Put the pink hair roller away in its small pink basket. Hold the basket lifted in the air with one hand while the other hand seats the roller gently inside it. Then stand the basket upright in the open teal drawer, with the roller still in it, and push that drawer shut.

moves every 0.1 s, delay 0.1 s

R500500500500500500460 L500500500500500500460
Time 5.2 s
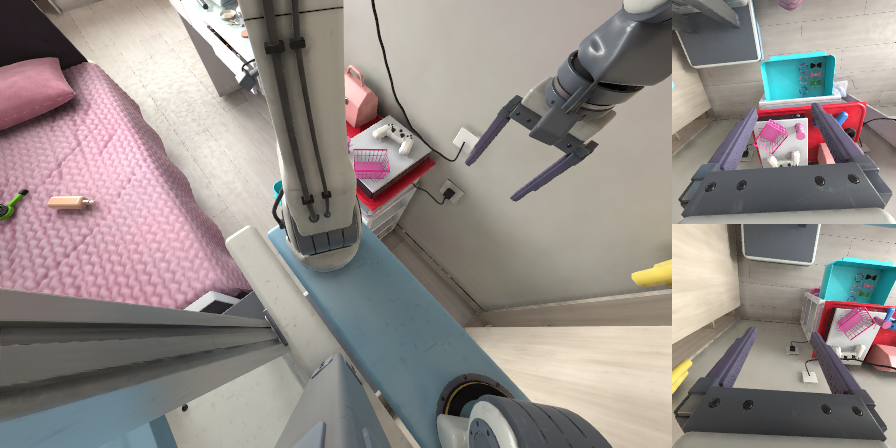C565 R566581309500600500438500578080e555499239 L477606362500600500437500578080e491498306

R498502502500502501460 L502501501500501500460
R494506506500506503460 L505504503500502499460
R490512511501511505488 L509507506501503498488
R485518515501515508500 L513510508501505496500
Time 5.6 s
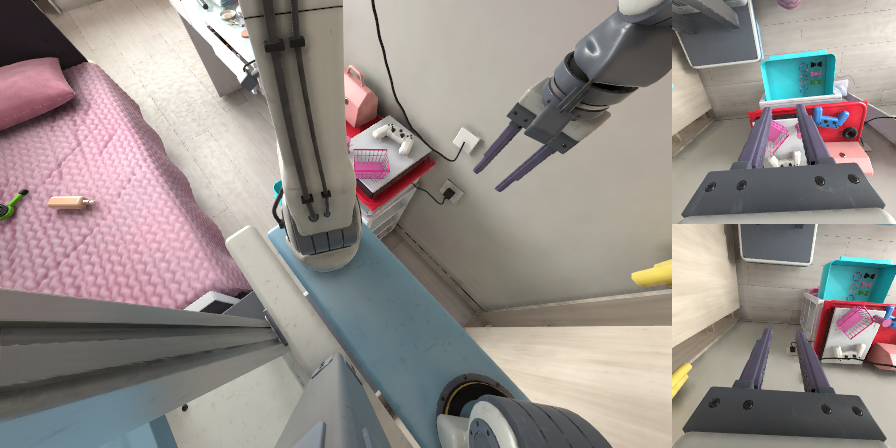C565 R565582310498600500441499581032e555499240 L478607363501600500439500579032e491498306

R482522518501518510500 L517513510502507495500
R480524521501520511500 L520516512502508495500
R480524522501521511500 L523518514502509494500
R480523522502521511500 L524519515502509494500
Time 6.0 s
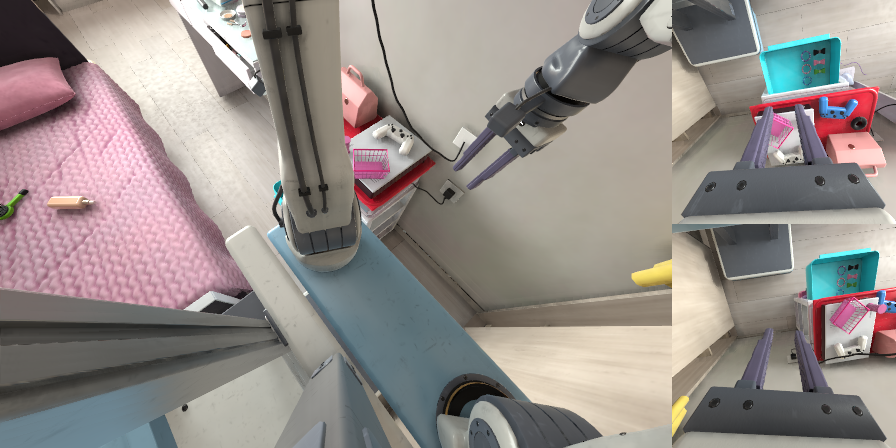C565 R559589317487599503460492591032e556501246 L484612366506600502445502584032e491499311

R480523522502521511500 L525520516503510493500
R480523522502521511500 L526520515503510493500
R480524522501521511500 L526520515503510493500
R480524522501521511500 L526520515503510494500
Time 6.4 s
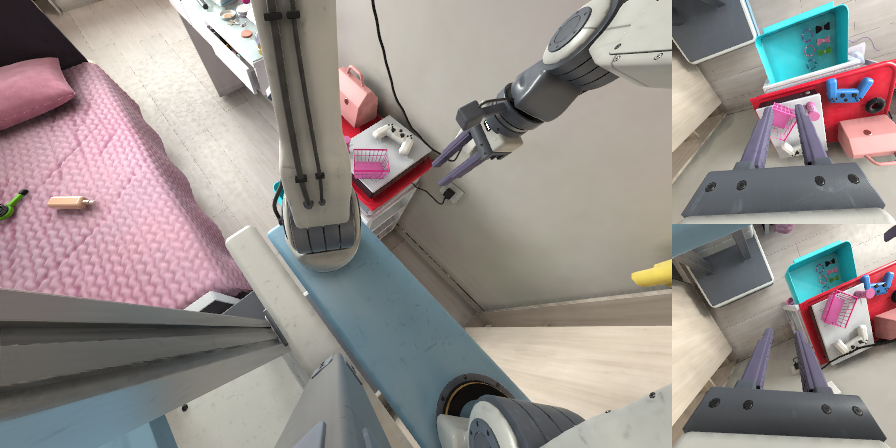C565 R552597325476597509486487598032e557504253 L493619372514599503456503590032e491501319

R480524523501521511500 L525520515503510494500
R480523523502521510500 L526520516503510493500
R481523523502521510500 L526519516503510493500
R481523523502521511500 L526519515502510493500
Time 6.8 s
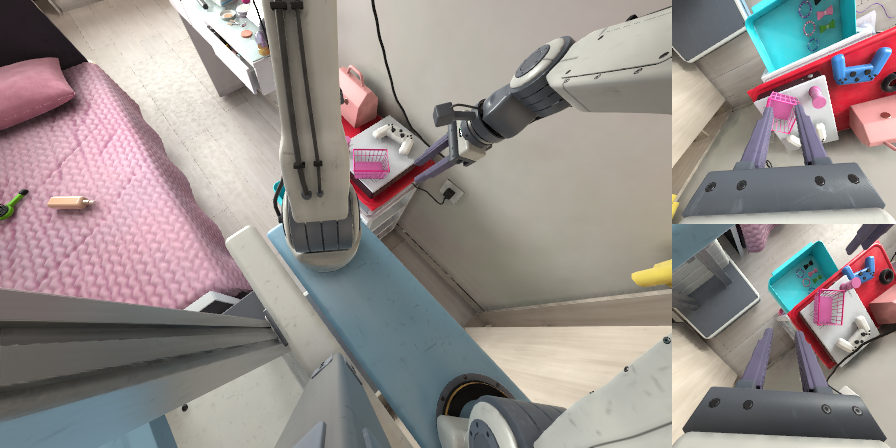C565 R545606333467593518513486598032e558507259 L502626377522597504467504594032e492505328

R482523523502521511500 L526519515502510493500
R481523523501521511500 L525520515502510493500
R481523523501521511500 L525520515503510493500
R481523523502521511500 L525520515503510493500
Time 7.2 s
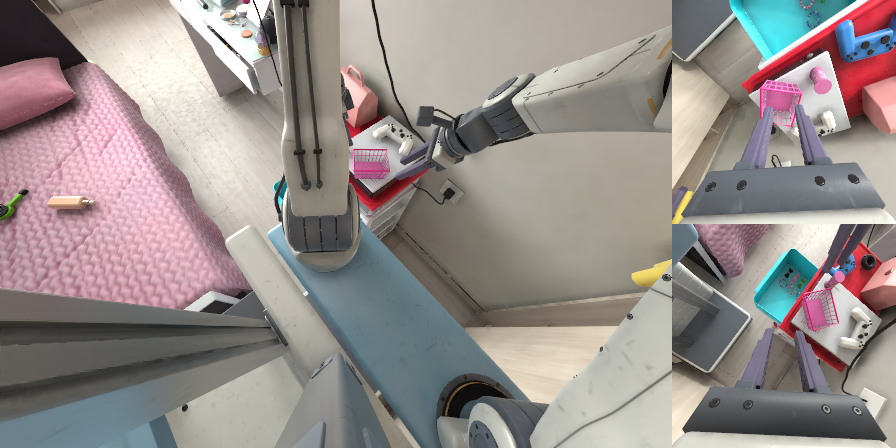C565 R538614341461588528539488591032e557511266 L511632382530595503479504598032e493511338

R482523523502521511500 L525519515503509493500
R482523523502521511500 L524518514503509494500
R483522523501521511500 L521516512502508495500
R484521522501521510500 L518513510502507495500
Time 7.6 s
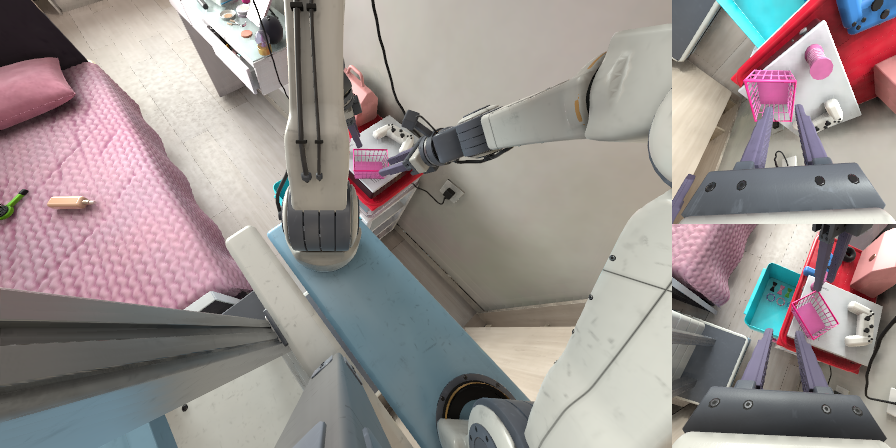C565 R532622349458582540561493579032e556516272 L519639387538593502491502600032e495517346

R486518520501518509500 L515510508502506496500
R489515515501514507500 L511508506501504497500
R493509510501509504500 L507505504501503498500
R496505505501505502500
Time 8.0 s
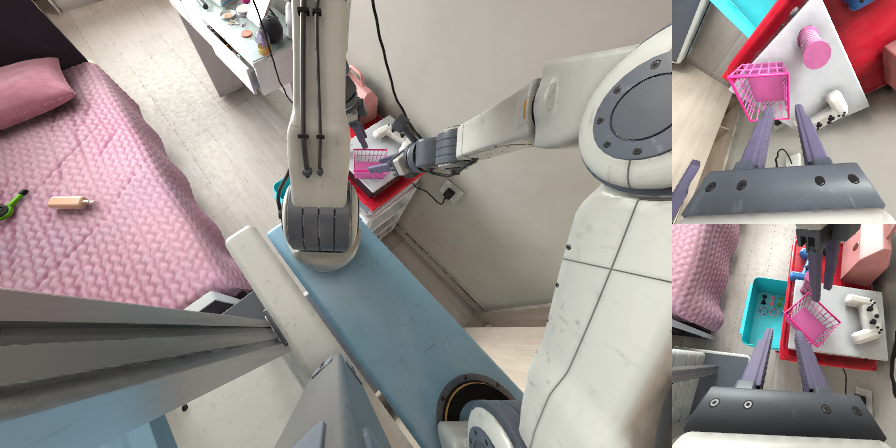C565 R527629355459577549576500564032e553521278 L524643390542591501498500600032e497522351

L501501501
hold
hold
L501501500
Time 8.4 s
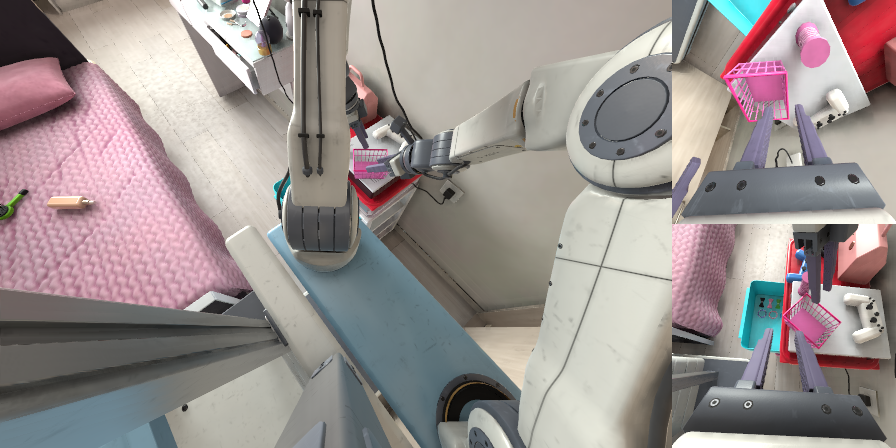C565 R527629356460577550578500562032e552522279 L525643391542591501499500600032e497523352

L503510501500501500500
L506521502
L510530503500502500500
L513534502
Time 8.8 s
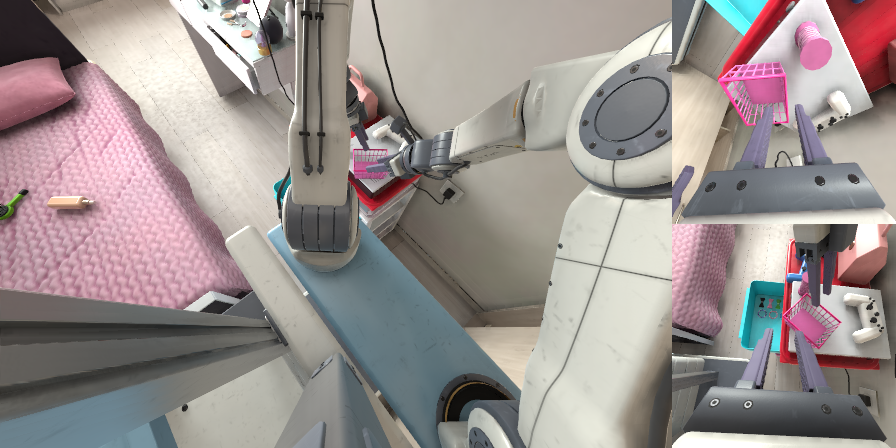C565 R527629356460577550578500562032e552522279 L526648391542591500499500600032e497525354

L513532501
L511527500
L507517499
L504508500
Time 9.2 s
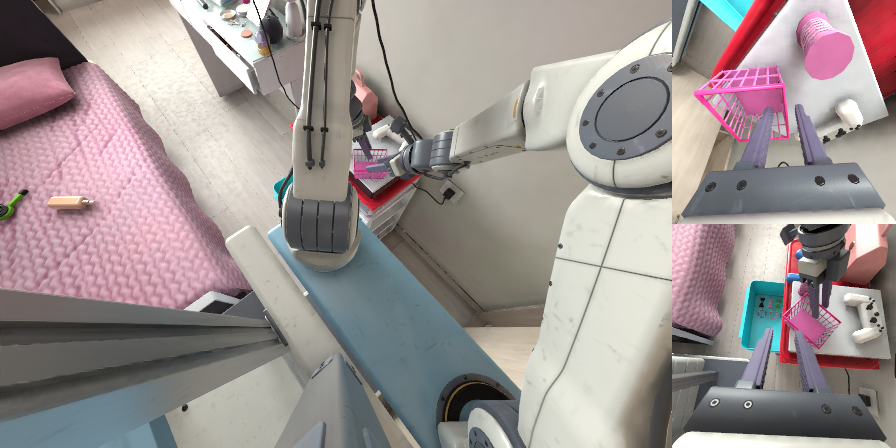C565 R527629356460577550578500562032e552522279 L531658391542591499501500600032e501533360

hold
L500500500500500500468
hold
hold
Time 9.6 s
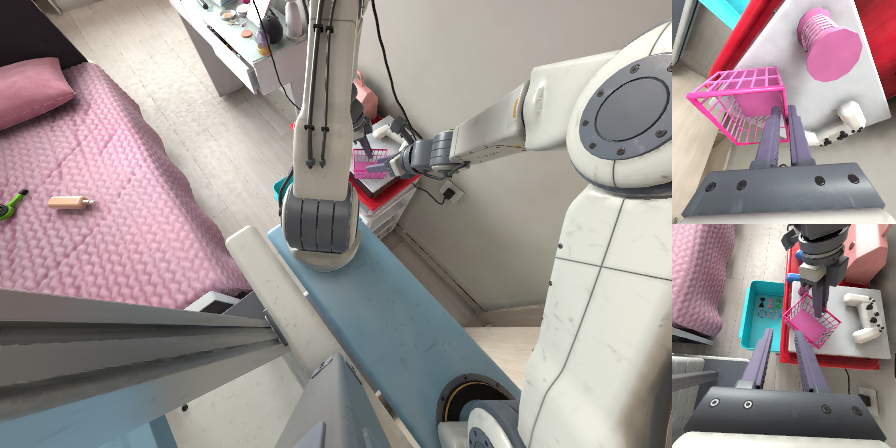C565 R527629356460577550578500562032e552522279 L531659391542591500500500600002e501535361

hold
L500498500
L500489500
L500478500
L500466498500497500500
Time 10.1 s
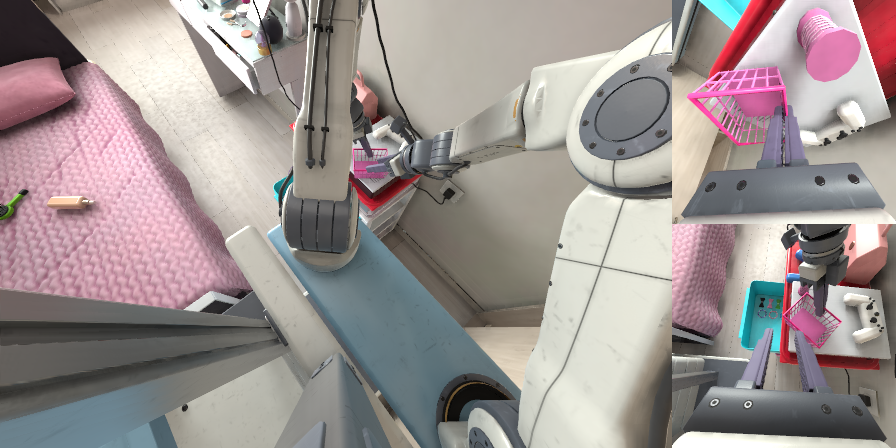C565 R527629356460577550578500562032e552522279 L531659391542591500500500600002e501534361

L499462496500494500500
L498470493500489500500
L497482491500485500500
L497493489500482500500
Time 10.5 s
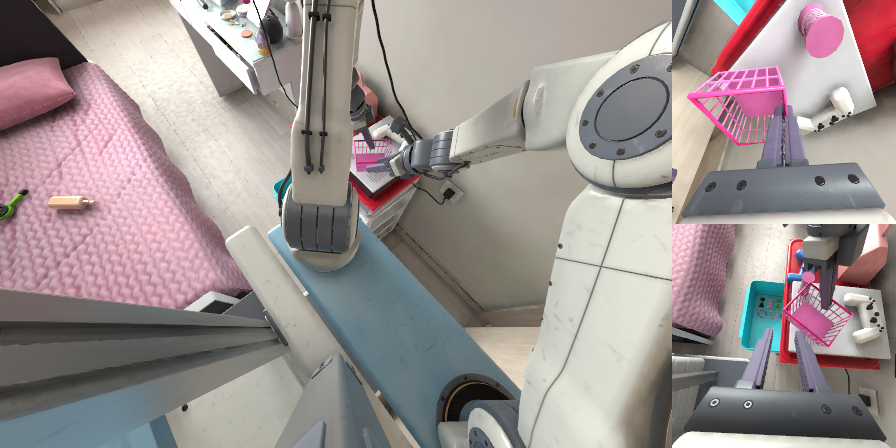C565 R527629356460577550578500562032e552522279 L531647390542591503494500600002e501525354

L496497489499481500500
L496498488499481500500
L496498489500482500500
L496499488500482500500
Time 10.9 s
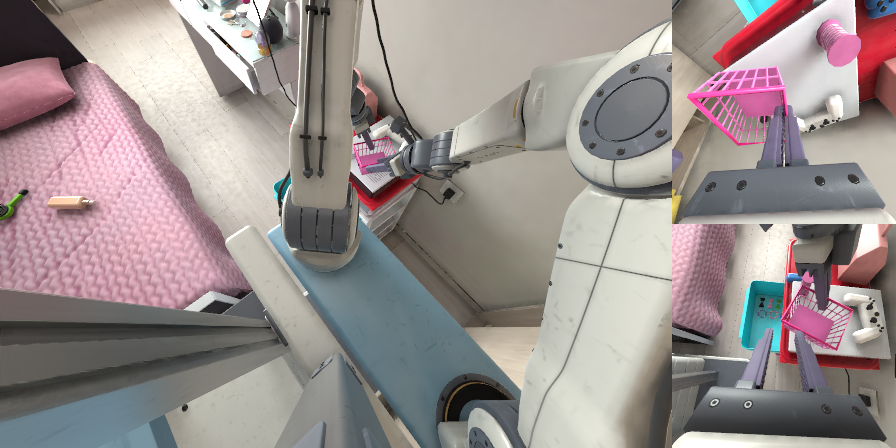C565 R527629356460577550578500562032e552522279 L529645387541591512472500596002e501520350

L496499489500482500500
L495499488500481500500
L495499489500482500500
L495499490500484500500
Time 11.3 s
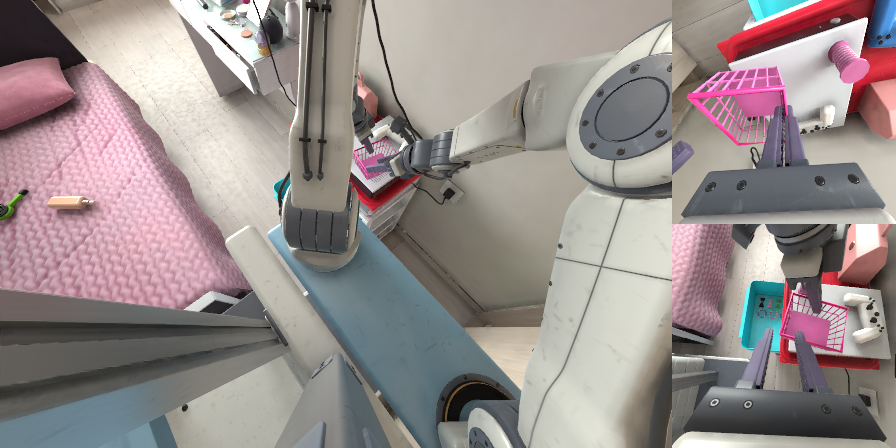C565 R527629356460577550578500562032e552522279 L528645383537591520452500588002e502518347

L497499493500488500500
L498499495500493500500
hold
hold
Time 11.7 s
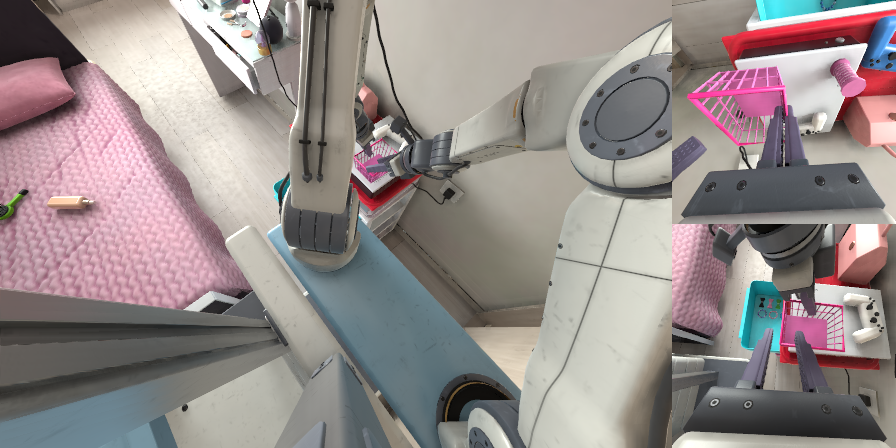C565 R527629356460577550578500562032e552522279 L527644380533591526439500579002e503516344

hold
R497509503
R494519507
R490529511
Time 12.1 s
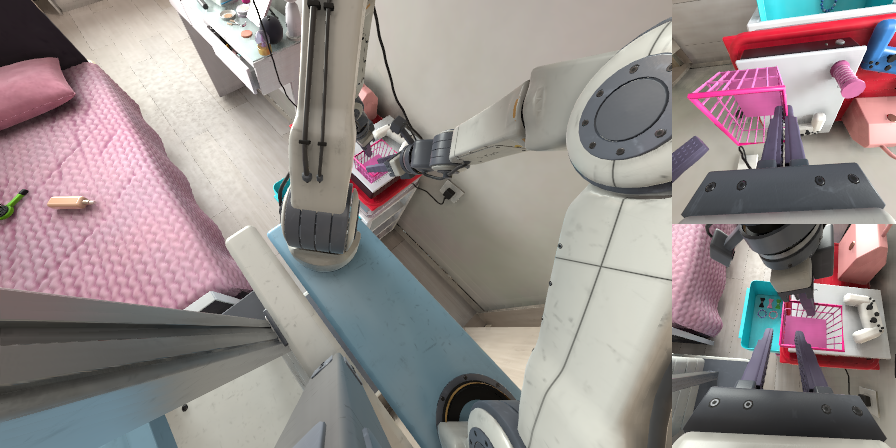C565 R527630356460577550578500562032e552522280 L527644380533591526438500579002e503516344

R488531514
R488528515
R489523513
R493514509
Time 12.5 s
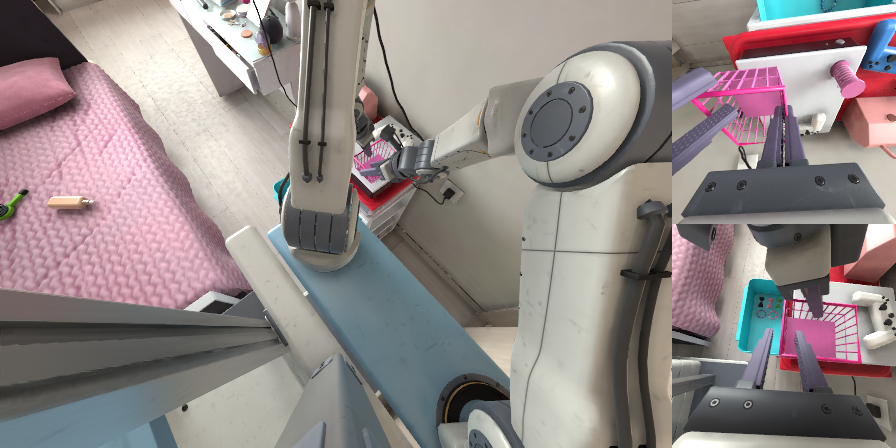C565 R523640361460577550578500562032e550531286 L527644380533591526438500579002e503516344

hold
hold
R500500500500500500468
L500500500
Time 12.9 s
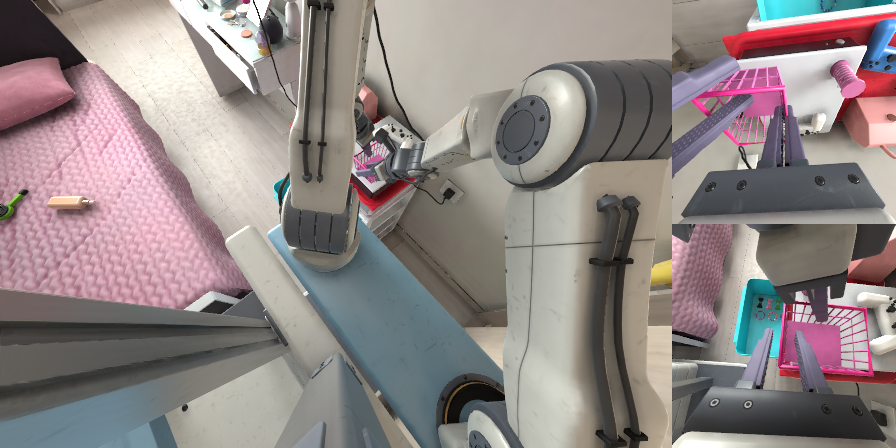C565 R521643363460577550578500562032e549534289 L527644380533591526438500579002e503516344

hold
hold
L501500500500500500522
hold
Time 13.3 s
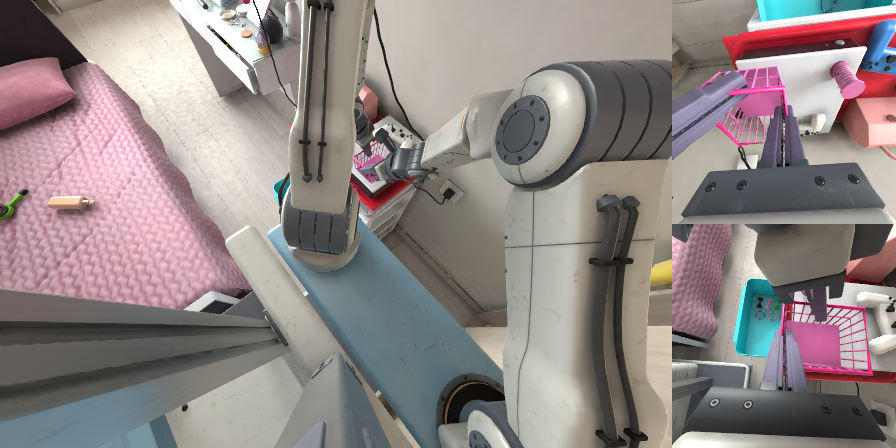C565 R521644363460577550578500562002e549534289 L526644380533591526438500578002e503516344

hold
L500500500
L499498500
L496489497
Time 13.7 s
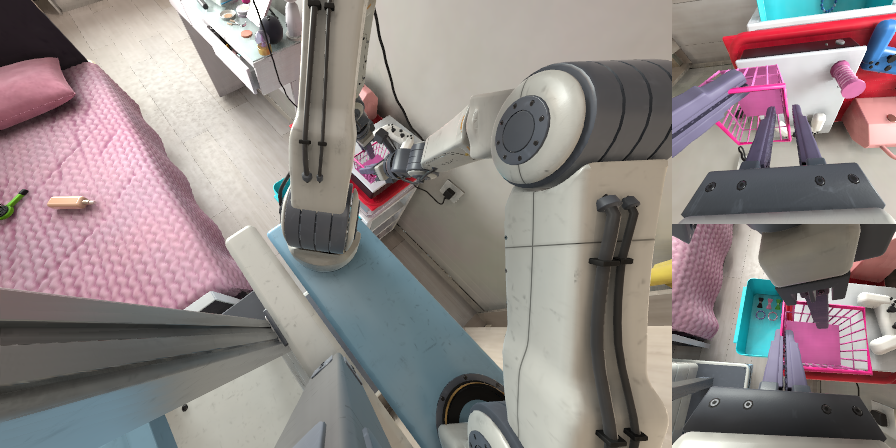C565 R521644363460577550578500562002e549534289 L527645380533591526438500578024e503516344

L493478495
L489468494500502500500
L485464497499505502500
L483476505499511504500
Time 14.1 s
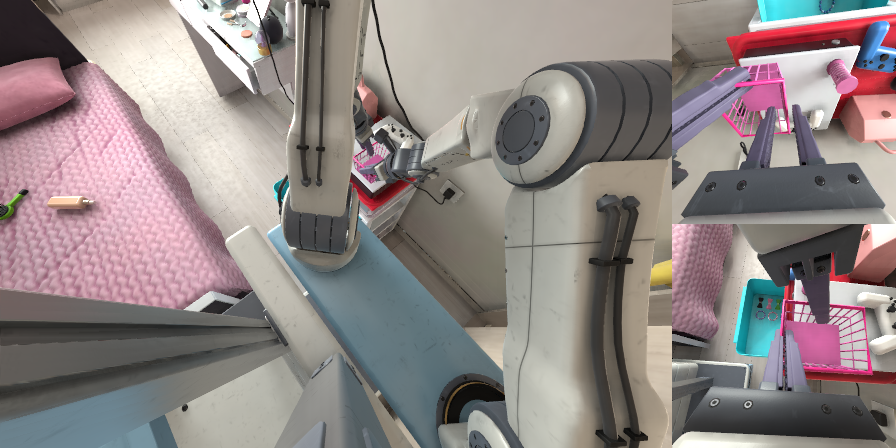C565 R521644363460577550578500562002e549534289 L525638379533591526438500579024e501511339

L484492515498517506538
L485506521498521507500
L485511524497523508500
L485511524498523508500
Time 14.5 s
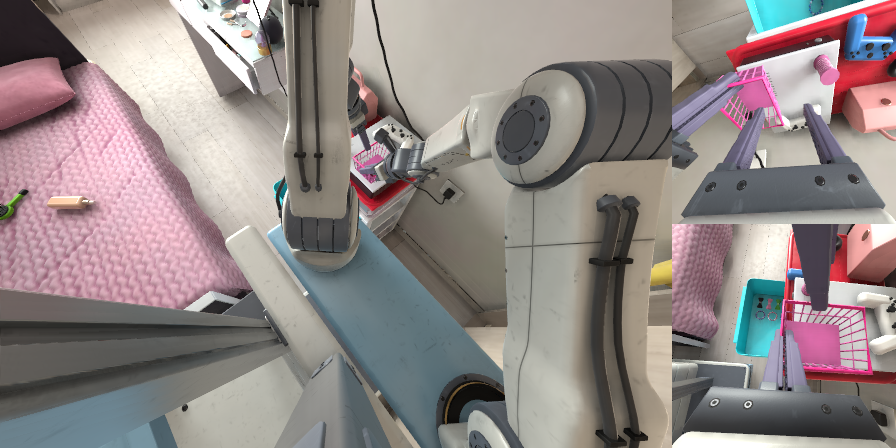C565 R521644363460577550578500562002e549534289 L520633382532593519453498588062e497509336

L484512524498523508500
L484512524498523508500
L485511525498523508500
L485511525498522508500
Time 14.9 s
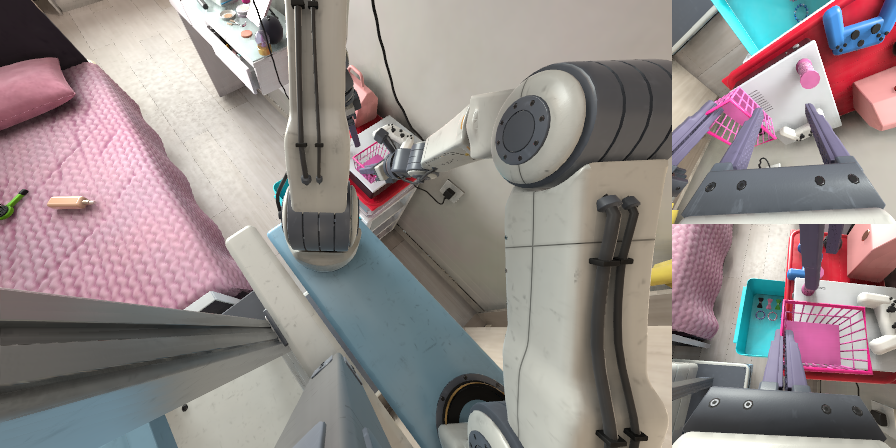C565 R521644363460577550578500562002e549534289 L514637391527596508479498598062e496515344

L486510523498521507500
L488509519499517506500
L491506515499513505500
L494503509500508503500
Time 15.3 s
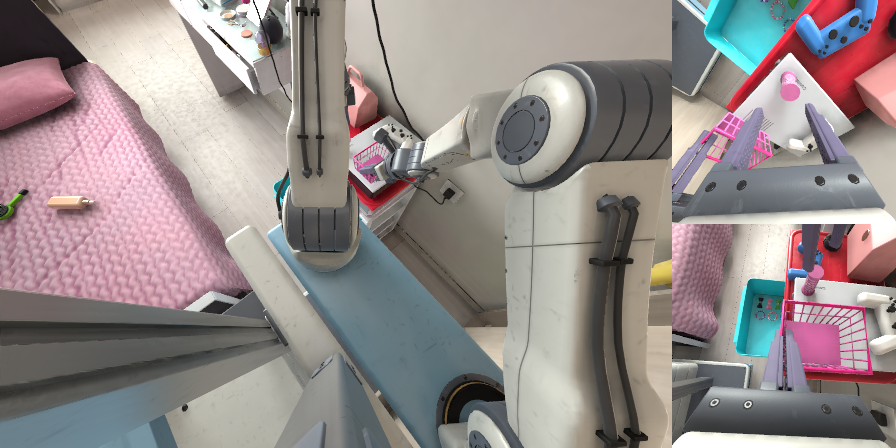C565 R521644363460577550578500562002e549534289 L510641399520598500504500600062e496522352

hold
hold
hold
L501510500
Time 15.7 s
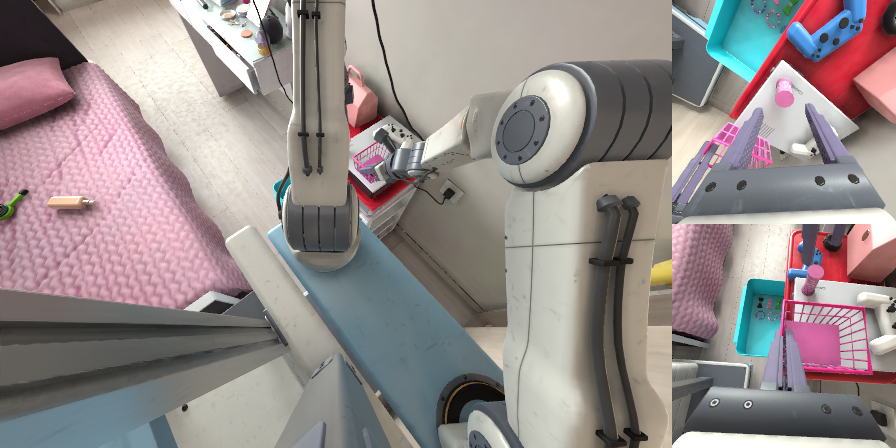C565 R521644363460577550578500562002e549534289 L508642401518598498511500599062e496524354

L501520500
L502530500
L503533500
L504531500
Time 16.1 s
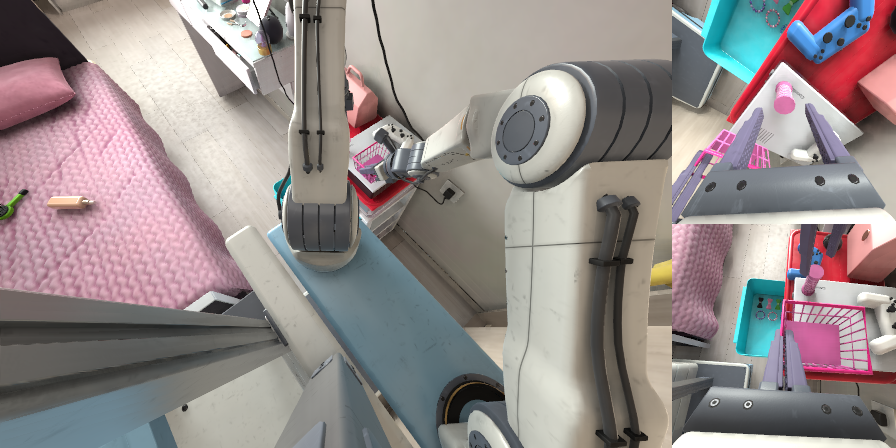C565 R521644363460577550578500562002e549534289 L508649401518598498511500599062e496528356

L504526500
L502516500
hold
hold
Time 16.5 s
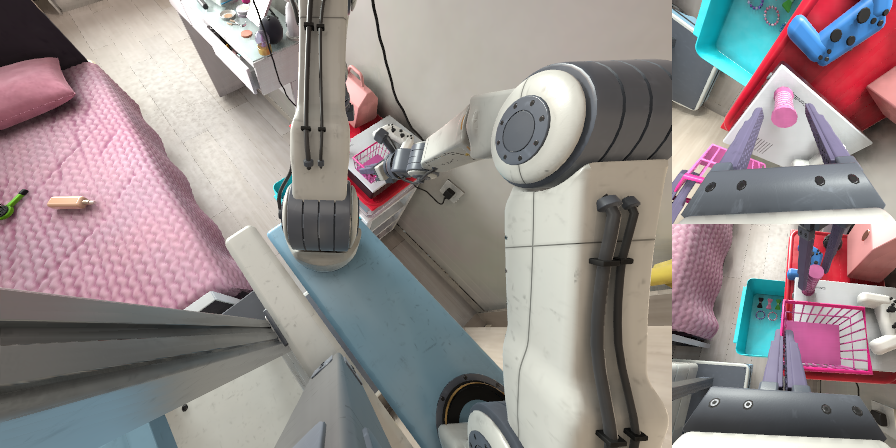C565 R521644363460577550578500562002e549534289 L510657401518598498511500599062e497534361

L500500500500500500460
L500500500500500500460
L500500500500500500460
L500500500500500500490
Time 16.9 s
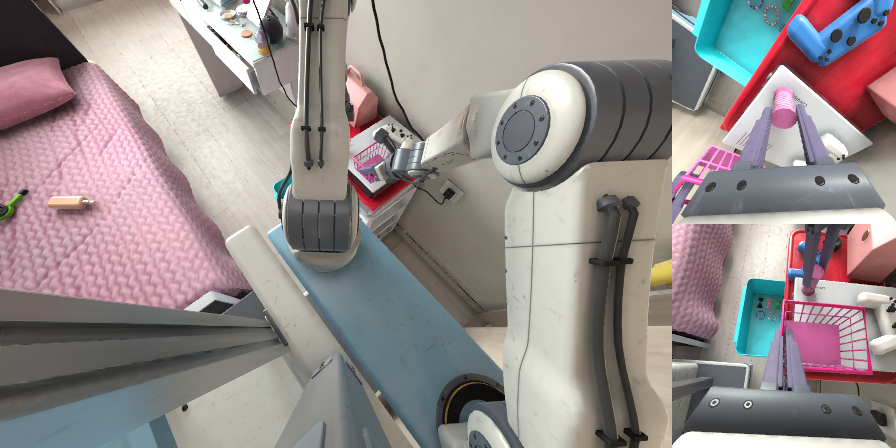C565 R521644363460577550578500562002e549534289 L510657401518598498511500599034e497534361

L500498500500500500490
L500489500500500500490
L500477500
L500461500
L500450499
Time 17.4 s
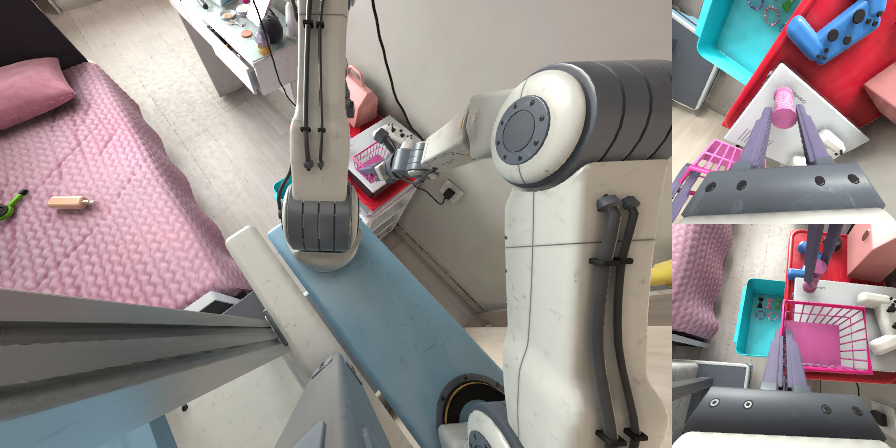C565 R521644363460577550578500562002e549534289 L510652401518598498511500599034e497532360

L500442499
L501440496
L503444485
L505452472
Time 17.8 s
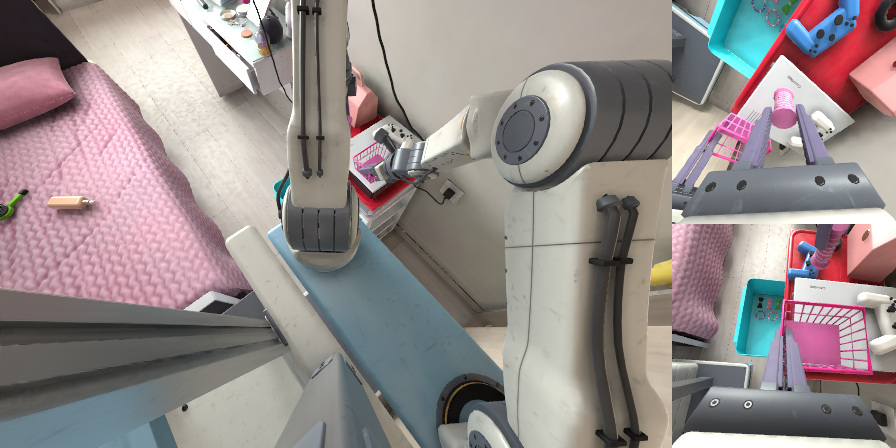C565 R521644363460577550578500562002e549534289 L510633401518598499511499599034e497521350

L508467457
L512481449
L522493447
L532498452
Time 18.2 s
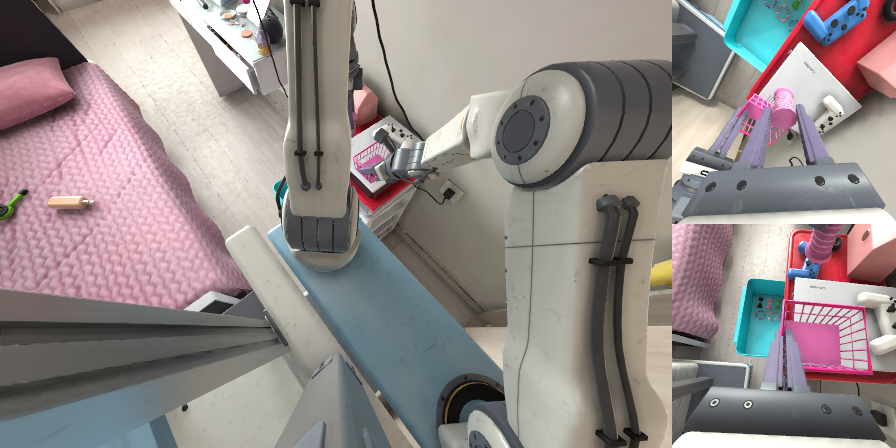C565 R521644363460577550578500562002e549534289 L513622386518598499511499599034e498509336

L544500464
L549501475
L545501485
L535501490
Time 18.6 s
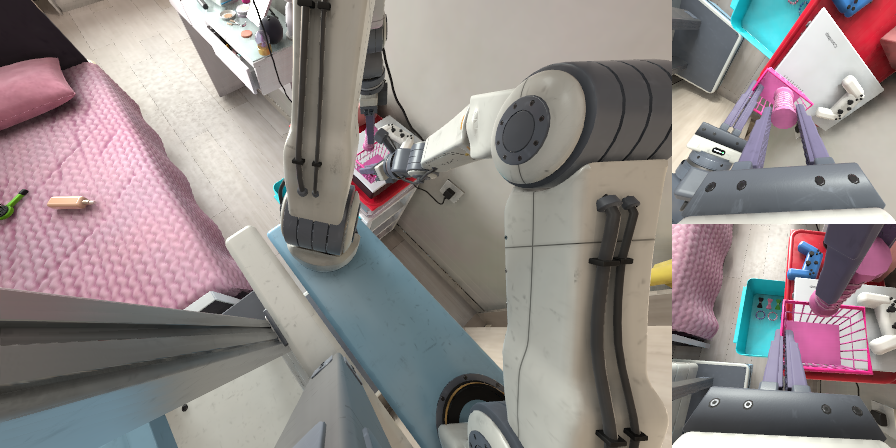C565 R521644363460577550578500562002e549534289 L527622374517599498511500599034e503505328

L520500495
L509500498
hold
hold
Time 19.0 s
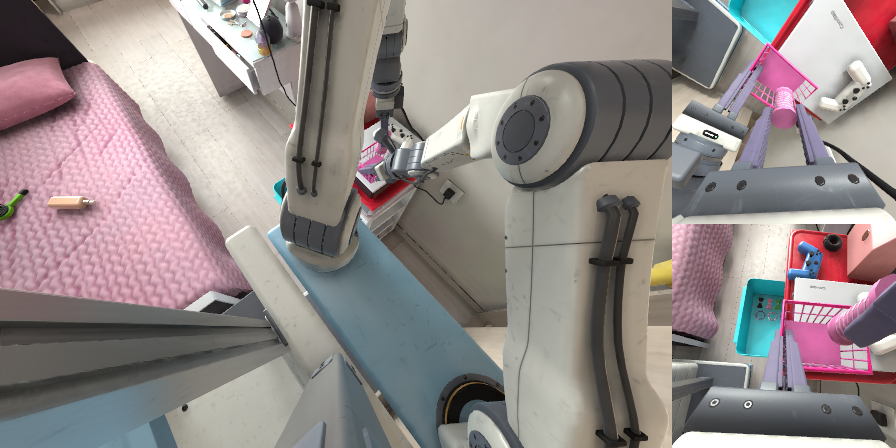C565 R521644363460577550578500562002e549534289 L534622372518598498511500599034e507505327

hold
L500510500
L500522500
L500534499
L500538500
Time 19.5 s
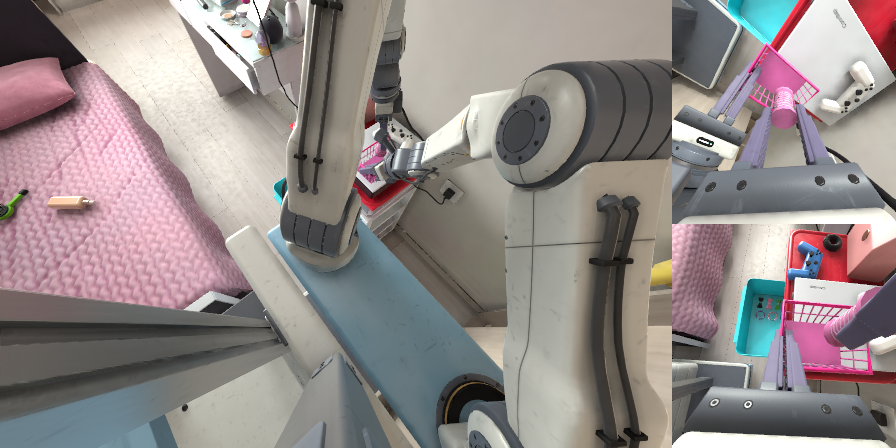C565 R521644363460577550578500562002e549534289 L535627373518598498511500599034e508507329

L499534499
L499527500
L499519500
L500514500
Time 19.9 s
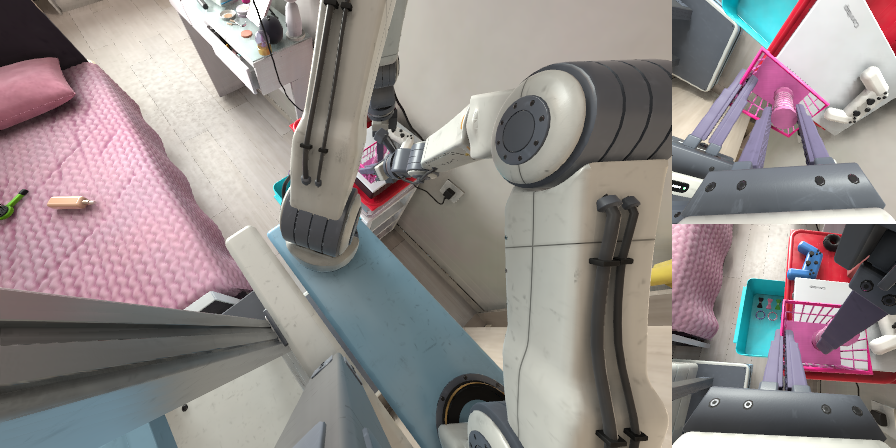C565 R521644363460577550578500562002e549534289 L534638372518598498511500599034e511512337

L500509500
L500504500500500500513
hold
hold
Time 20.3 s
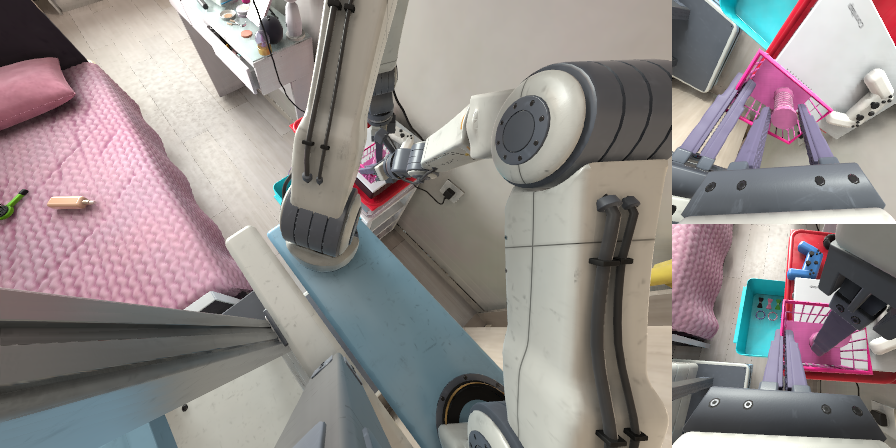C565 R521644363460577550578500562002e549534289 L534641372517598498511500599047e512514340

hold
L500498500
L500489500
L500479500
L499467500500498501500
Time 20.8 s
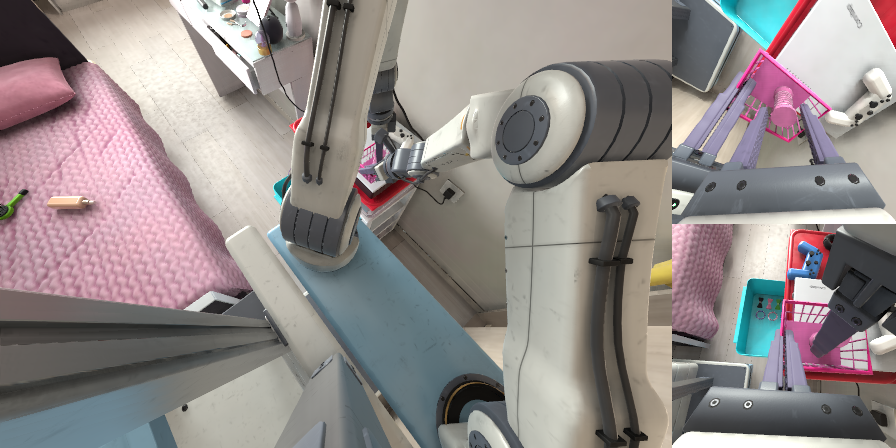C565 R521644363460577550578500562002e549534289 L534639372518598498511500599047e511514339

L498462501500495501500
L495471502499490502500
L492486502499486503500
L490498503498482504500
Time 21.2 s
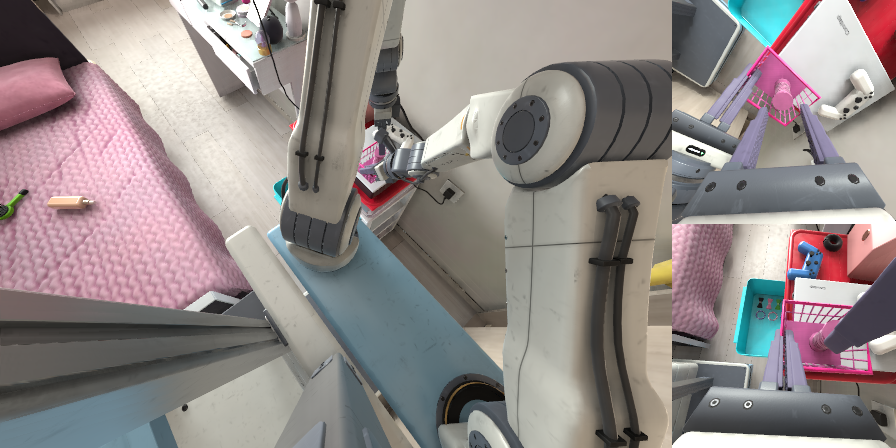C565 R521644363460577550578500562002e549535289 L533628373516599499504500600047e509508331

L489502503499481505477
L489503504499481505500
L489504503499481504500
L490504503499481504500
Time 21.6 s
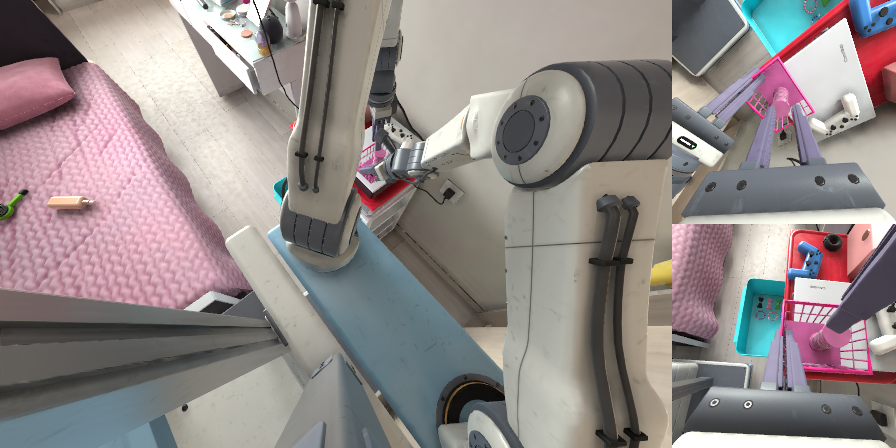C565 R521644363460577550578500562002e549534289 L530629374511599501481502598024e508508331

L489503503499481504500
L490503503498481505500
L489503503498481505500
L490503503499481504500
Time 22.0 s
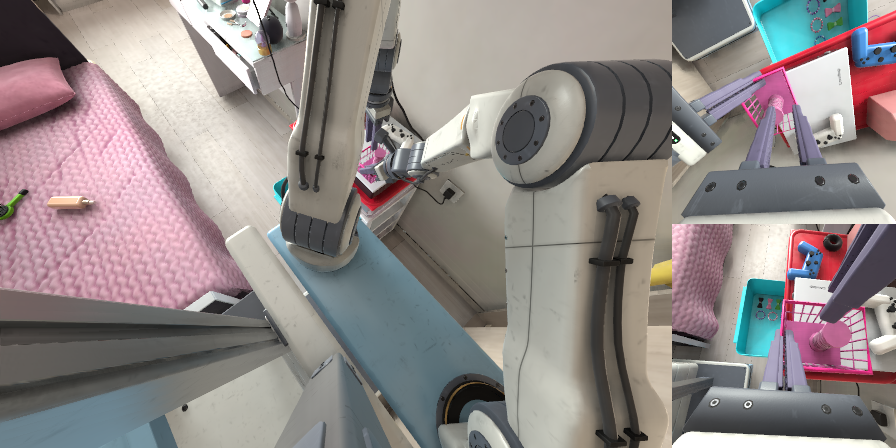C565 R521644363460577550578500562002e549534289 L526630375506600501459502591024e508508332

L490503503499482504500
L492502502499485503500
L494502502499488503500
L496501501
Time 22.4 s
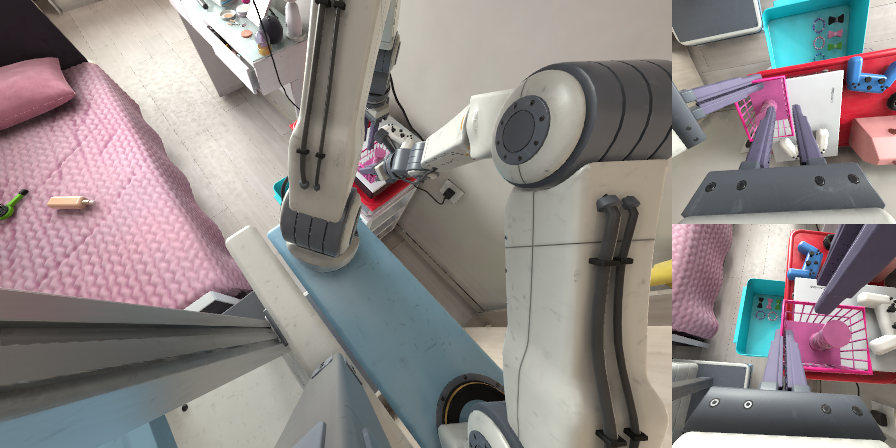C565 R521644363460577550578500562002e549534289 L523631376501600500441501581024e508509333

hold
hold
hold
L500508499
L500517499
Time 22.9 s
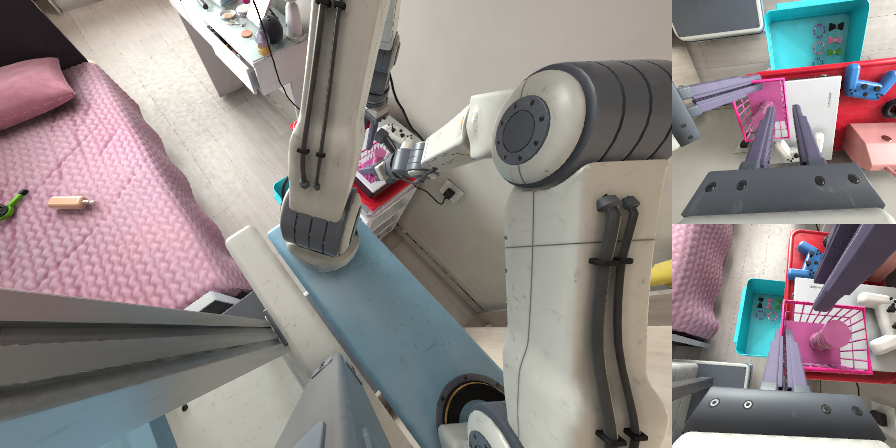C565 R521644363460577550578500562002e549534289 L522631376500600500438500578024e508509334

L500527499
L500530500
L500529500
L500524500
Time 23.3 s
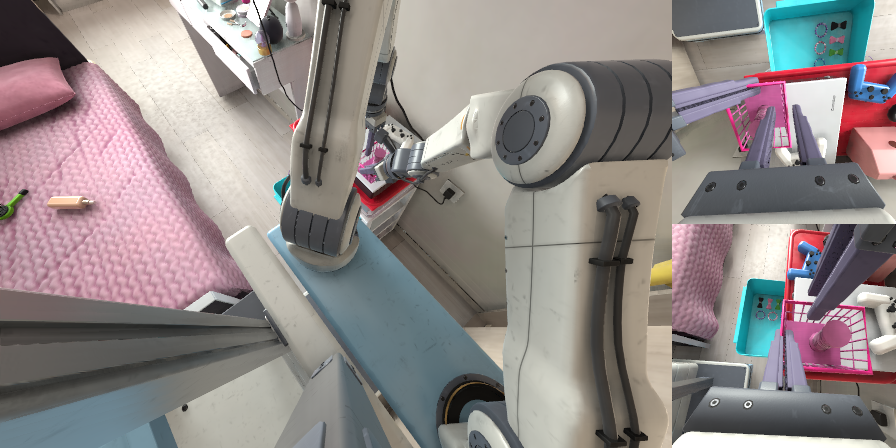C565 R521644363460577550578500562002e549534289 L522639376500600499438500579024e510513339

L500515500
hold
hold
L500500500500500500476
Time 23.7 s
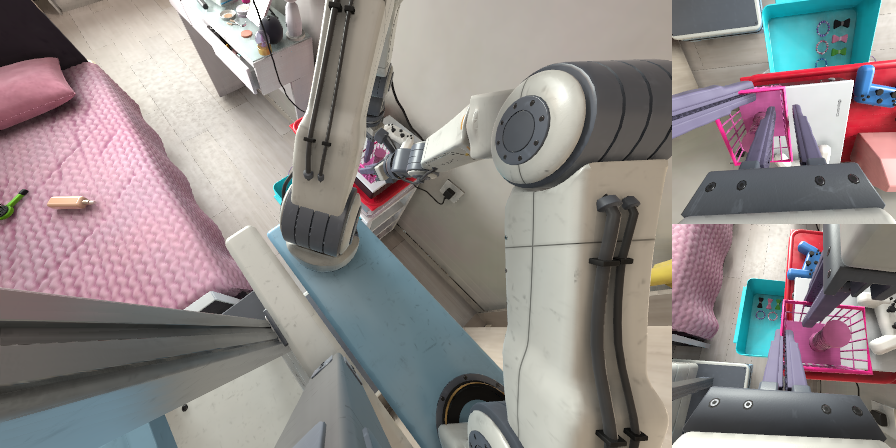C565 R521644363460577550578500562002e549534289 L522645376500600500438500579024e511517343

hold
hold
hold
R500499500500500500518
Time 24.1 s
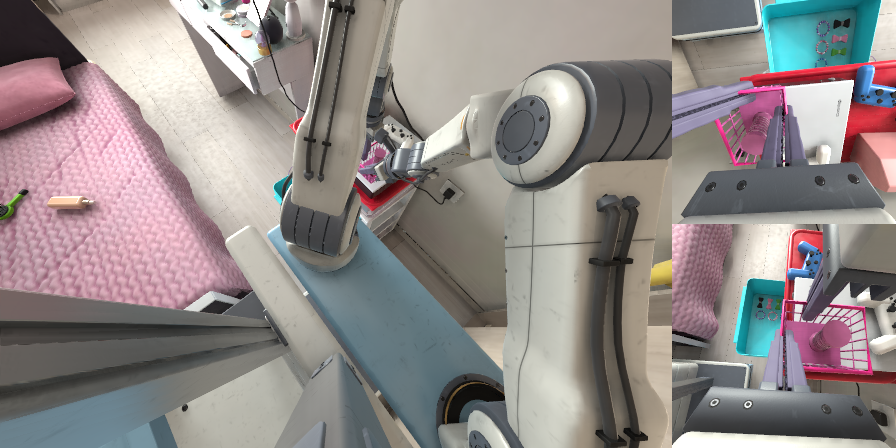C565 R521644363460577550578500562002e549534289 L522645376500600500438500578002e511517343

hold
hold
hold
R501499499
R504491494
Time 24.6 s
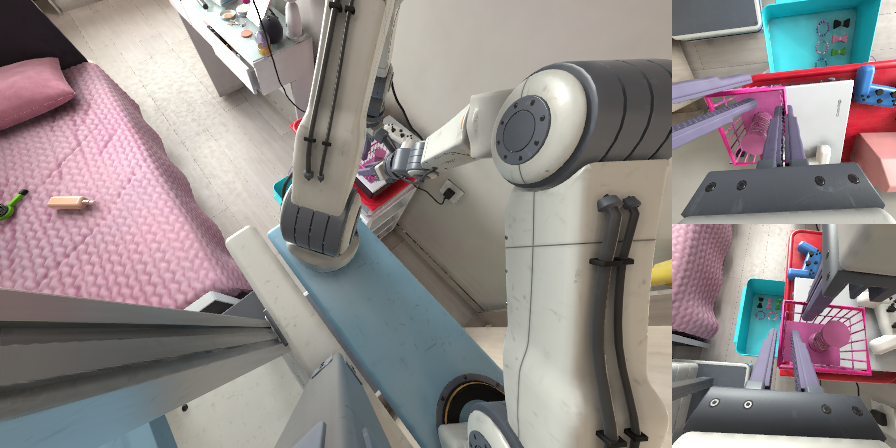C565 R521643363460577550578500562020e549534289 L522645376500600500438500579002e512517344

R508481489
R514471480
R517467472
R520473459
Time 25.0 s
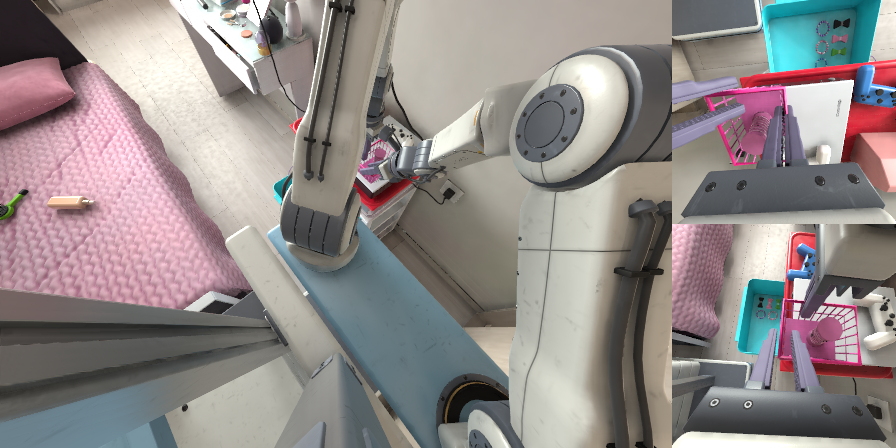C565 R523638360460577550578500562020e550529285 L522645376500600500438500579002e512517344

R521481448 L499500500
R521490441 L491505499
R520493441500500500540 L481512498
R517496450500500500540 L469519497
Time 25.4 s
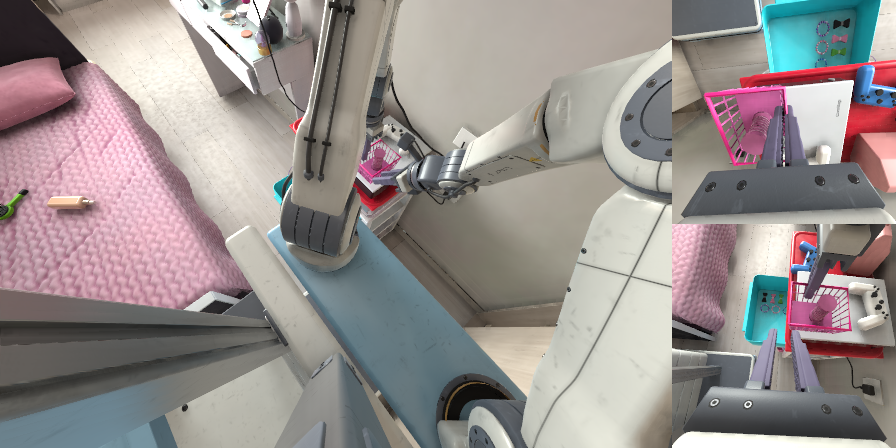C565 R531630343460577550578500562020e554518275 L521646376500600500438500579002e511517344

R512497463500499500540 L461525497
R507499479500499500530 L456527497
R503500490 L455529497
L454529496
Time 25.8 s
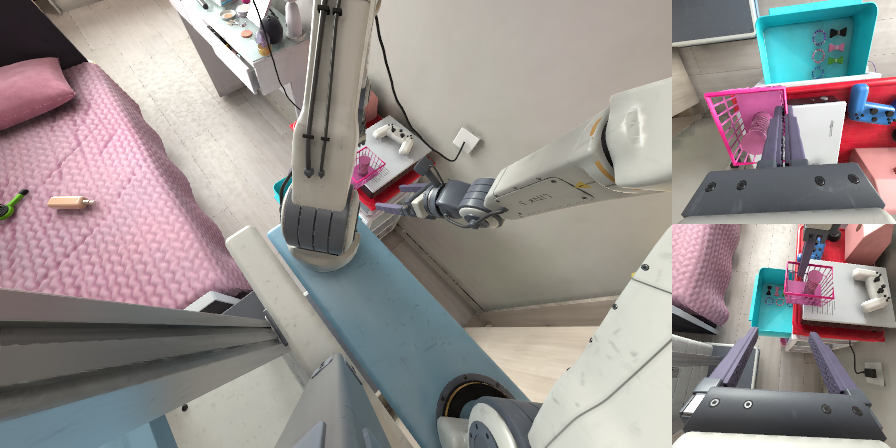C565 R535629329460576551578500562080e558513268 L509653375500600500438501578002e505521350

L454529496
L454529496
L454530495
L456535495
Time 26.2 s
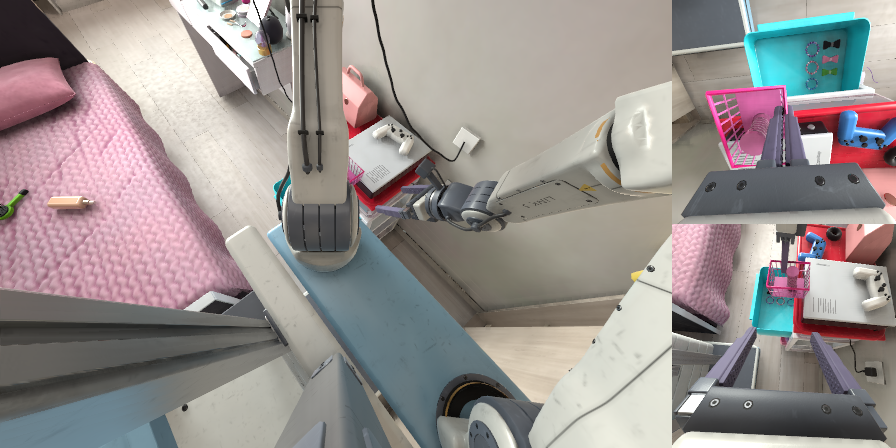C565 R536629328460576551578500563080e558513268 L493663375501600501438500579003e493528357

L460535497
L469541497
L479547498
L489550499
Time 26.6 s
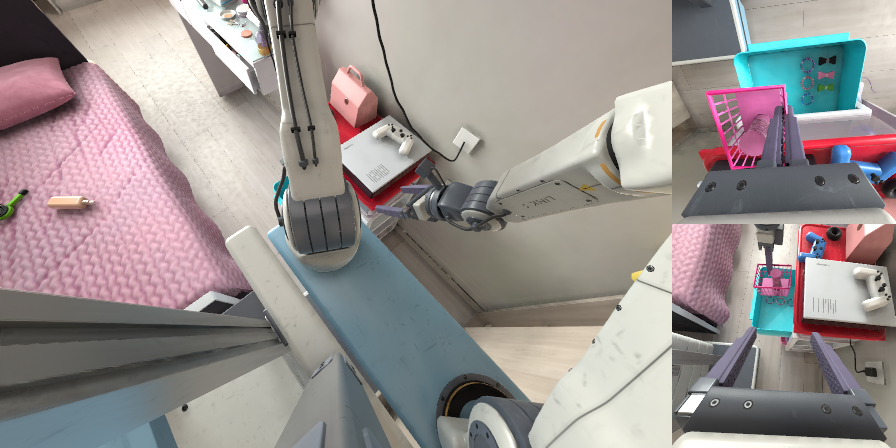C565 R536629328460576550578500563080e558513268 L479676373500600499438500578002e481540363

L496550500
L499544500
L500534500
L500520500
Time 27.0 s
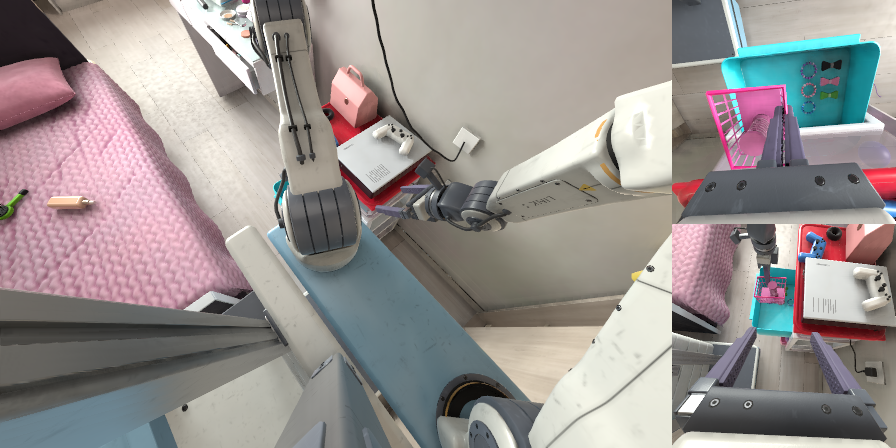C565 R536629328460576550578500563080e558513268 L477693373500600499438501579002e478556369

hold
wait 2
L500500500
R500503500 L500502500
R500508500e500508500 L500507500e499508500
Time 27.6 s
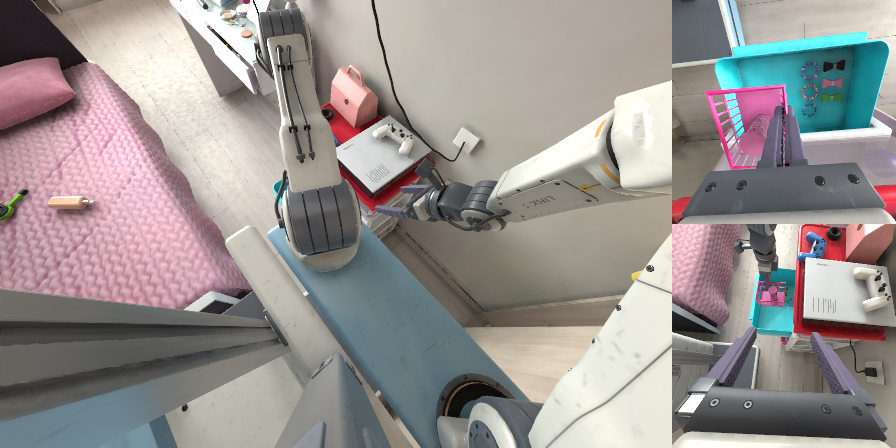C565 R536629328460576550578500563080e558513268 L477698373500600500438500579002e477561371

R500514500e500514499 L500514500e499514500
R500520500e499521498 L500521500e499521500
R500525500e500525501 L500525500e499526500
R500531500e500529505 L500531500e499531501
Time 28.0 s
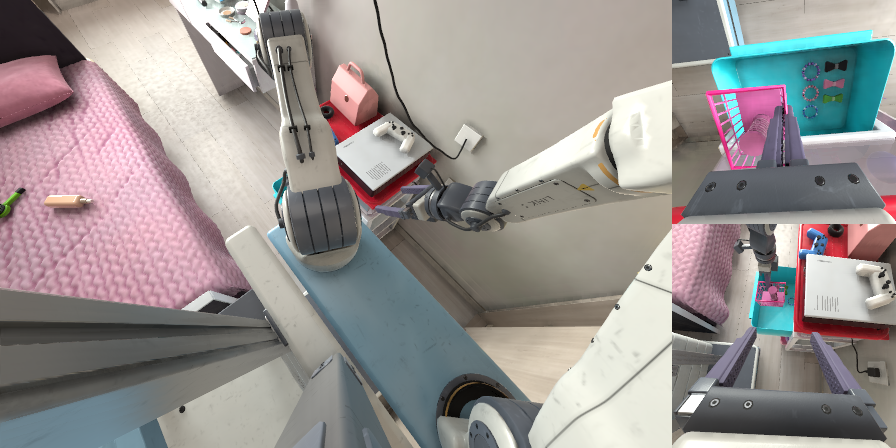C565 R534632328459576550577500563080e557516268 L475702372500600500437500578002e476565370

R500531500e500529504 L500530500e499530501
R500530500e500528503 L500529500e499529500
R500526499e500526499 L500525500e500525500
R500527499e500527500 L500527499e500527500
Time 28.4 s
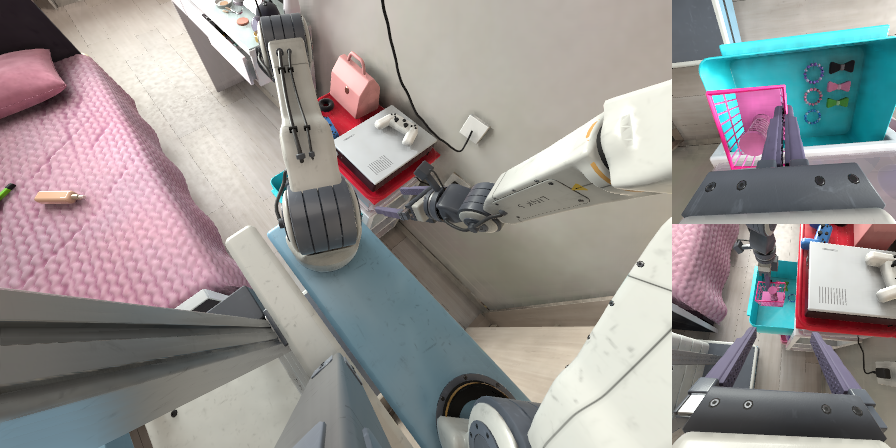C565 R538632325460576550578500562080e561515266 L480701369500600500438500579002e480564367

R500525500e500526499 L500525500e500525500
R500526500e500526500 L500526499e500526500
R500526500e500526500 L500526500e499526500
R500525500e500526499 L500525500e500525500
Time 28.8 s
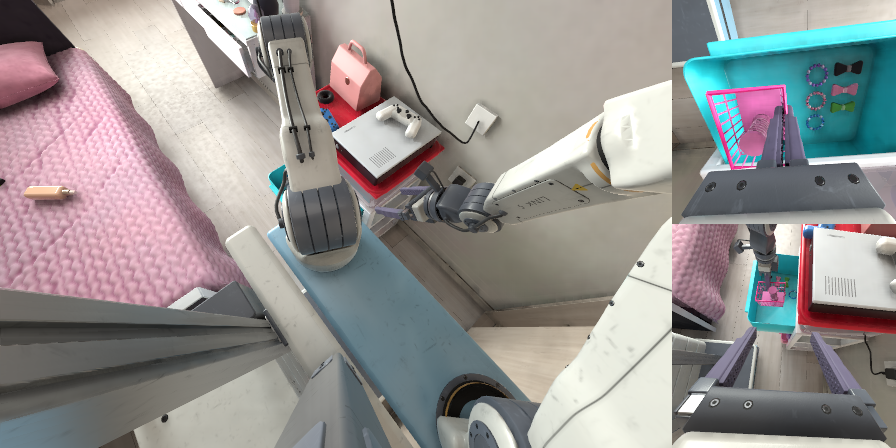C567 R533635326460576550578500563080e555518267 L473705371500600500438500578002e474568369

R500526500e500526499 L500525500e500525500
R500527500e500527500 L500526500e500526500
R500527500e500527500 L500527500e500527500
R500527500e500527500 L500527500e499527500
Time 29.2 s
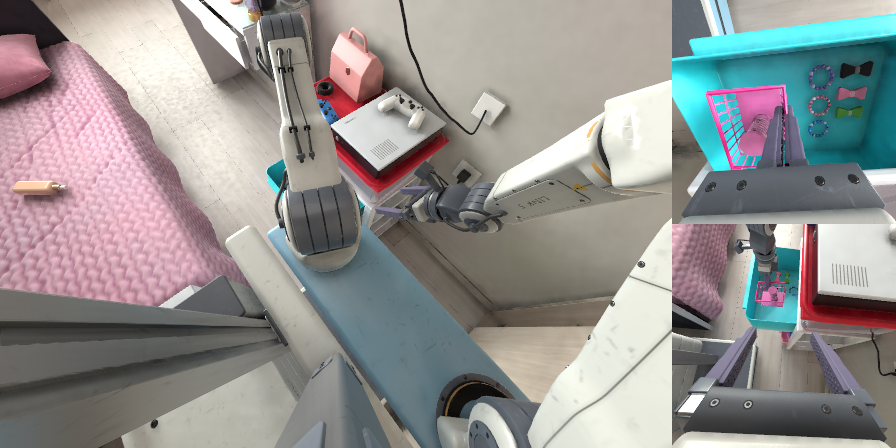C566 R536631323460576550578500562080e559514264 L477700367500600500438500579002e478563365

R500526500e500526500 L500526500e499526500
R500525500e500525500 L500525500e500525500
R500524500e500524499 L500524500e500524500
R500524499e500524499 L500524500e500524500
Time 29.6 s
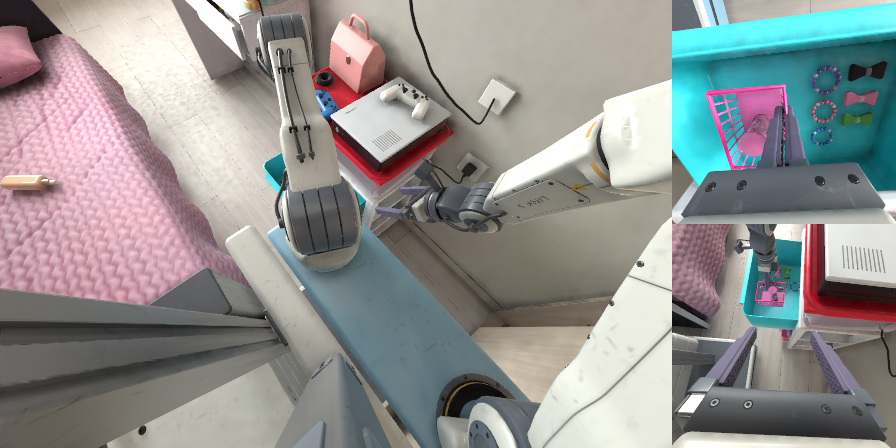C565 R533631328460576550578500563080e556514269 L474700372500600500438500579002e475563371

R500522499e499523497 L500522500e500522499
R500518499e499520494 L500517500e500517498
R500511500e499513495 L500510500
L500504500
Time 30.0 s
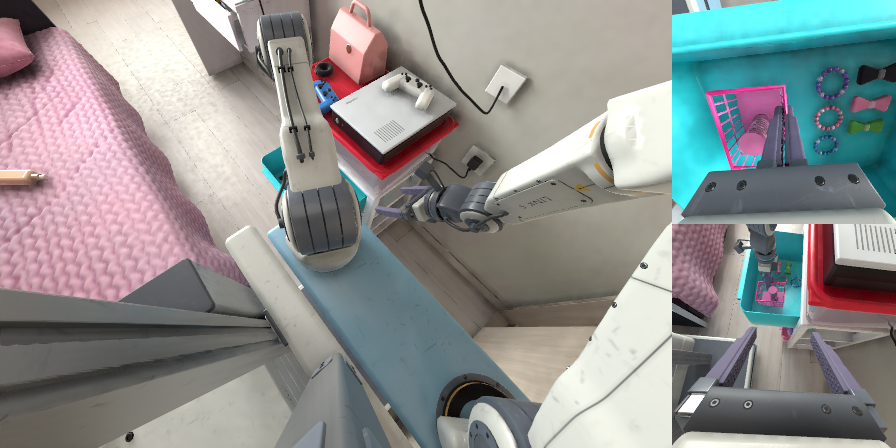C566 R534632326459576550577500563080e557515266 L475701370500600500437500578002e476564368

hold
hold
hold
hold
L500506500
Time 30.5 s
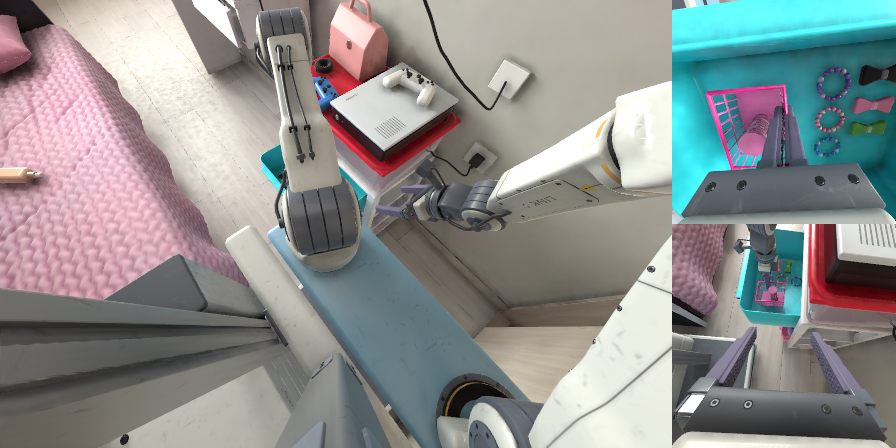C566 R537630323460576551579500562080e559514263 L479699368500600500439500579002e480562366

L500512500
L500515500
L500515500
L500513499
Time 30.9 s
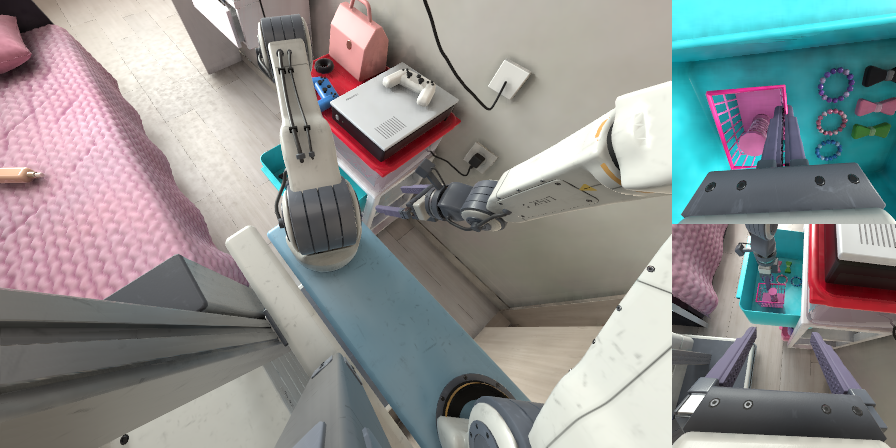C566 R537630323460576551579500562080e559514263 L479703369500600500439500579002e479566367

L500511500
hold
L500504500501500500518
L500504500501500499500
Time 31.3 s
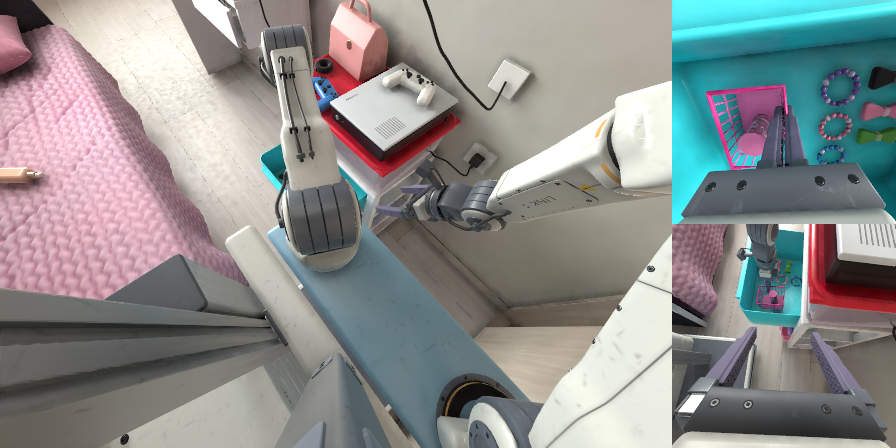C566 R537630323460576551579500562080e559514263 L479706369499600499439500579002e480569368

hold
hold
L500498500
L500489500
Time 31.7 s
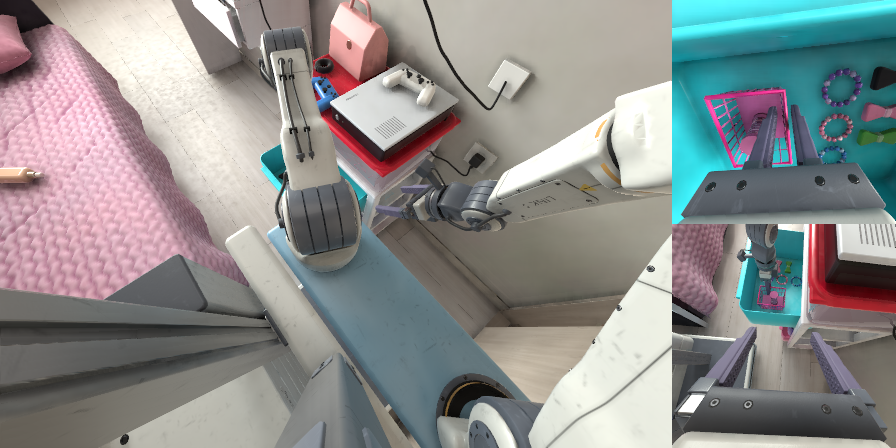C566 R537630323460576551579500562080e559514263 L479707368500600500439500579020e479570367

L500478500
L500466500
L500457500
L500448500
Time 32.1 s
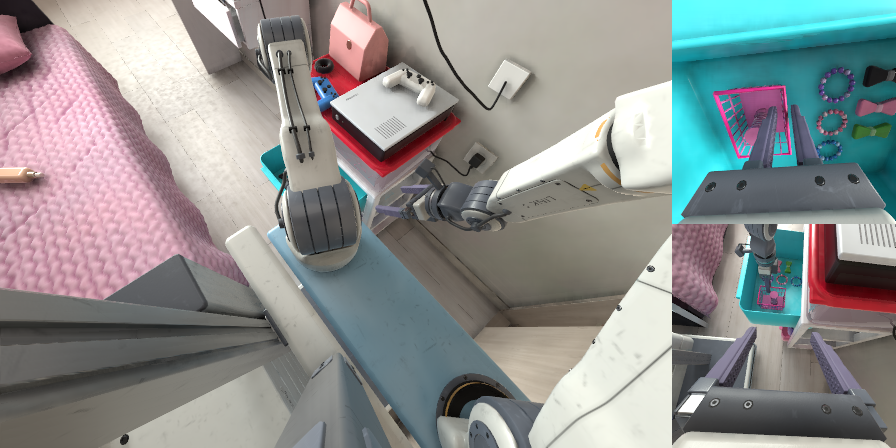C566 R537630323460576551579500562080e559514263 L479701368500600500439500579020e479564366

L500442500500500500480
R500500500 L500439500
L500441500
L500450500
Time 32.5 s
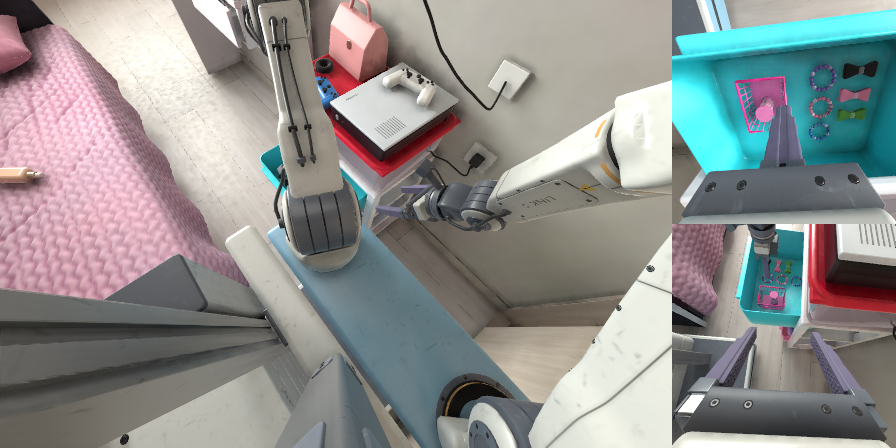C566 R537630323460576551579500562080e559514263 L479682369500600501439500579000e481545360

L500463499
L500479499
hold
L500498500
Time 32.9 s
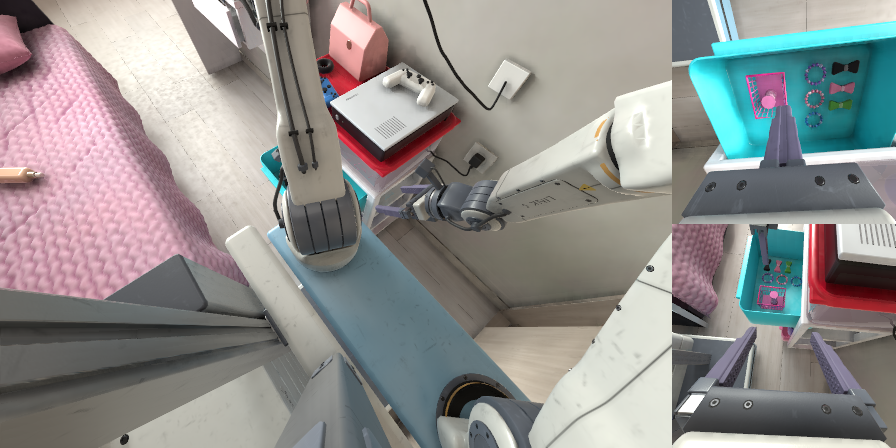C566 R537630323460576551579500562080e559514263 L479667368500600501439500579000e482532353

hold
hold
L492500500501500498500
L484501501503500496500
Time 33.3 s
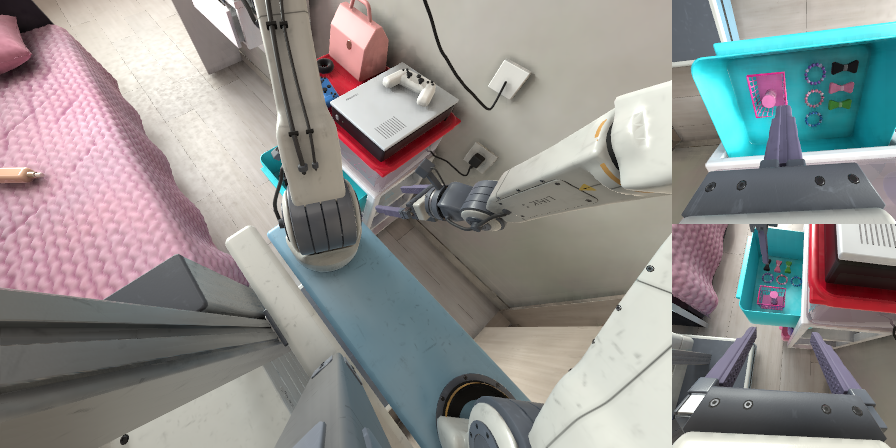C566 R537630323460576551579500562080e559514263 L479667368500600500439500579000e482531352

L475502501504500495500
L472502501505500494500
L471502501505500494500
L470501502506500493500
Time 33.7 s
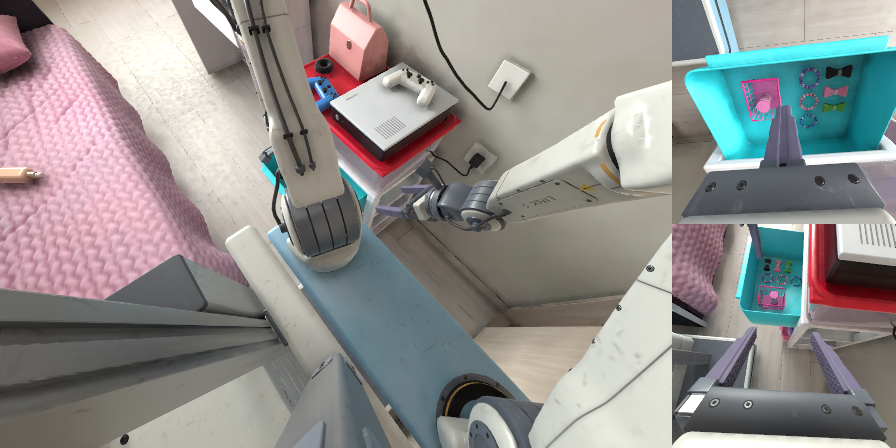C566 R537630323460576551579500562080e559514263 L471667369507600505439501579000e474532351

L464502503507501492500
L453503503509501489500
L443503503511501487500
L438503502512500486500
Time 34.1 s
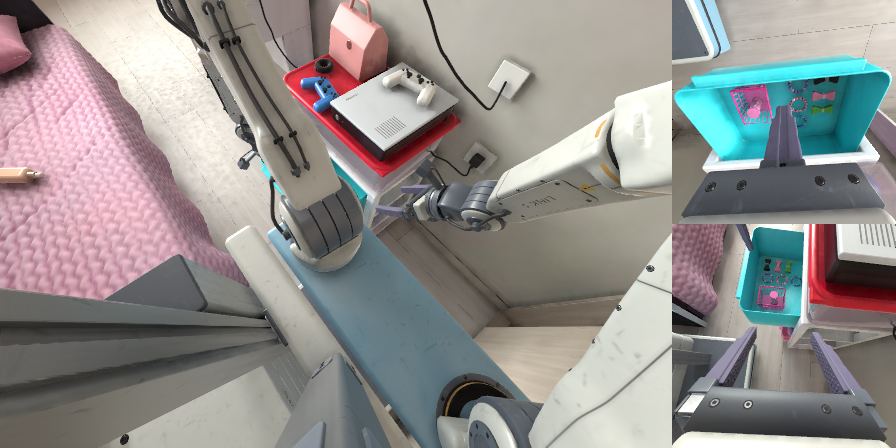C566 R537630323460576551579500562080e559514263 L457668370518598513439501579000e460535346

L437505502512500486500
L439510502511500486500
L449523502510500488500
L465540502508500490500
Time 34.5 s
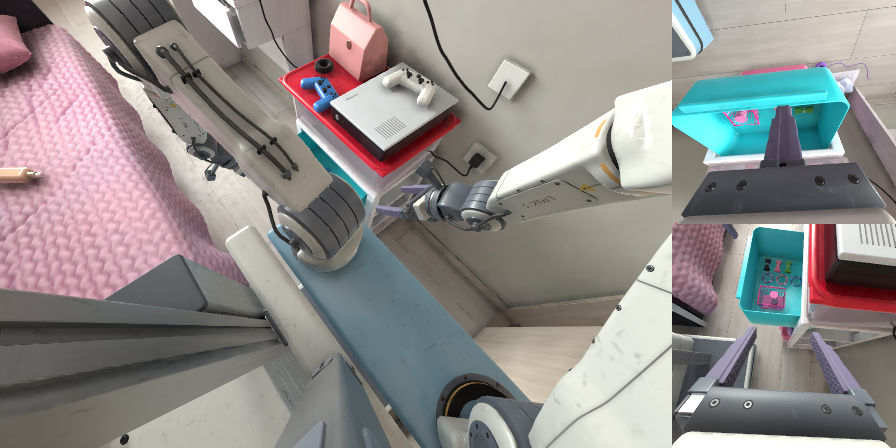C566 R537630323460576551579500562080e559514263 L436670371534590526439500579000e440544336

L482555503506500493500
L495562504504500496500
L505561506503499497500
L513555510
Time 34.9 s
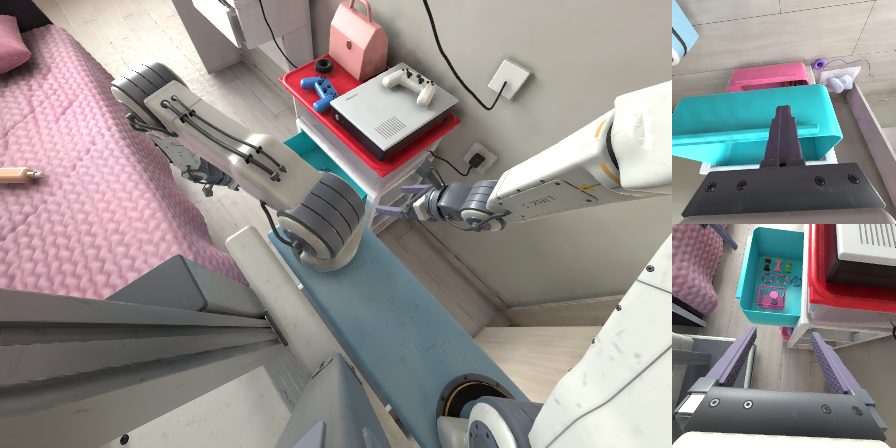C566 R537630323460576551579500562080e559514263 L429689372542585532440500580000e429566334

L520540515
L524522520501500500500
L524507520
L521501517
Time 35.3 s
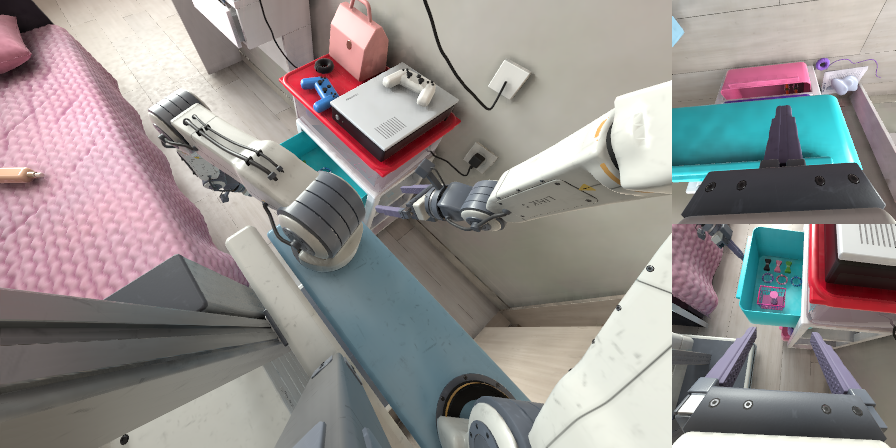C566 R537630323460576551579500562080e559514263 L436702378544584533439500579000e431581338

L520500515
L520500516
L526500520
L533499526
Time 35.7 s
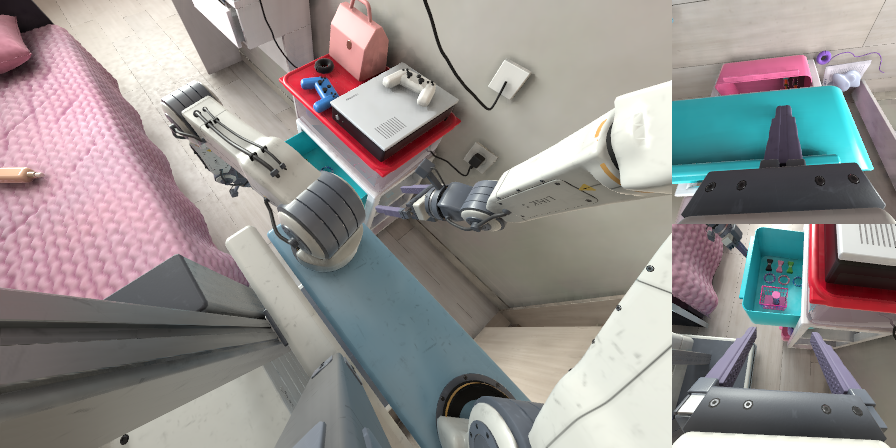C566 R537630323460576551579500562080e559514263 L443702383543584533439500579000e435580343

L539499530
L542500533
L543500534
L543500534
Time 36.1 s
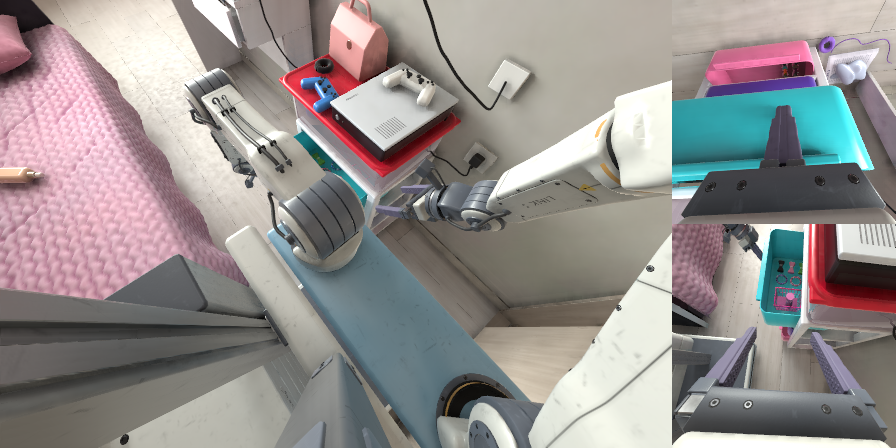C566 R537630323461576551579500562080e559514263 L456702393543584533439500579000e443579351

L543500534
L543500534
L541499532
L536499529
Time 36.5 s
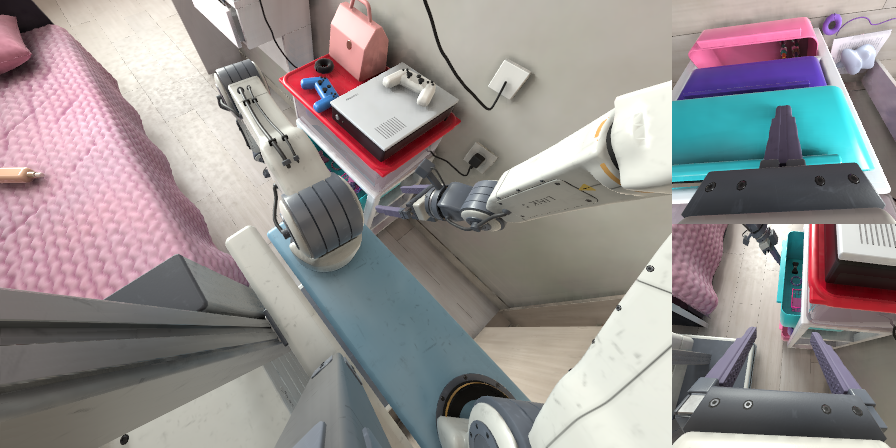C566 R537630323461576551579500562080e559514263 L471702405543584533439500579000e455580359

L529500523
L521500517
L516500512
L512499510
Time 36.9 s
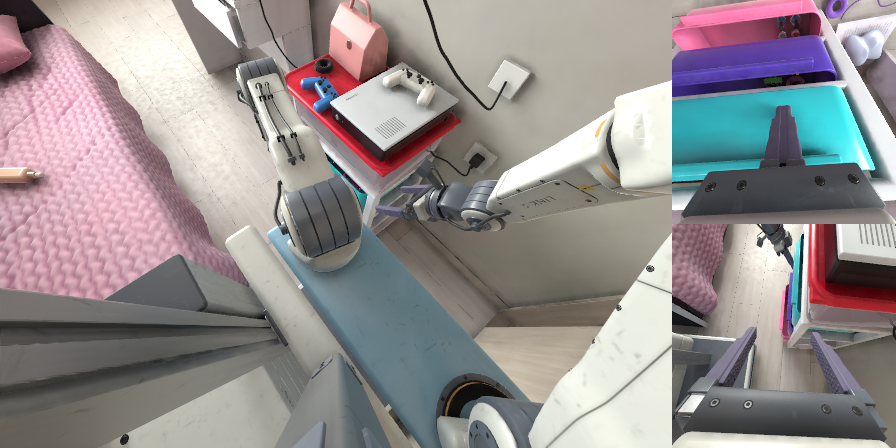C566 R537630323460576551579500562080e559514263 L481702412543584533439500579000e464581364

L509500507
L505500504
hold
hold
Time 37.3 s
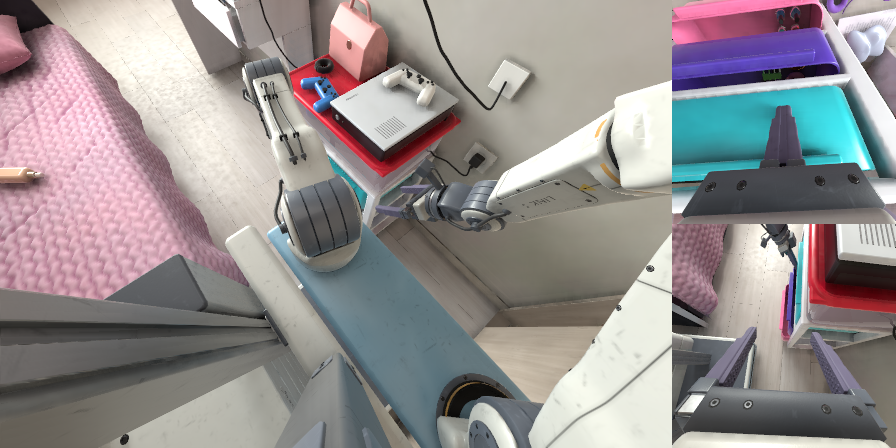C566 R537630323460576551579500562080e559514263 L484702414543584533439500579000e467581365

L503499502
L504499503
L504499504
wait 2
R500500500
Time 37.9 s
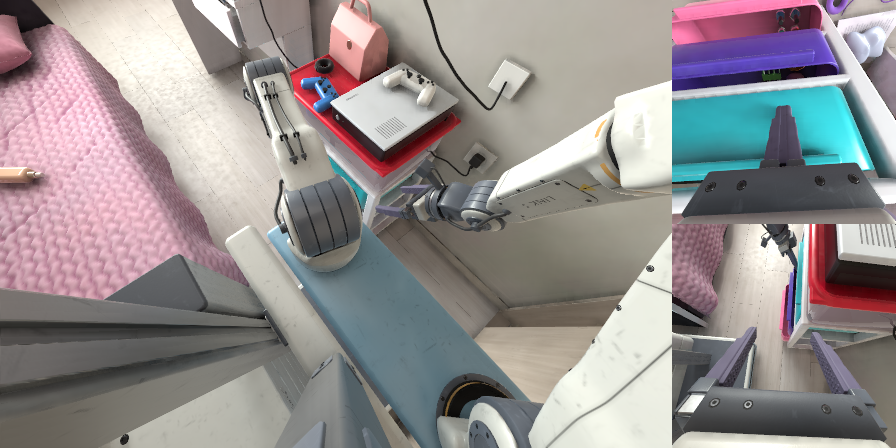C566 R537630323460576551579500562080e559514263 L484702414543584533439500579000e467581365

hold
L503499502
L498499498
L490497492501500499540
L477494482501500499540
L467489474500500500540
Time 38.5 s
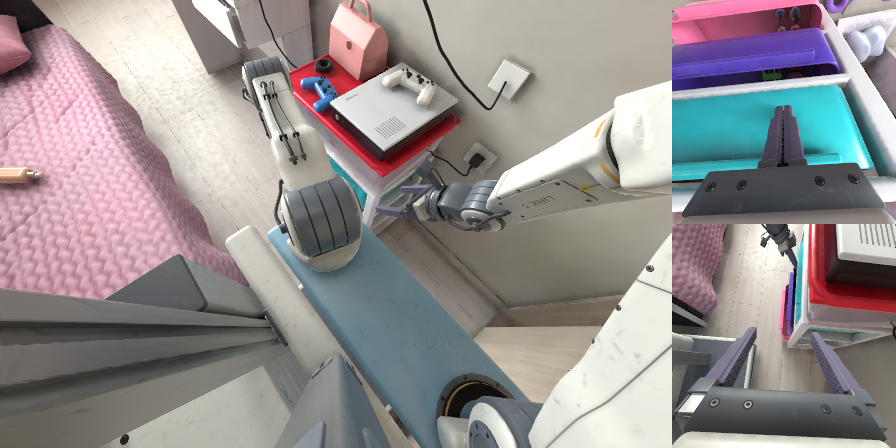C566 R537630323460576551579500562080e559514263 L483701414543584533439500579016e467581365

R500500500 L462485470500500500540
L464483471
L470486475
L478489482
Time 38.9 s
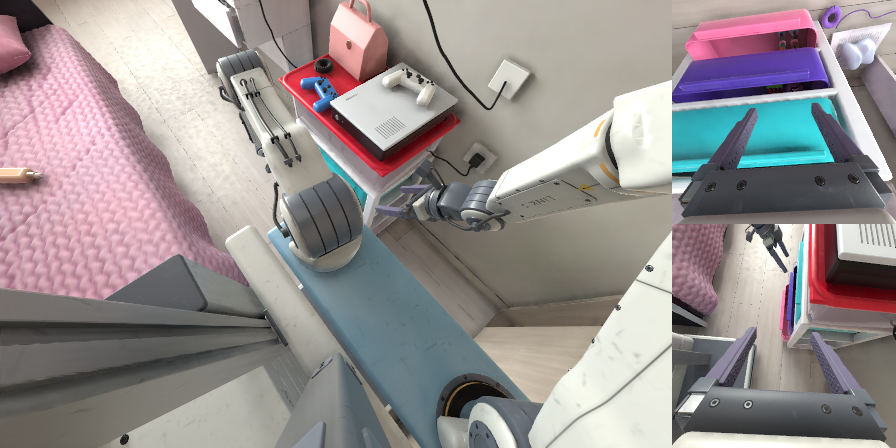C566 R537630323460576551579500562080e559514263 L471697404543584533439500579080e457575360

L487494490
hold
hold
hold
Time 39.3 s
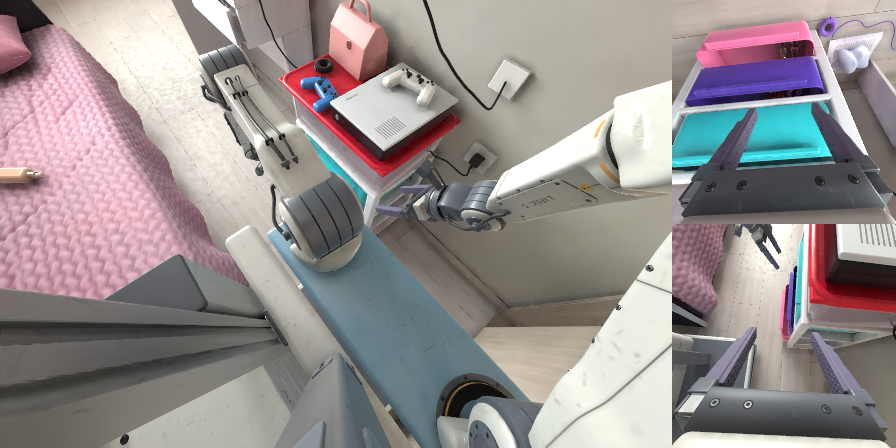C566 R537630323460576551579500562080e559514263 L465694400543584533439500579080e452572357

L500500500
hold
hold
hold
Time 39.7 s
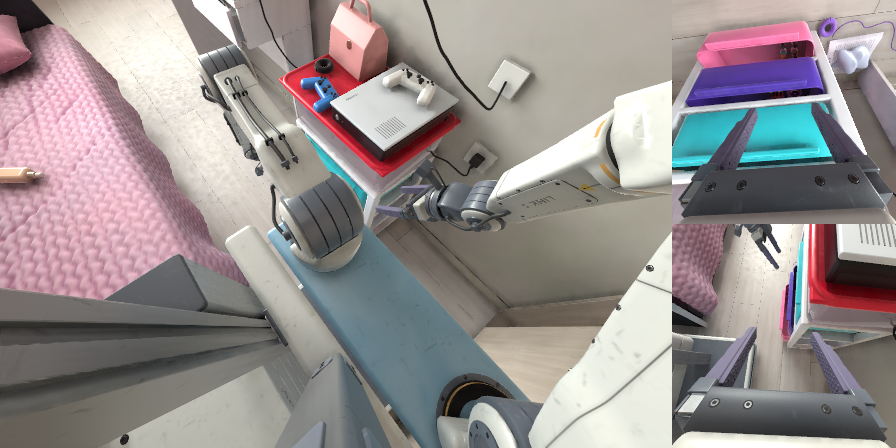C566 R537630323460576551579500562080e559514263 L465694400543584533439500579080e452572357

hold
hold
hold
hold
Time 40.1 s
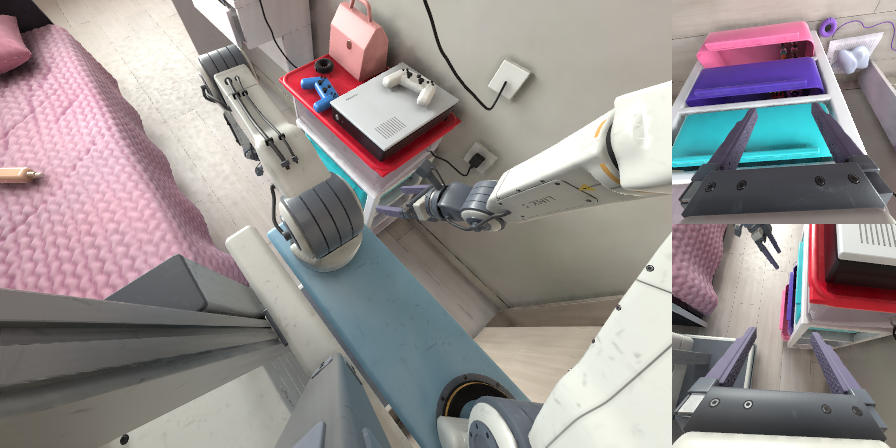C566 R537630323460576551579500562080e559514263 L465694400543584533439500579080e452572357

done
